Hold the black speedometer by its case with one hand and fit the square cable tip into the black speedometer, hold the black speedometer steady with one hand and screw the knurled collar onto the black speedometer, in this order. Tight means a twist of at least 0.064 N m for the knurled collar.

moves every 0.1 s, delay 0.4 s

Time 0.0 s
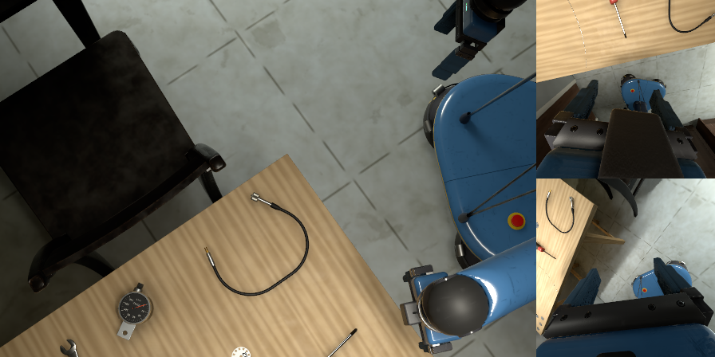C578 R572804373464591477514530594094e663768422 L556790260500600500480500598094e626756290

hold
B501502498
B505507492
B511514483
B517520475
B521526469
B526532462
B530537456
B533540450
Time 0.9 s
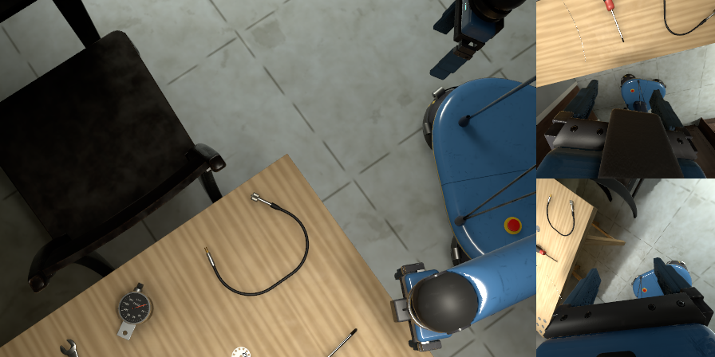C578 R571804373463590478518530594094e663768419 L551789261500600500483500599094e622756288

B535543447
B537545445
B539545443
B539545443
B538545445
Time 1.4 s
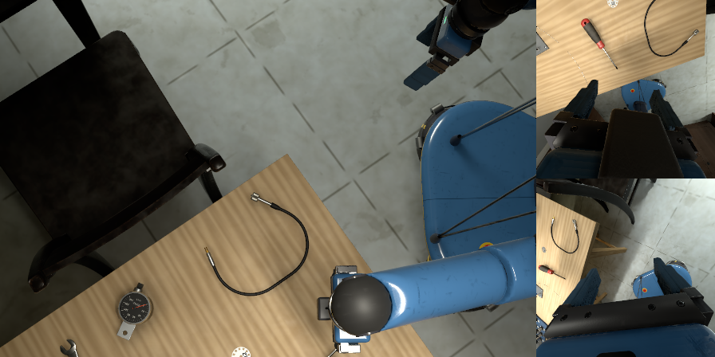C578 R561804368460591484533530590094e660768400 L522790260500600500500500600094e600756277

B535543447
B533540450
B530536456
B526531462
B521526468
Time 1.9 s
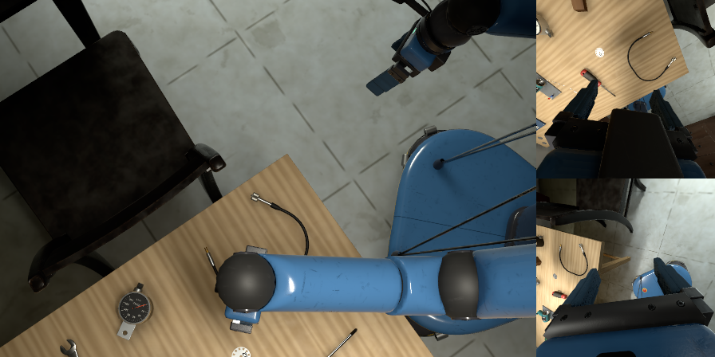C578 R546804365458591493551530581094e651768375 L486790268500600500521500598094e565756268

B515520475
B510514483
B505507491
hold
hold
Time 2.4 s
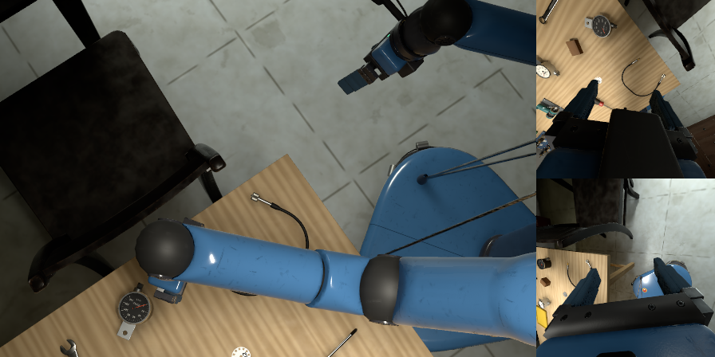C578 R536804365458591500563529572094e640768359 L462790278500600500535500594094e539756266

hold
hold
hold
R498500498500500500460 L498501499500499500500
R494499492501499499460 L496501496498493502500
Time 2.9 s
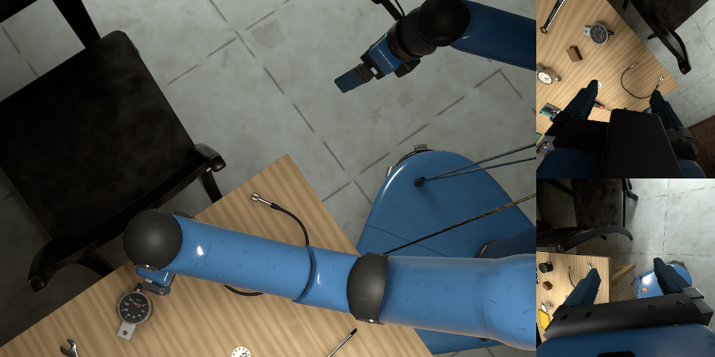C578 R536804366458591501564530571094e638768356 L460790280500600500538500593094e534756266

R489498484501498498460 L493502493495486504500
R482498472501496497500 L488504490493479506500
R474498463502494496460 L484505487491472508500
R470499458503494495460 L482507485490470510500
R470500457503494494470 L481509484490470512500
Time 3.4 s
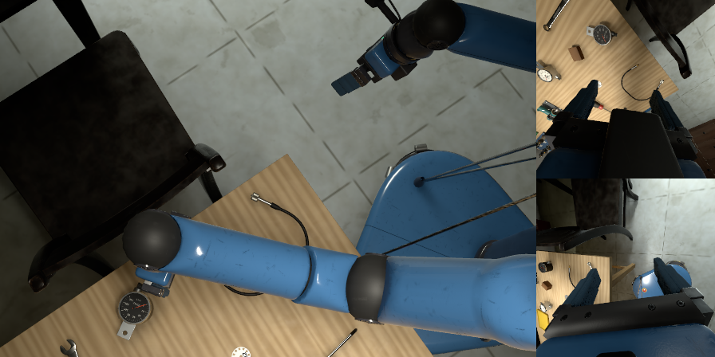C578 R534804363459591501564528572094e637768356 L458791279498600498530503595094e534756266

R470501457503493494500 L482510484491471514500
R471502458503493495500 L483510485491472516500
R472505458504493495500 L484512486492473518500
R472508459505492495500 L485513486493474520500
R472510460506491495500 L485516486493475522500
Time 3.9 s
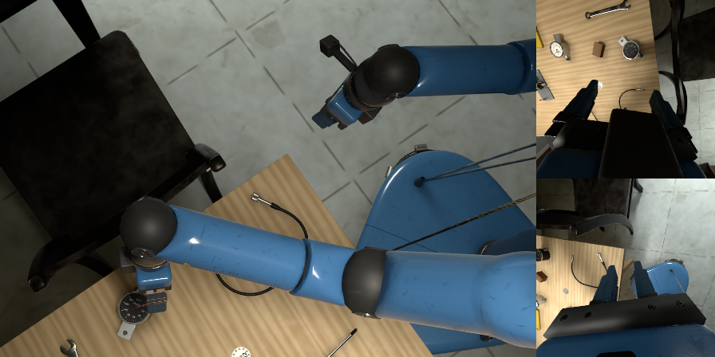C578 R519804342467594502558519579030e617769357 L449795272487596477476520595094e533756268

R473512462506492495500 L485518488494478524500
R479512471505493497500 L488516491496483521500
R486509481503495498500 L492511493498489515500
R494504491 L497505497499494508500
L500501500
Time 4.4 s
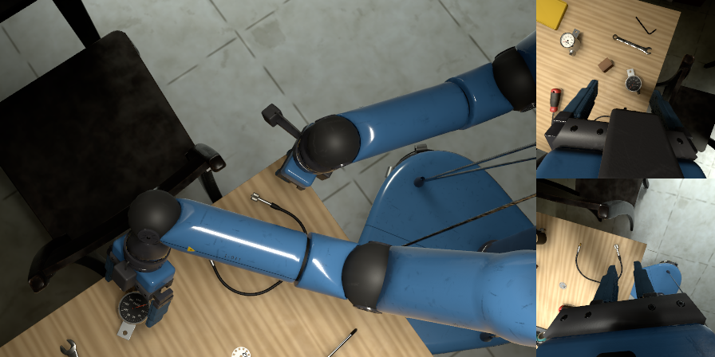C578 R503808320476597508547505588030e593764347 L440802264471583453427513567094e534756270

hold
hold
hold
hold
R500502500 L500502499
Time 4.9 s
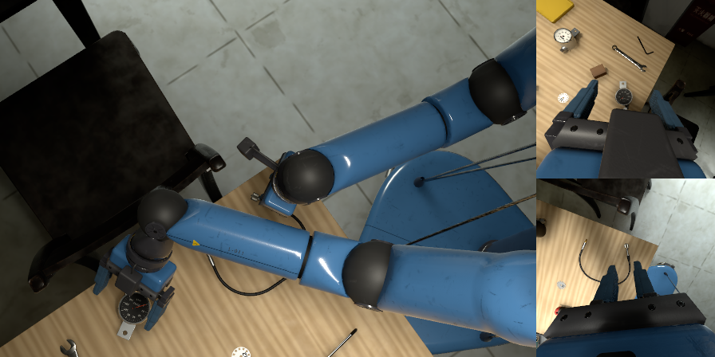C578 R498812312479597510542500591030e583759340 L437807261464576446417500555094e535756271

R500507500e500507500 L501507500e501508500
R501514500e500516500 L501514500e501516500
R501520500e500521500 L500521500e501521500
R500525500e501521500 L499525500e500521500
R499525500e500521500 L500525500e500521500
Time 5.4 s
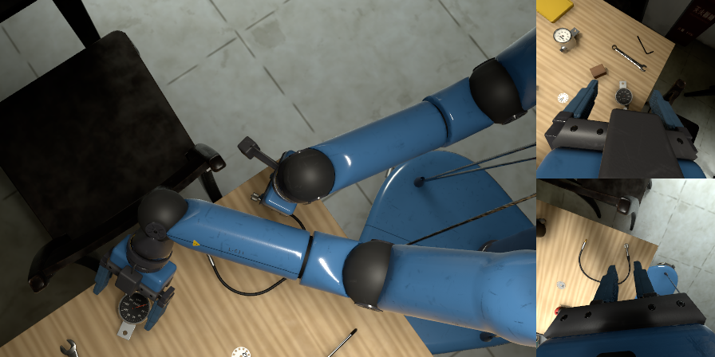C578 R498812312478597510542500591030e583760340 L437807261464576446417500556094e535756271

R499523500e500521500 L500522500e501521500
R500521500e500521500 L500521500e501521500
R501520500e501521500 L501521500e501521500
R501519500e501521500 L501519500e501521500
R500519500e500521500 L500518501e501521500
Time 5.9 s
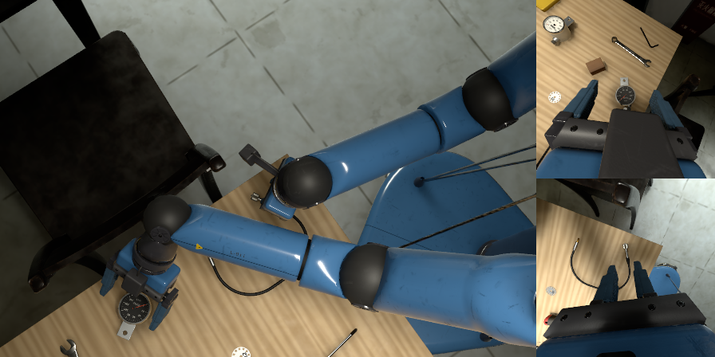C578 R498825313479597510542500591030e583770340 L437820261464576446417500556094e535767271

R500518500e500521500 L500518501e500521500
R500515500e500521500 L500515500e501521500
R500508500e500513500 L500509500e501514500
hold
L500499500
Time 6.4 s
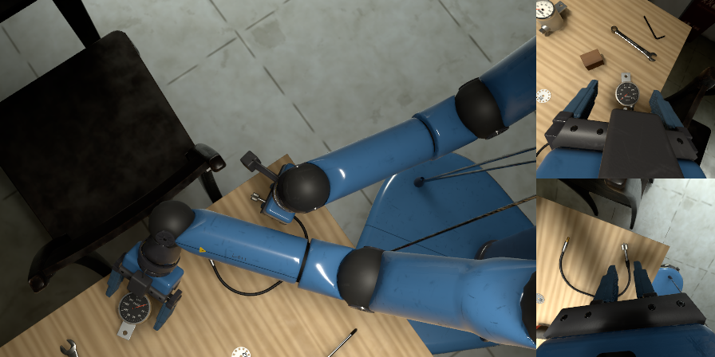C578 R498836313478597510542500591030e583782340 L437831262464576446417500556094e535778271

hold
hold
R500502500 L500501500
R500507500 L499507499
R500513501 L497513498
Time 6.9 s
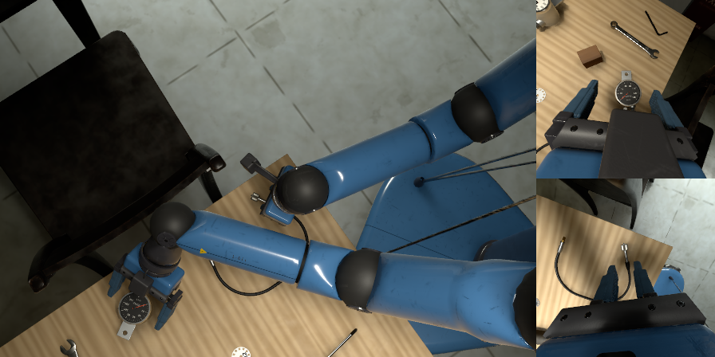C578 R498839313478597510542500591030e583787340 L437834262464576446417500556094e535784271

R500521501 L494521498
R500526501 L492527498
R500524501500500501500 L493526498
R500519501 L494520498500501501500
R500513500 L497513499
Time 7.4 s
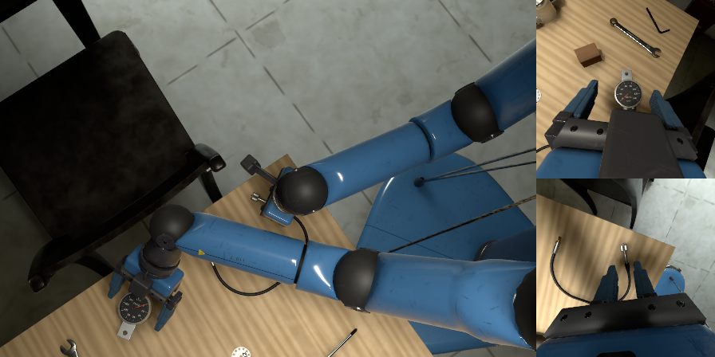C578 R498843313478597510542500591030e583787340 L436838261464576446417500556094e534783271

R500507500 L499507499500500500500
hold
L500500500
hold
hold
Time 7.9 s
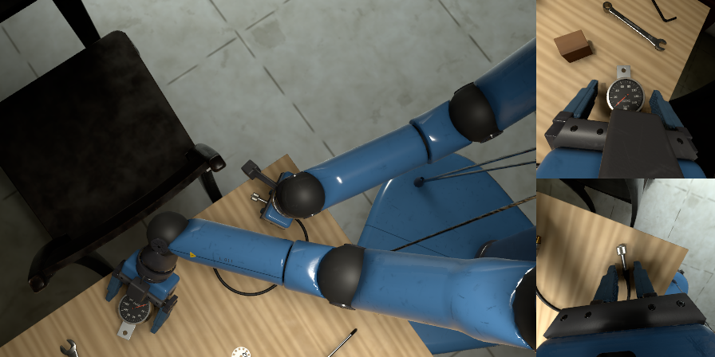C578 R498854313478597510542500591030e583787340 L433849260463575446417500556094e528779272

hold
R500500500500500500470 L500500500500500500460
L500500500500500500460
L500499500500500500460
hold
L500500500500500500460
L500500500500500500460
L500499500500500500460
L501499500500500500490
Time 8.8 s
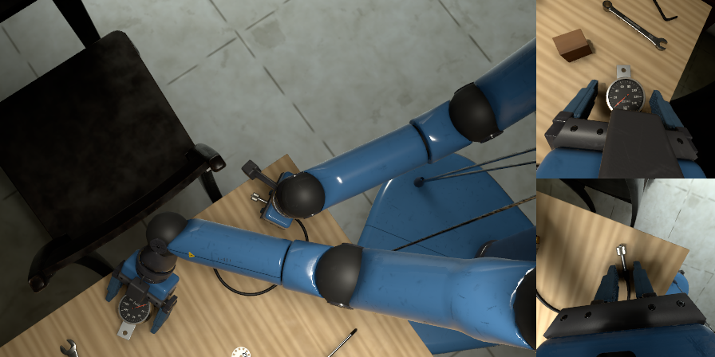C578 R498854313478597510542500591021e583787340 L433850260463576446417500556091e527778272

L500499500500500500490
L500499500500500500490
hold
hold
hold
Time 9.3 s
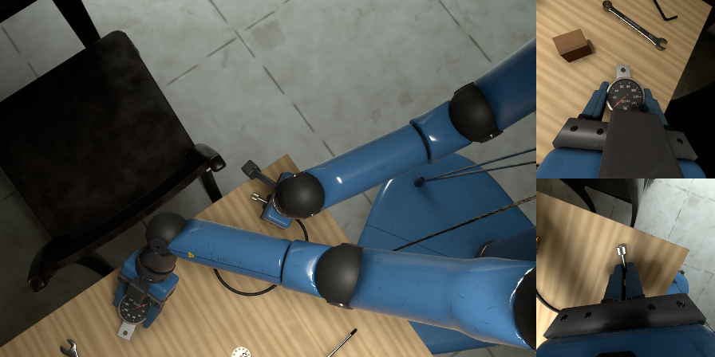C578 R498854313478597510542500591009e583787340 L433850260463576446417500556059e527778272

hold
hold
hold
L501499501
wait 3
R501483500 L504485501
R501466500 L508472501502501500500
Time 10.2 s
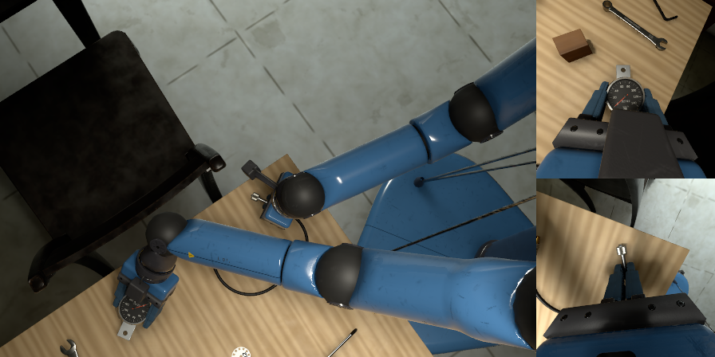C578 R498854313478597510542500591009e583787340 L433850260464576446417500556059e527778272

R504458500499500500500 L515464501505502499500
R506458501497501499500 L521461500507503498500
R509458503494501499500 L525460501509504497500
R515457505485501499500 L530462500512506497500
R521457507477501498500 L536463500514507497500
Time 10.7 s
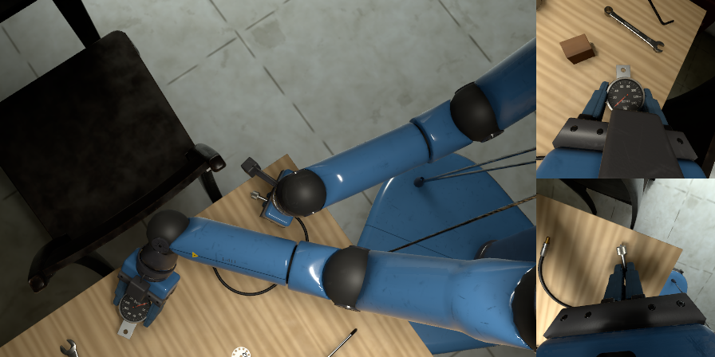C578 R498847313478597510542500591009e584788341 L434844261463576447418499557059e532782271

R527456508472499498500 L543463501516510498500
R531455508470495500500 L549463503518514499500
R534457504470490503500 L554465506519517502500
R534461500472486505500 L556468510519519504500
R531467492477485506500 L554472517518521507500
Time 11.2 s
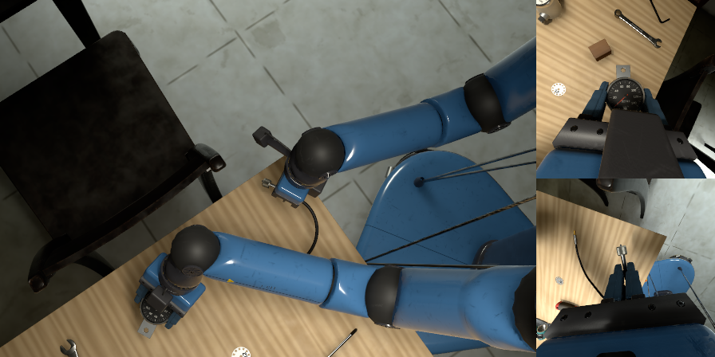C578 R505824315479597489544520588009e589791347 L449823261463587467423491563059e547791265

R527472484482486506500 L550475524518523510500
R520476476489491504500 L542479533517525512500
R513479471496496502500 L534482541516525514500
R502482473 L523485551514524517500
R491486479 L513487558513523519500
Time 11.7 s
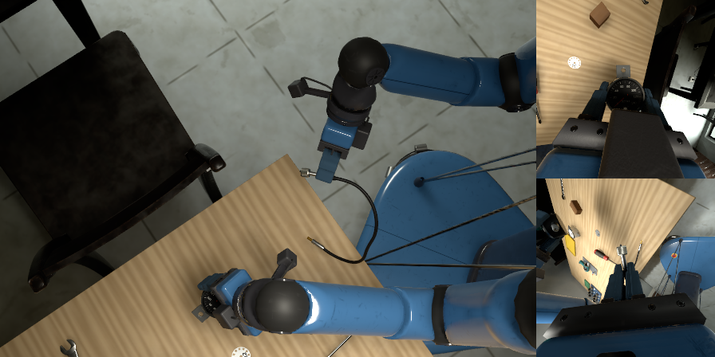C578 R522802316481577439525563573009e603795356 L478805266454588512449462577059e572797258

R487492489 L505491554511519516500
R487496498499500500500 L500495542508513512500
R492498501 L499497524504507507500
R497499501 L500499509
L501500502501501500500
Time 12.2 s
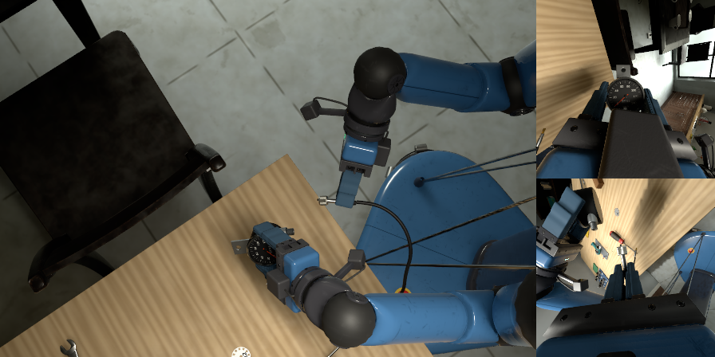C578 R527791302484571431516571569009e601795354 L494795290448564556500434575059e595796258

hold
hold
hold
hold
hold
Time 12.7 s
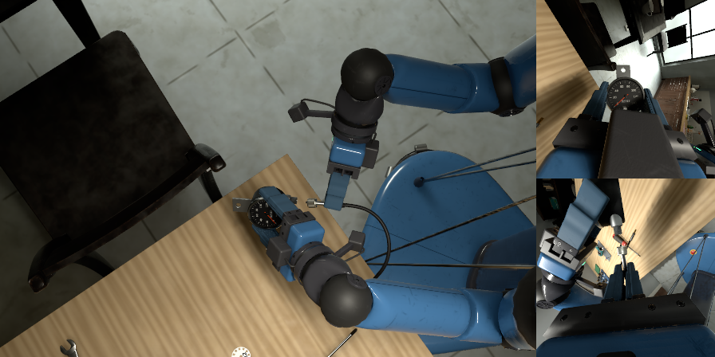C578 R523790302484570431516571568009e597794354 L494794302449554567518430569059e597796257

L499500500
hold
hold
hold
hold
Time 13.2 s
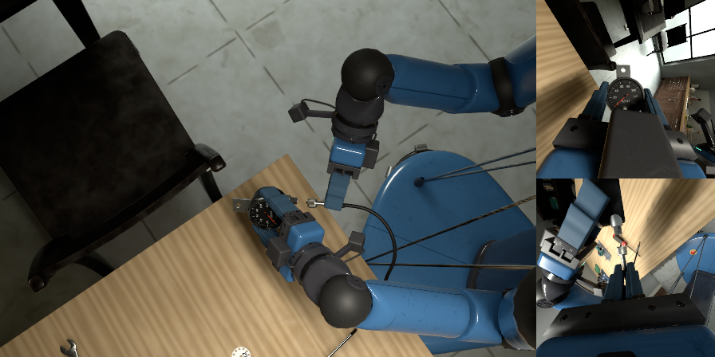C578 R523790302484570431516571568009e597794354 L494794302449554567517430569059e596796257

hold
hold
hold
hold
hold
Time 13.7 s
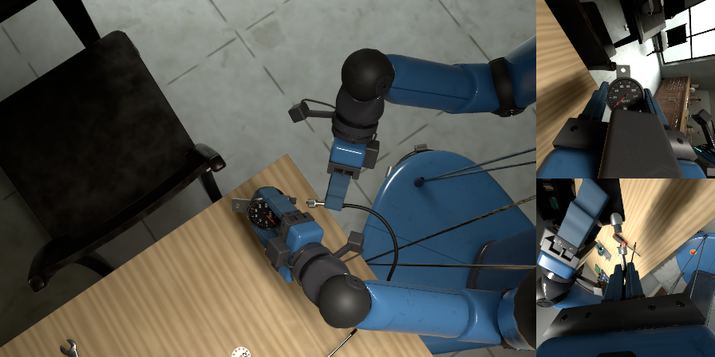C578 R523790302484570431516571568009e597794354 L494794302449554567517430569059e596796257

hold
hold
hold
hold
hold
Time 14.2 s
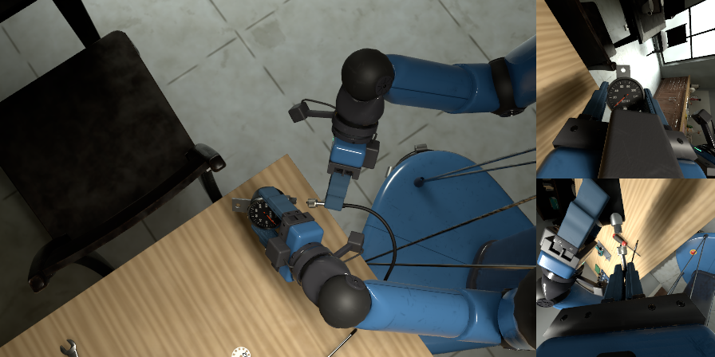C578 R523790302484570431516571568009e597794354 L494794302449554567517430569059e596796257

hold
hold
hold
hold
hold
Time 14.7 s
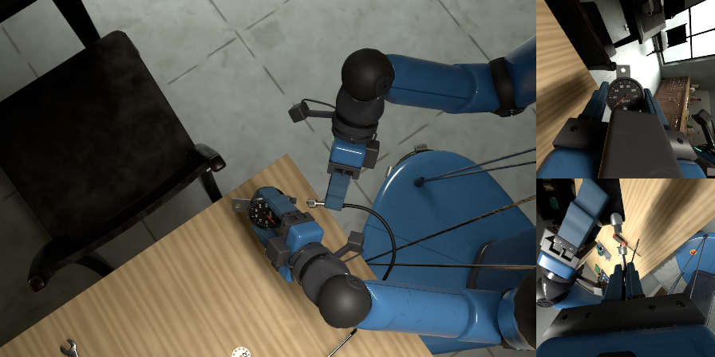C578 R523790302484570431516571568009e597794354 L494794302449554567517430569059e596796257

hold
hold
hold
hold
hold
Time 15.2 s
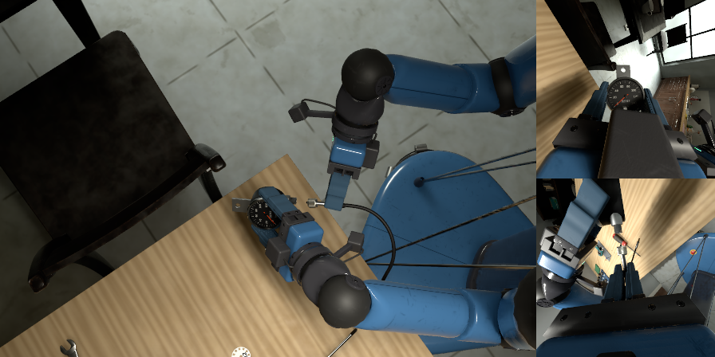C578 R523790302484570431516571568009e597794354 L494794302449554567517430569059e596796257

R498500500500500498500
R495500500
R494499501499500497500
R494499501499500497500
R494500501
R495501501
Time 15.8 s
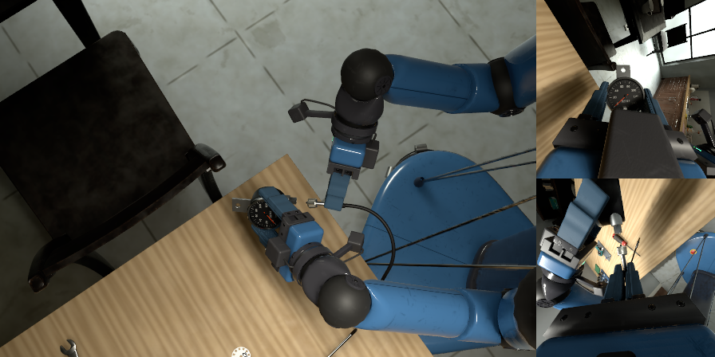C578 R522790302485570431517571568009e597794354 L494794302449554567517430569059e596796257

R495501501
R495500500
R495500500
R494501501
R493501501
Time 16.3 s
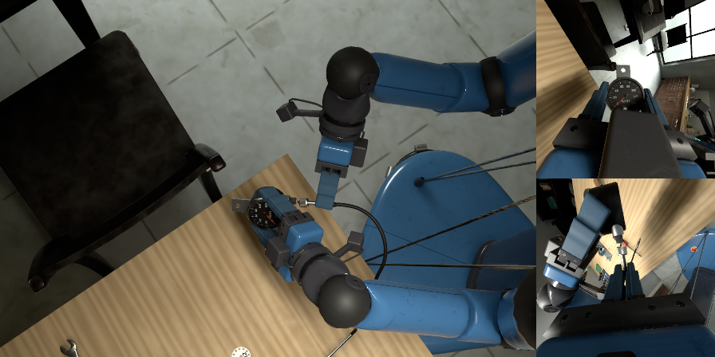C578 R519791302487570430519571568009e593793353 L494794302449554567517430569059e596796257

R492500501
R491500501
R491501501
hold
hold
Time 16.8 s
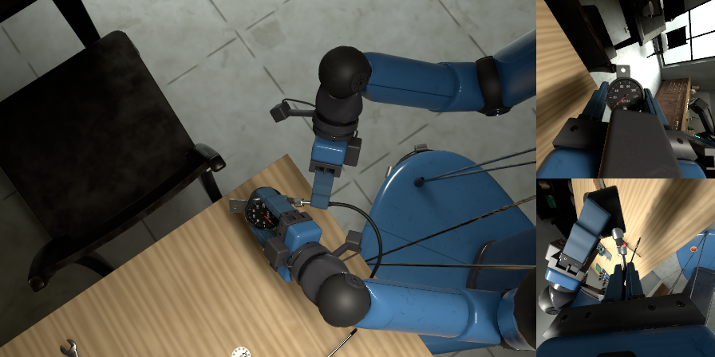C578 R517791303489570430519571568009e591792353 L493794301448553566517430570059e596796257

L508499500
hold
hold
hold
R493499501
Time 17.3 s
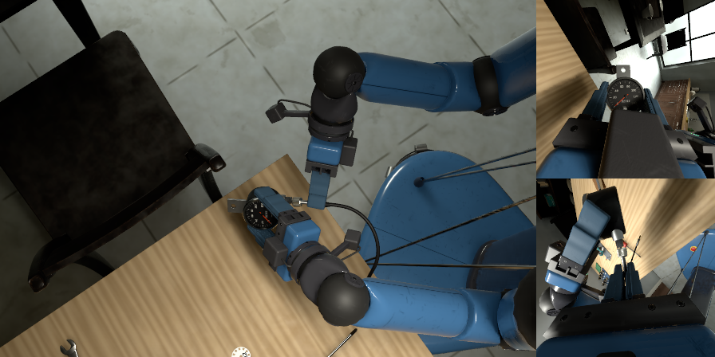C578 R516791303490570429519571568009e590792353 L492794302447553566517430570059e596796256

hold
R496499501499503502500
R500498501497503503500
R503498501496503503500
R507497500496502502500
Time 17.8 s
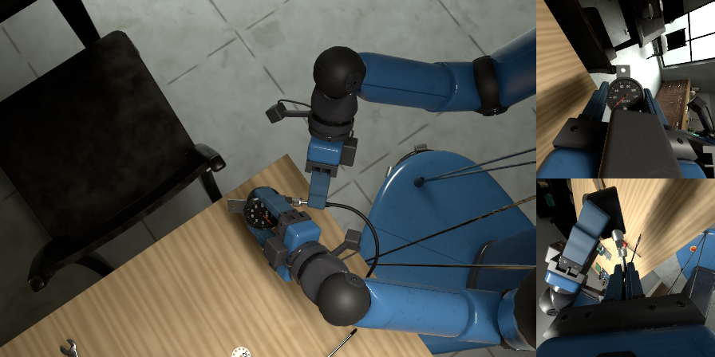C578 R516791303490570429519571568009e590792353 L492794302447553566517430570059e596796256

R509497500496501502500
R508497500496501501500
R505499499497500500500
hold
hold
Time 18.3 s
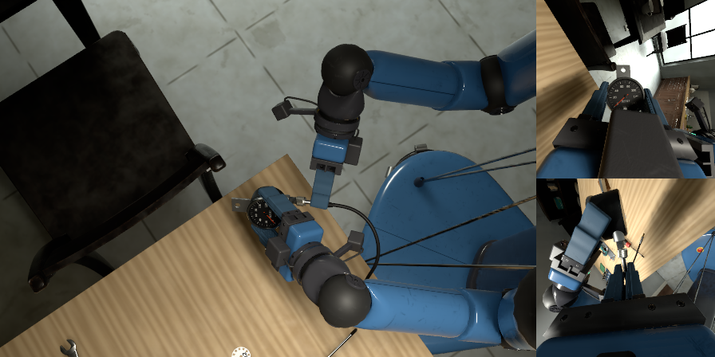C578 R518791302486566426519575564009e594793354 L494794302449554567517430569059e596796257

hold
hold
hold
R499500501499499499500
R497501501499498499500
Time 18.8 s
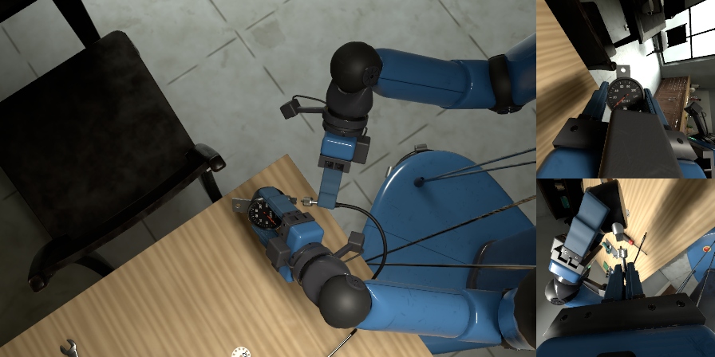C578 R520790302485563424518578560009e597794355 L494794302449554567517430569059e596796257

R497501501499498499500
R498501500
R500500500500499499500
hold
hold
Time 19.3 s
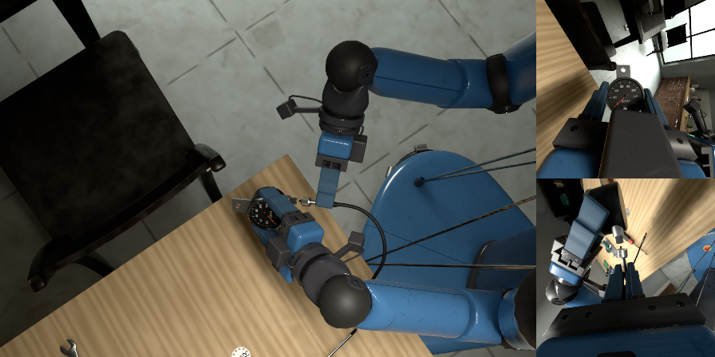C578 R519790302487562423518578560009e596794355 L494794302449554567517430569059e596796257

R500500500
hold
R499499500
R498499500
R498500500500501500500
R498500500
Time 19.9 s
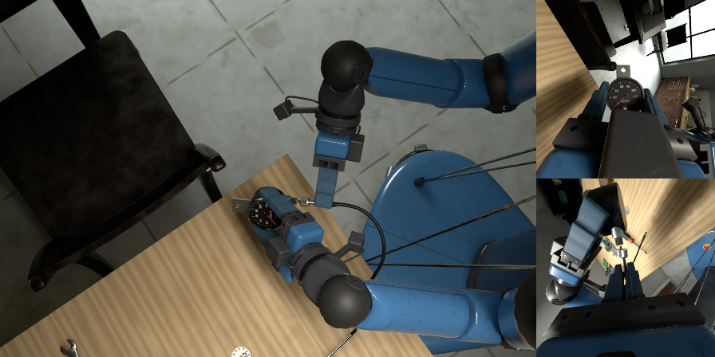C578 R519791302489562423518578560009e594793355 L494794302449554567517430569059e596796257

R498500501
R497500501
R496500501
R495500501
R495500501
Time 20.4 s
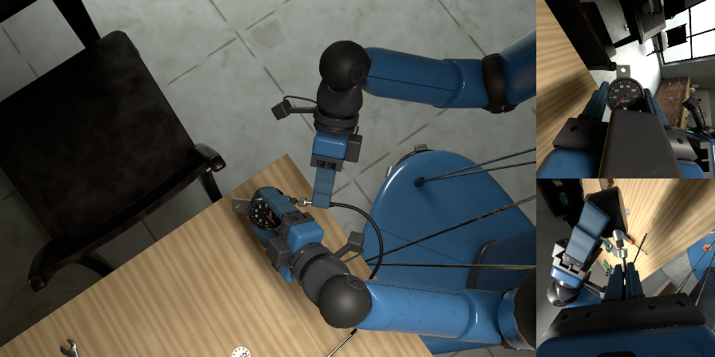C578 R518791302488562423519578560009e594793355 L494794302449554567517430569059e596796257

R494501501
R494501501
R495500501
hold
R497500500
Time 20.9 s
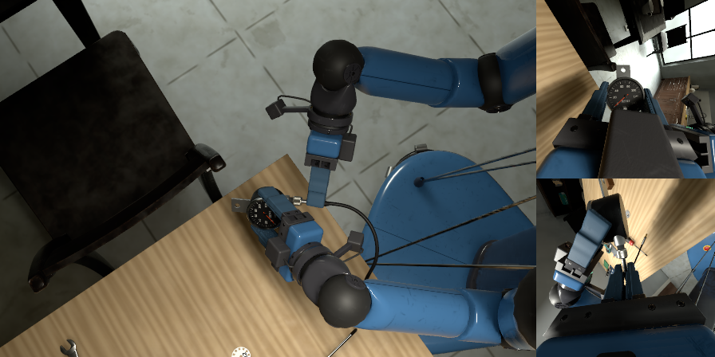C578 R515791303489562423519578560009e592792355 L494794302449554567517430569059e596796257

hold
hold
hold
R497500500500501501513
hold
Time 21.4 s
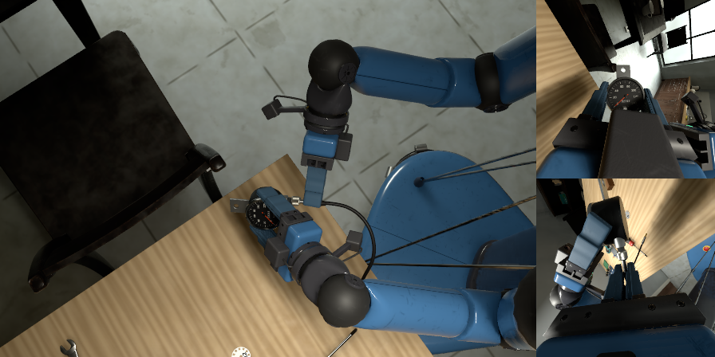C578 R514791303490562422518578560009e591792355 L493794301448554567517430570059e596796257

hold
hold
R499500500
hold
hold
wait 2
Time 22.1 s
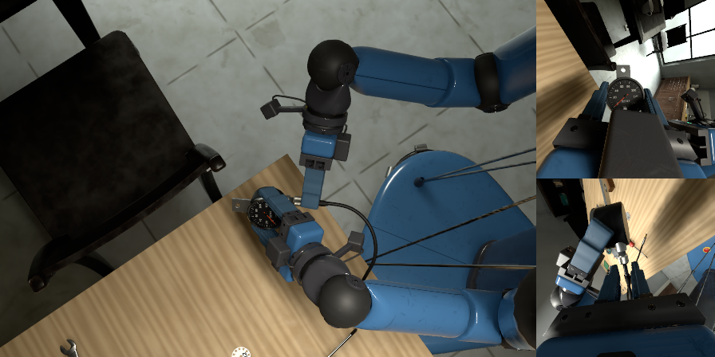C578 R514791303489562423518578560022e591792355 L494794302449554567518430569059e596796257

R499500500497499499500
R498500500493498498500
R496501500489497498500
R495501499486496498500
R496500500488497498500
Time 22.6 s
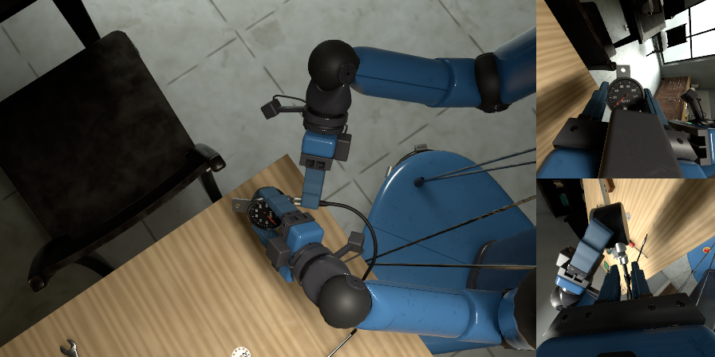C578 R514791303489562422518578560022e591792355 L494794302449554567518430569059e596796257

R497499500492498499500
R498498498496499500500
R499497495
R500501488
R499506482
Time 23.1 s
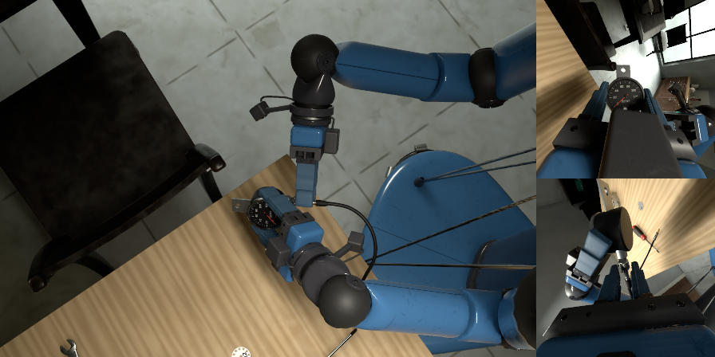C578 R511792303496545411519588544022e590792357 L494794302449554567518430569059e596796257

R499508480
R499509482
R500508490
R502507502
R502502512
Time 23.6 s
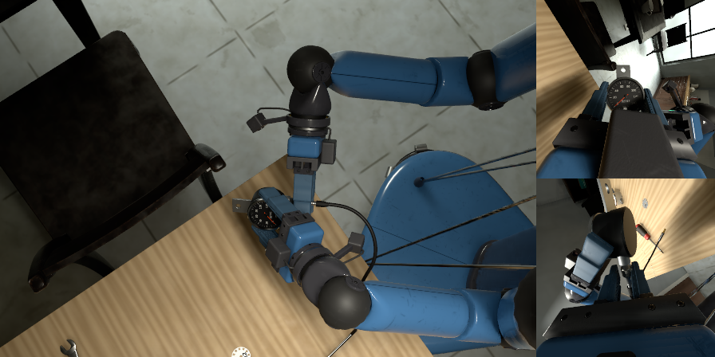C578 R510793297496544410518589542023e589791356 L494794301449554567518430569059e596796257

R501496519
R501493522
R501492520500500499500
R499491509
R498492498
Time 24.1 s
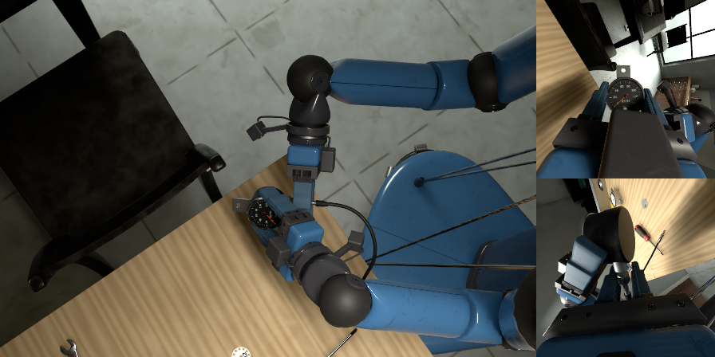C578 R511796297496543410518589542023e590792355 L494794302449554567518430569059e597796256

R499497488
R499505482
R499508480
R500508482
R501508491
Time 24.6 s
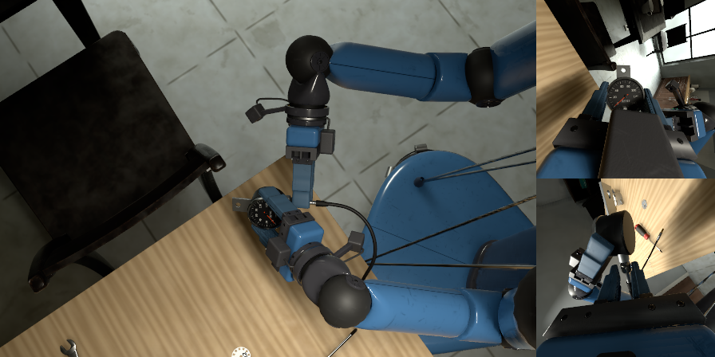C578 R510792301496543410519589542022e588791357 L494794302449554567518430569059e596796257

R502507502
R502502512
R502495519
R502493522
R501492519
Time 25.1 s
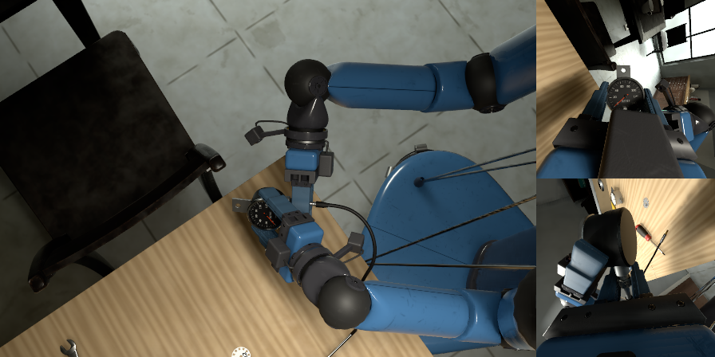C578 R510796294497543410519589542022e589791355 L494794301449554567518430569059e596796257

R500491509
R499491498
R498498488
R499505482
R500508480
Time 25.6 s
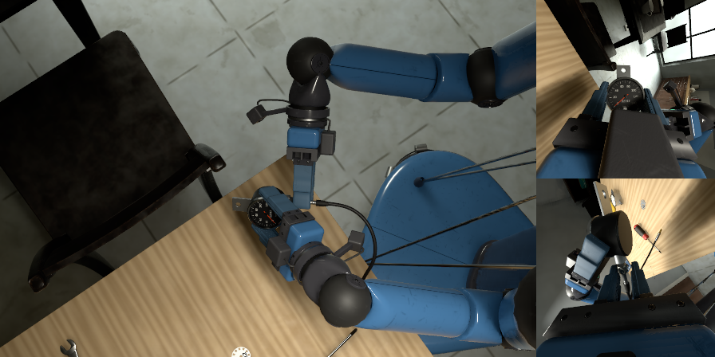C578 R510793303496543410519589542022e589792357 L494794302449554567518430569059e597796257

R500508481
R501508490
R502507502
R502502513
R502496519
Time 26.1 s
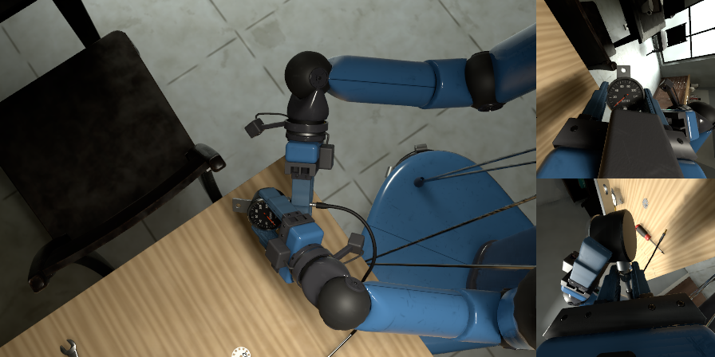C578 R510795296496543410519589542023e589791355 L494794301450554568518430569059e596796257

R502493521
R501492520
R499491509
R499492498
R499498488
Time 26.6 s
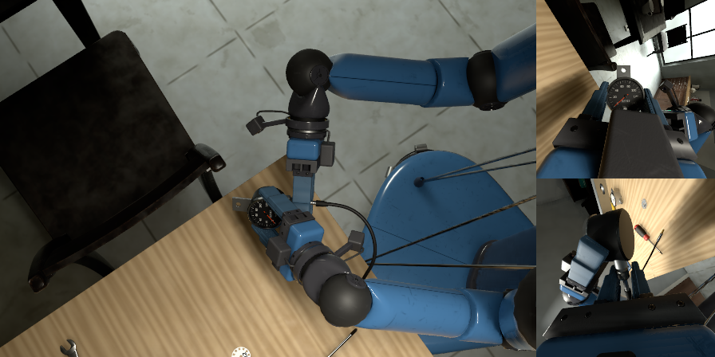C578 R510795299496543410518589542022e589792356 L494794302449554567518430569059e597796256

R499505482
R499508480
R500508482
R501508491
R502507502
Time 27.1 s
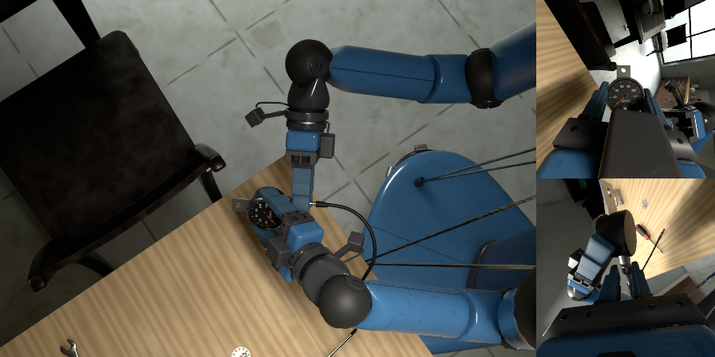C578 R510793300496543410519589542022e588791356 L494794302449554567518430569059e596796257

R502502512
R502496519
R502493522
R501492520
R500491509
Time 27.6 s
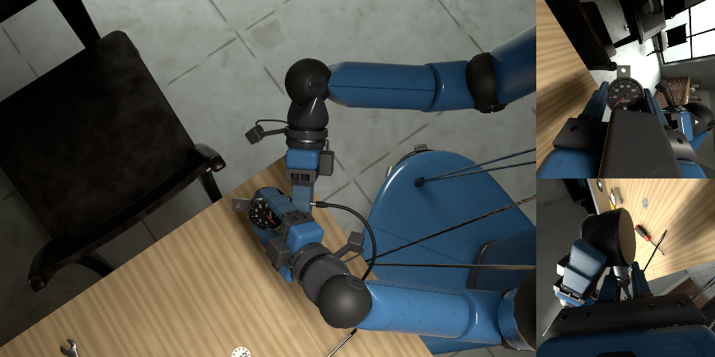C578 R510796295496543410518589542023e589791355 L494794302449554567518430569059e596796257

R499492497
R499497487
R499505482
R499508480
R500508482
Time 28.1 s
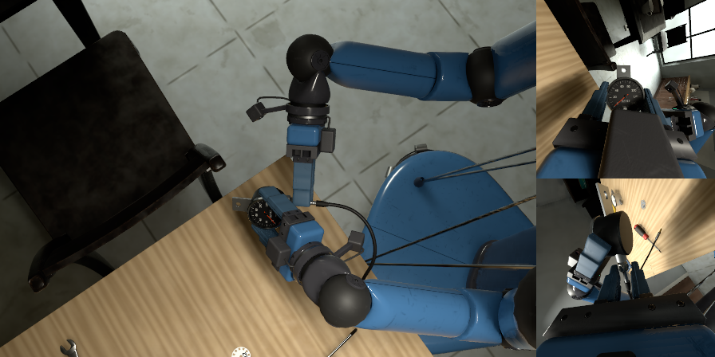C578 R510792303496543410519589542022e589791357 L494794302449554567518430569059e596796257

R501508491
R502507502
R502502513
R502496519
R502493521
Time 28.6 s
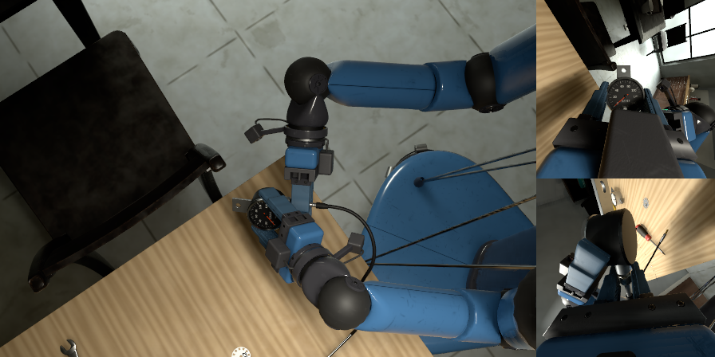C578 R510795294497543410519589542022e589791355 L494794301450554568518430569059e596796257

R501492520
R501495512
R501499505
hold
hold
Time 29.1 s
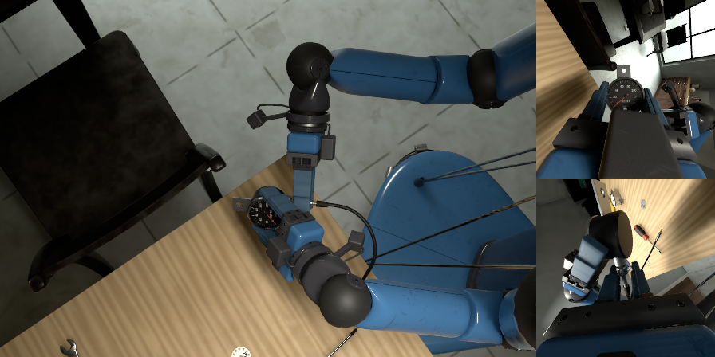C578 R511794301496543410518589542023e589792356 L494794302449554567518430569059e597796257

R499496498
R499493494
R499498487
R499505482
R499508480
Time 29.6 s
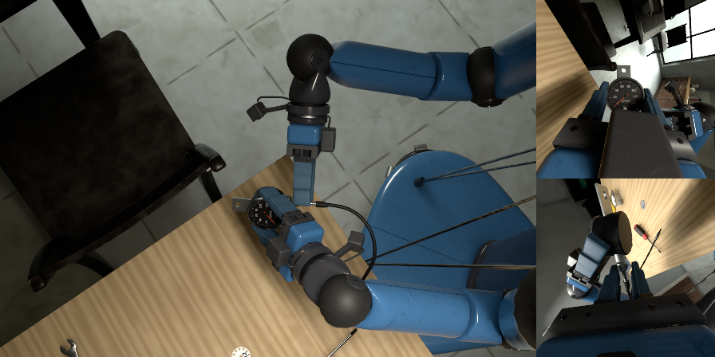C578 R511793303496543410519589541022e589791357 L494794302449554567518430569059e597796257

R500508481
R501508490
R502507502
R502502513
R502496519
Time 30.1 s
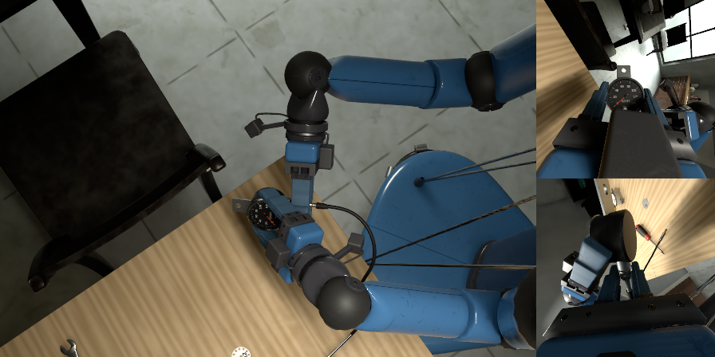C578 R510795296496543410519589542023e588791355 L494794301450554568518430569059e596796257

R502493521
R501492519
R500491509
R499492498
R498497488
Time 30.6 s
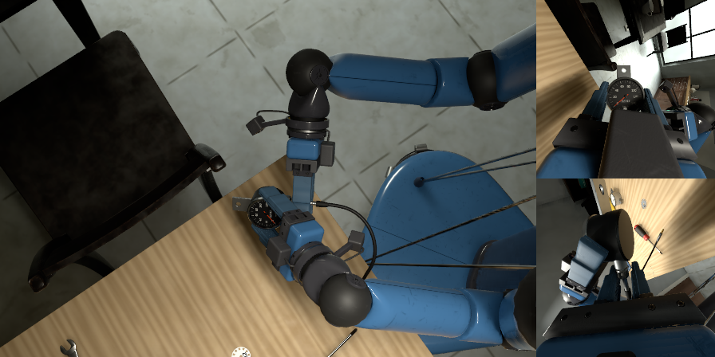C578 R510795299496543410518589542022e589792356 L494794302449554567518430569059e597796256

R499505482
R499508480
R500508481
R501508491
R502507502
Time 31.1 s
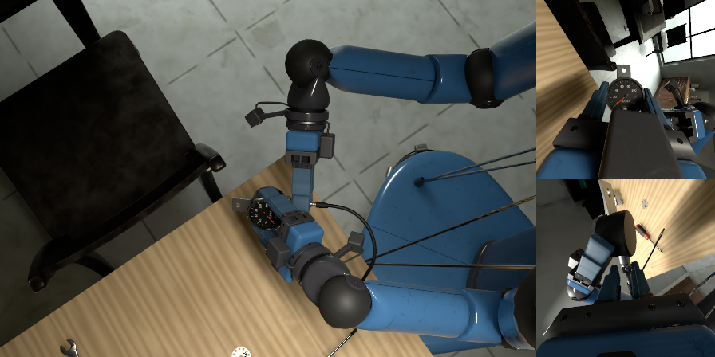C578 R510792300496543410519589542022e588791356 L494794301449554567518430569059e596796257

R502501512
R502495519
R502493522
R501492519
R500491508
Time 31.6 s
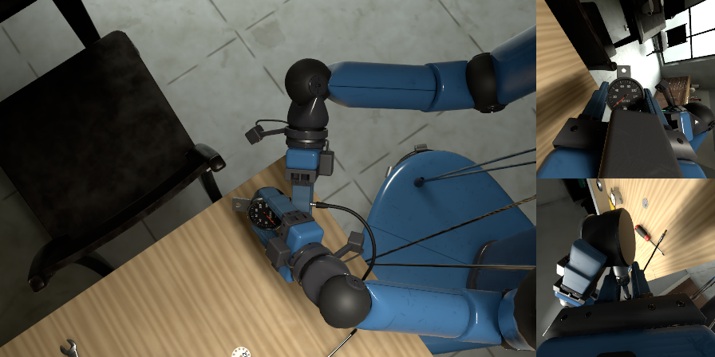C578 R510796295496543410518589542023e589791355 L494794302449554567518430569059e596796257

R499492497
R499498488
R499505483
R499508480
R500508482
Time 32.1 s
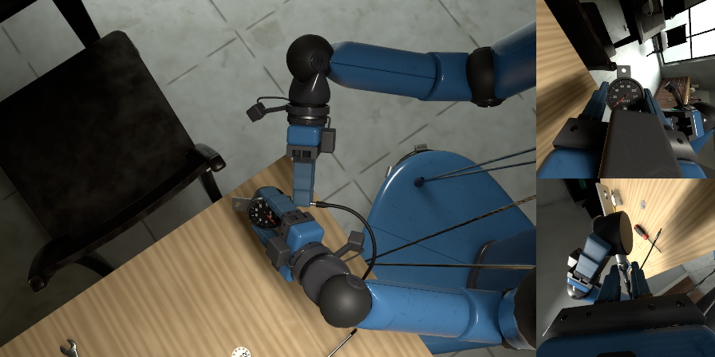C578 R510792303496543410519589542022e589791357 L494794302449554567518430569059e596796257

R501509490
R502508501
R502502513
R502496520
R502493522
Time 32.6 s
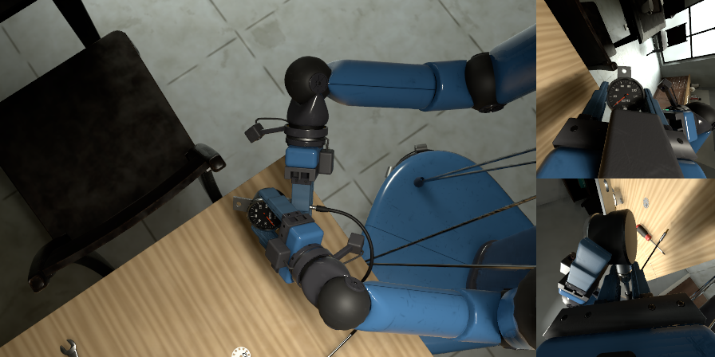C578 R510795294496543410519589542022e589791355 L494794301449554567518430569059e596796257

R501491520
R499490509
R498491497
R499498487
R500504482
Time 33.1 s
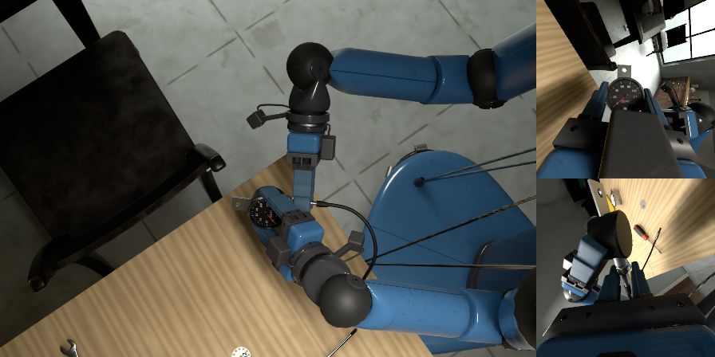C578 R511794301496543410518589542022e589792356 L494794302449554567517430569059e596796257

R499507479
R500509481
R501509491
R502508502
R502502513
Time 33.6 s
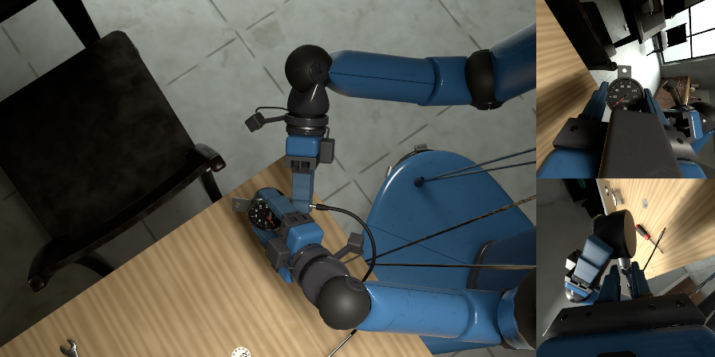C578 R510793297497543410519589542022e588791356 L494794301449554568518430569059e596796257

R502497519
R502494519
R501493516
R500494508
R499494501
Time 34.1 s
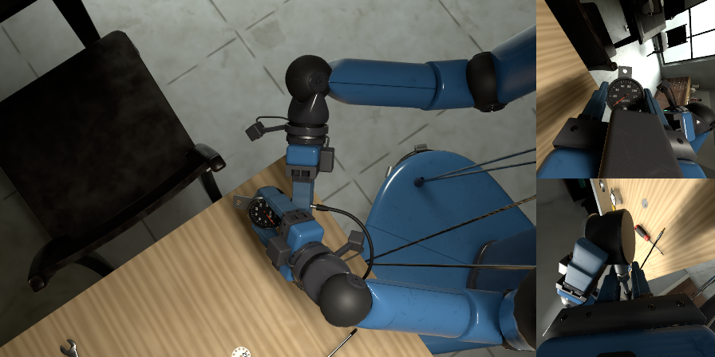C578 R510796297496543410518589542023e589792355 L494794302449554567518430569059e597796256

hold
hold
hold
hold
hold
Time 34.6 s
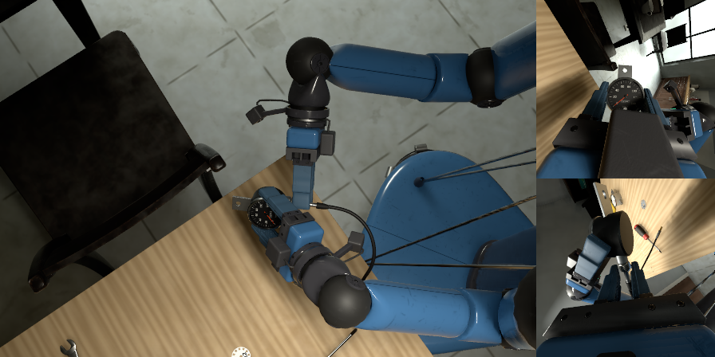C578 R510793302496543410519589542022e589791357 L494794302449554567518430569059e596796257

hold
R501499500
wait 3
R500501499501502503478
R500502498501504506500
R501501499501503504500
R501500500
hold
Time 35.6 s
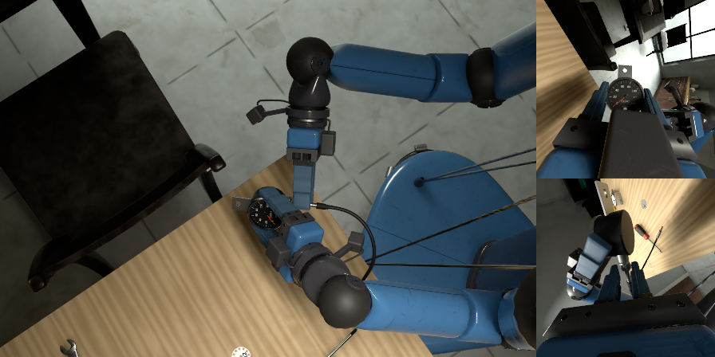C578 R510793302496543410518589542022e589791357 L494794302449554567518430569059e596796257

hold
hold
R500499500497501501500
R501499499494501501500
R501499500491501501500
R500498500488501502500
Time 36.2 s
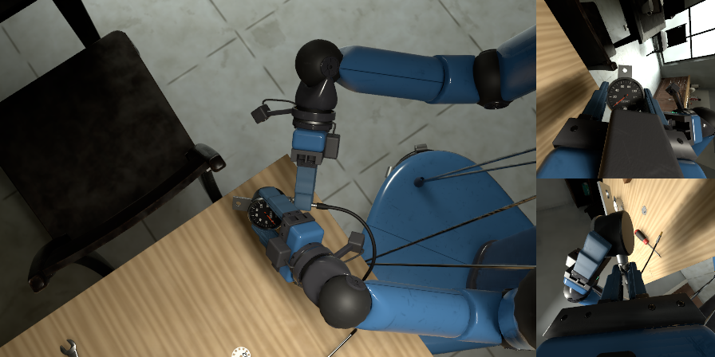C578 R510793301491544411516589542015e592792357 L494794302449554567518430569059e596796257

R500498500486501502500
R500498499485502502500
R500498499485502503500
R500498500486502503500
R501498500490501502500
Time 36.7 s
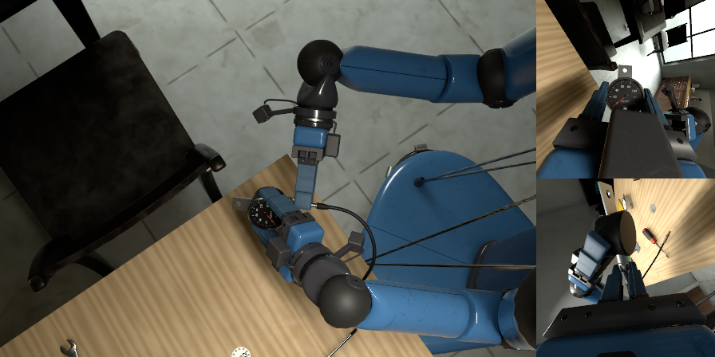C578 R510793301489532406514594530015e595793357 L494794302449554567518430569059e596796257

R501499500493500501500
hold
hold
hold
hold
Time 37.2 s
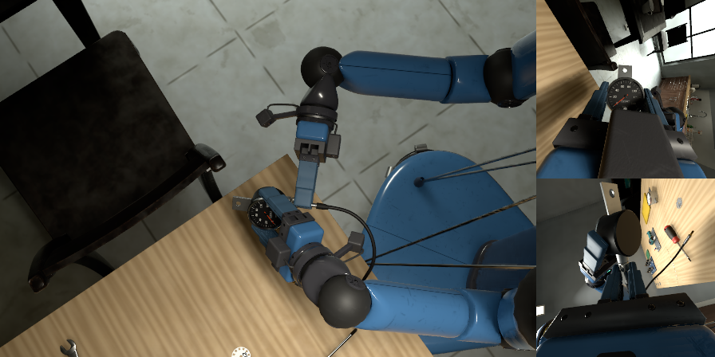C578 R510792301485507401511599506015e599795358 L494794302449554567518430569059e596796257

hold
R501499499
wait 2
R500499499498500500500
R500499499496501501500
R501498499495501501500
R501498499495500501500
hold
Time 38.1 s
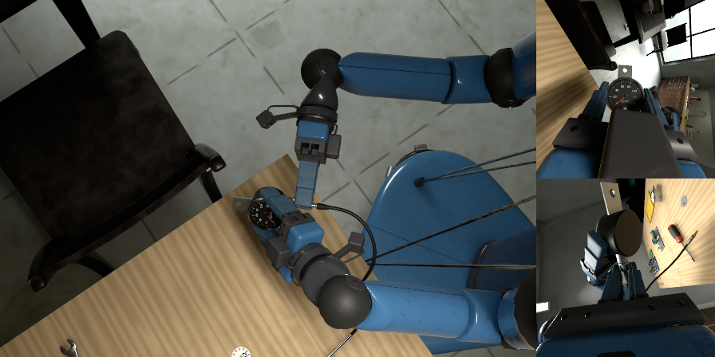C578 R511792301485504401510599503015e599795358 L494794301450554568518430569059e596796257

hold
hold
R500499500499500500519
hold
hold
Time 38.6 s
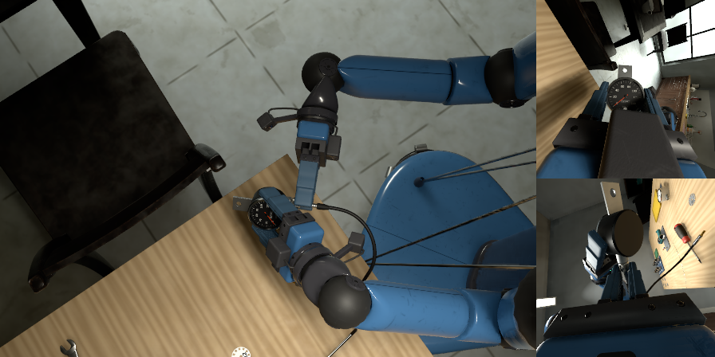C578 R511792301484498401509600496015e600795358 L494794301450554567518430569059e596796257

hold
hold
R501500499
hold
hold
R501500507
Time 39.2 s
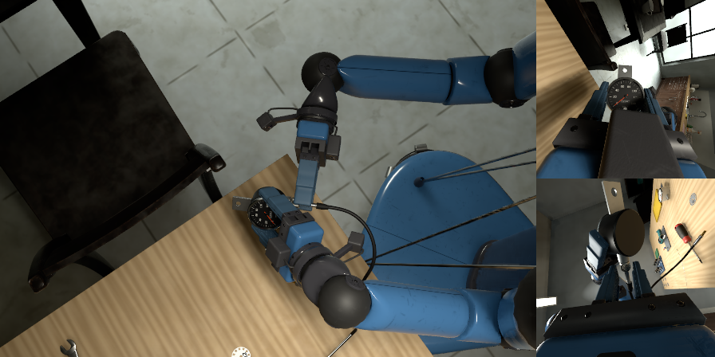C578 R510792301484497401509599496033e600795358 L494794302449554567518430569059e596796257

R503500517
R513499527
R527497533
R541494530 L495499496499498499500
R551491521 L485500489497496496500
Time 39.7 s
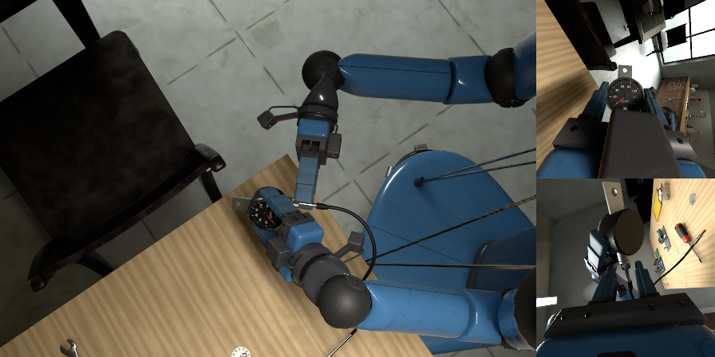C578 R511792303484497401509599496034e600795358 L494794302449554567518430569059e596796257

R549491512 L473503481495492493500
R537493507 L462507474493487489500
R521496504 L457510471491484487500
R508498501 L459511472489482487500
L464513474488482488500
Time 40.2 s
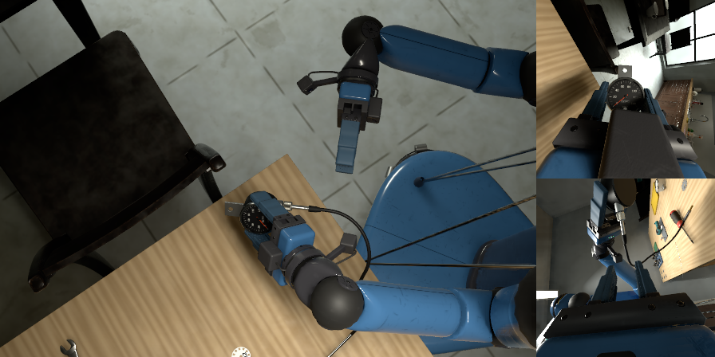C578 R530789317483497401509599496034e615797359 L489794298449558563512431572059e592796257

R501500500 L467514475487482489500
L469515475487482490500
L470517475486482491500
L472519476485482493500
L473521477484482495500
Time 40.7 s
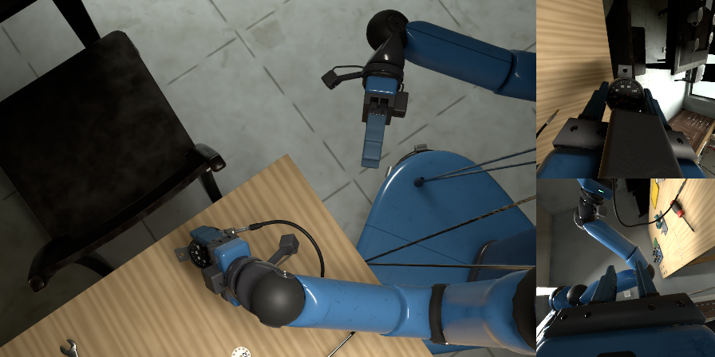C578 R538788319484497401509599496034e625797357 L468801283449579534473448581059e568796259

L474523478483482497500
L476524480482483498500
L479525481482485500500
L480526482481486503500
L482532483482489504500
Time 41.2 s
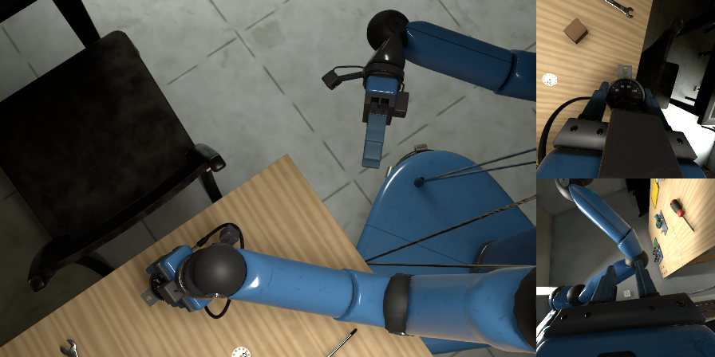C578 R538788319484497401509599496034e625797357 L451812270456589493440476576059e551792262

L483541486485492504500
L487545490490495503500
L492541495495498501500
L497534499
L501526500
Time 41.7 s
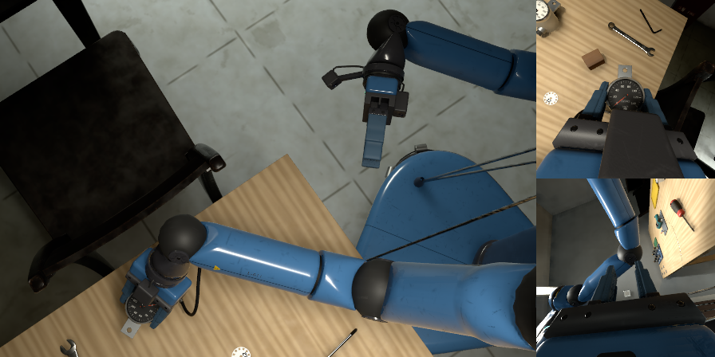C578 R538788319484497401509599496034e625797357 L439828260461579453421498562059e541788268

L502518501
L501511501
L501505501
hold
hold
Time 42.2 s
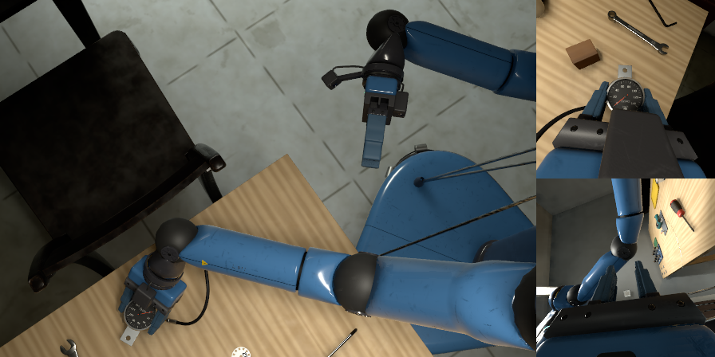C578 R538788319484497401509599496034e625797357 L436847257461575446419501559059e534784270

hold
hold
hold
R500500501
L501499500
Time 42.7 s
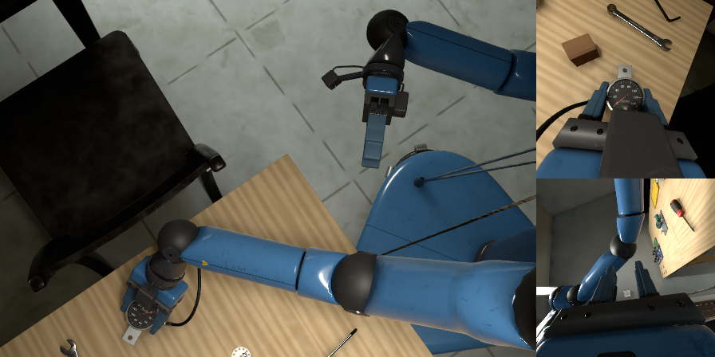C578 R538788319484497401509599496034e625797357 L436850257461575446419500559059e534783270

hold
hold
hold
L500499500500500500535
hold
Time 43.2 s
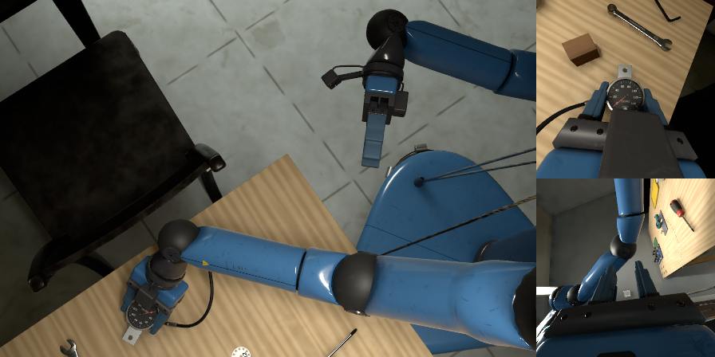C578 R538788319484497401509599496034e624797357 L436850257461575447419500559059e534783270

hold
hold
hold
hold
hold
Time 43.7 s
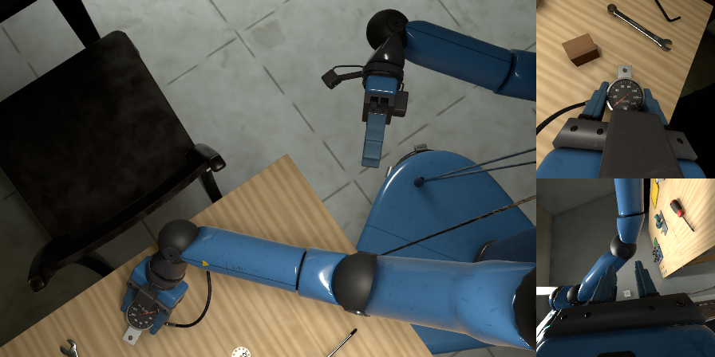C578 R538788319484497401509599496034e624797357 L436850257461575446419500559059e534783270

hold
hold
hold
hold
hold
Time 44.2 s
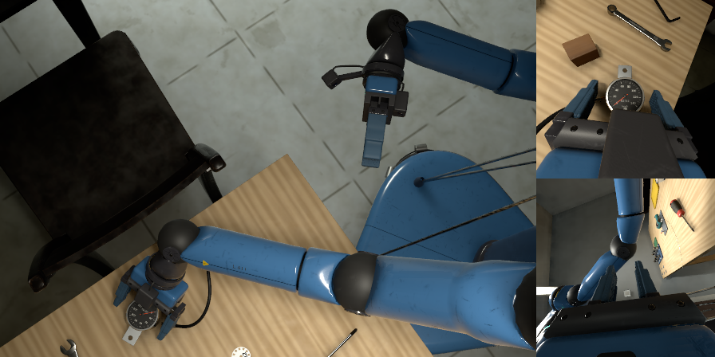C578 R538788319484497401509599496034e624797357 L436849257461575447419500559094e534783270

hold
L501492501
L502482502
L504469504
L505458506
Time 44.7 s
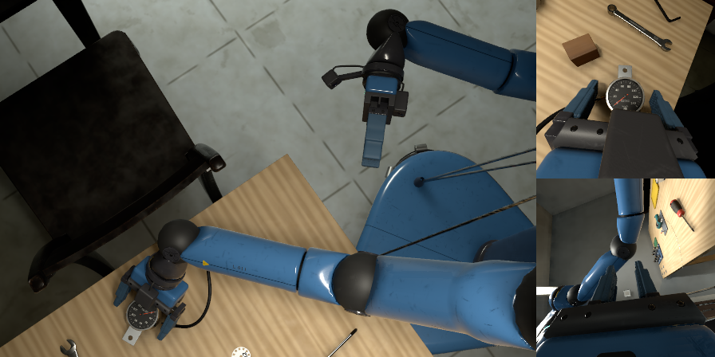C578 R538788319484497401509599496034e624797357 L436849257461575446419500559094e534783270

L506452509
L508453510500500500500
L507461509
L505473506
L502485503
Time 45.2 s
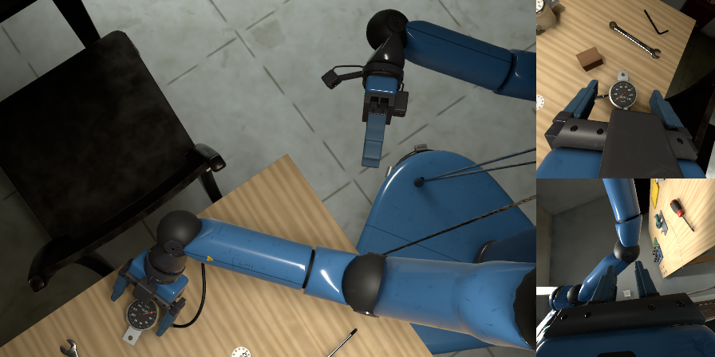C578 R538788319484497401509599496034e624797357 L438834260461575447420500559094e538786270

hold
L500499500
hold
hold
hold
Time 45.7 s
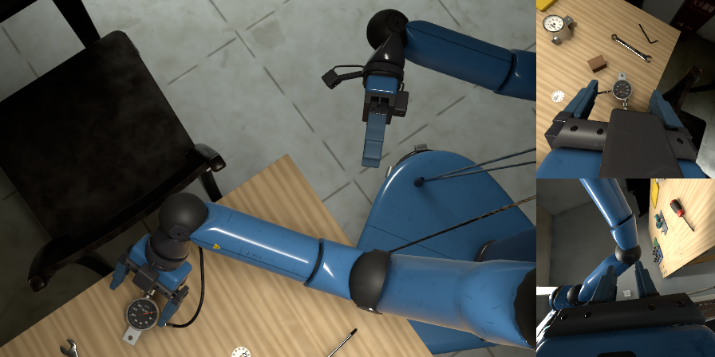C578 R538788319484497401509599496034e624797357 L441819263461575447420500560094e539786271

hold
hold
hold
hold
hold
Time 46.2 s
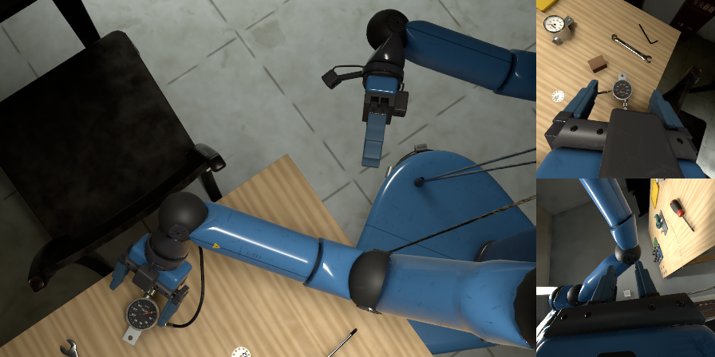C578 R538788319484497401509599496034e624797357 L441819263461575447420500559094e539786271

hold
hold
hold
hold
hold
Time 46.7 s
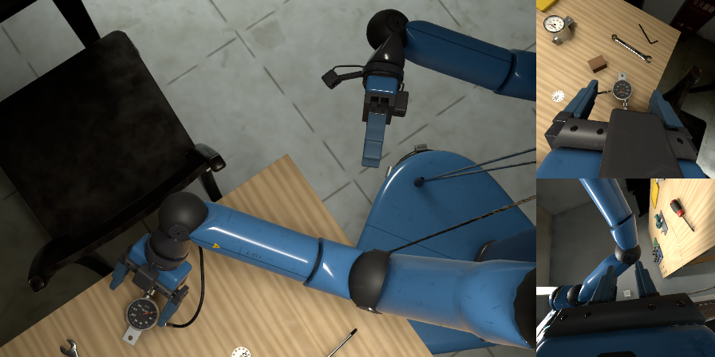C578 R538788319484497401509599496034e624797357 L441819263461575447420500559094e539786271

done
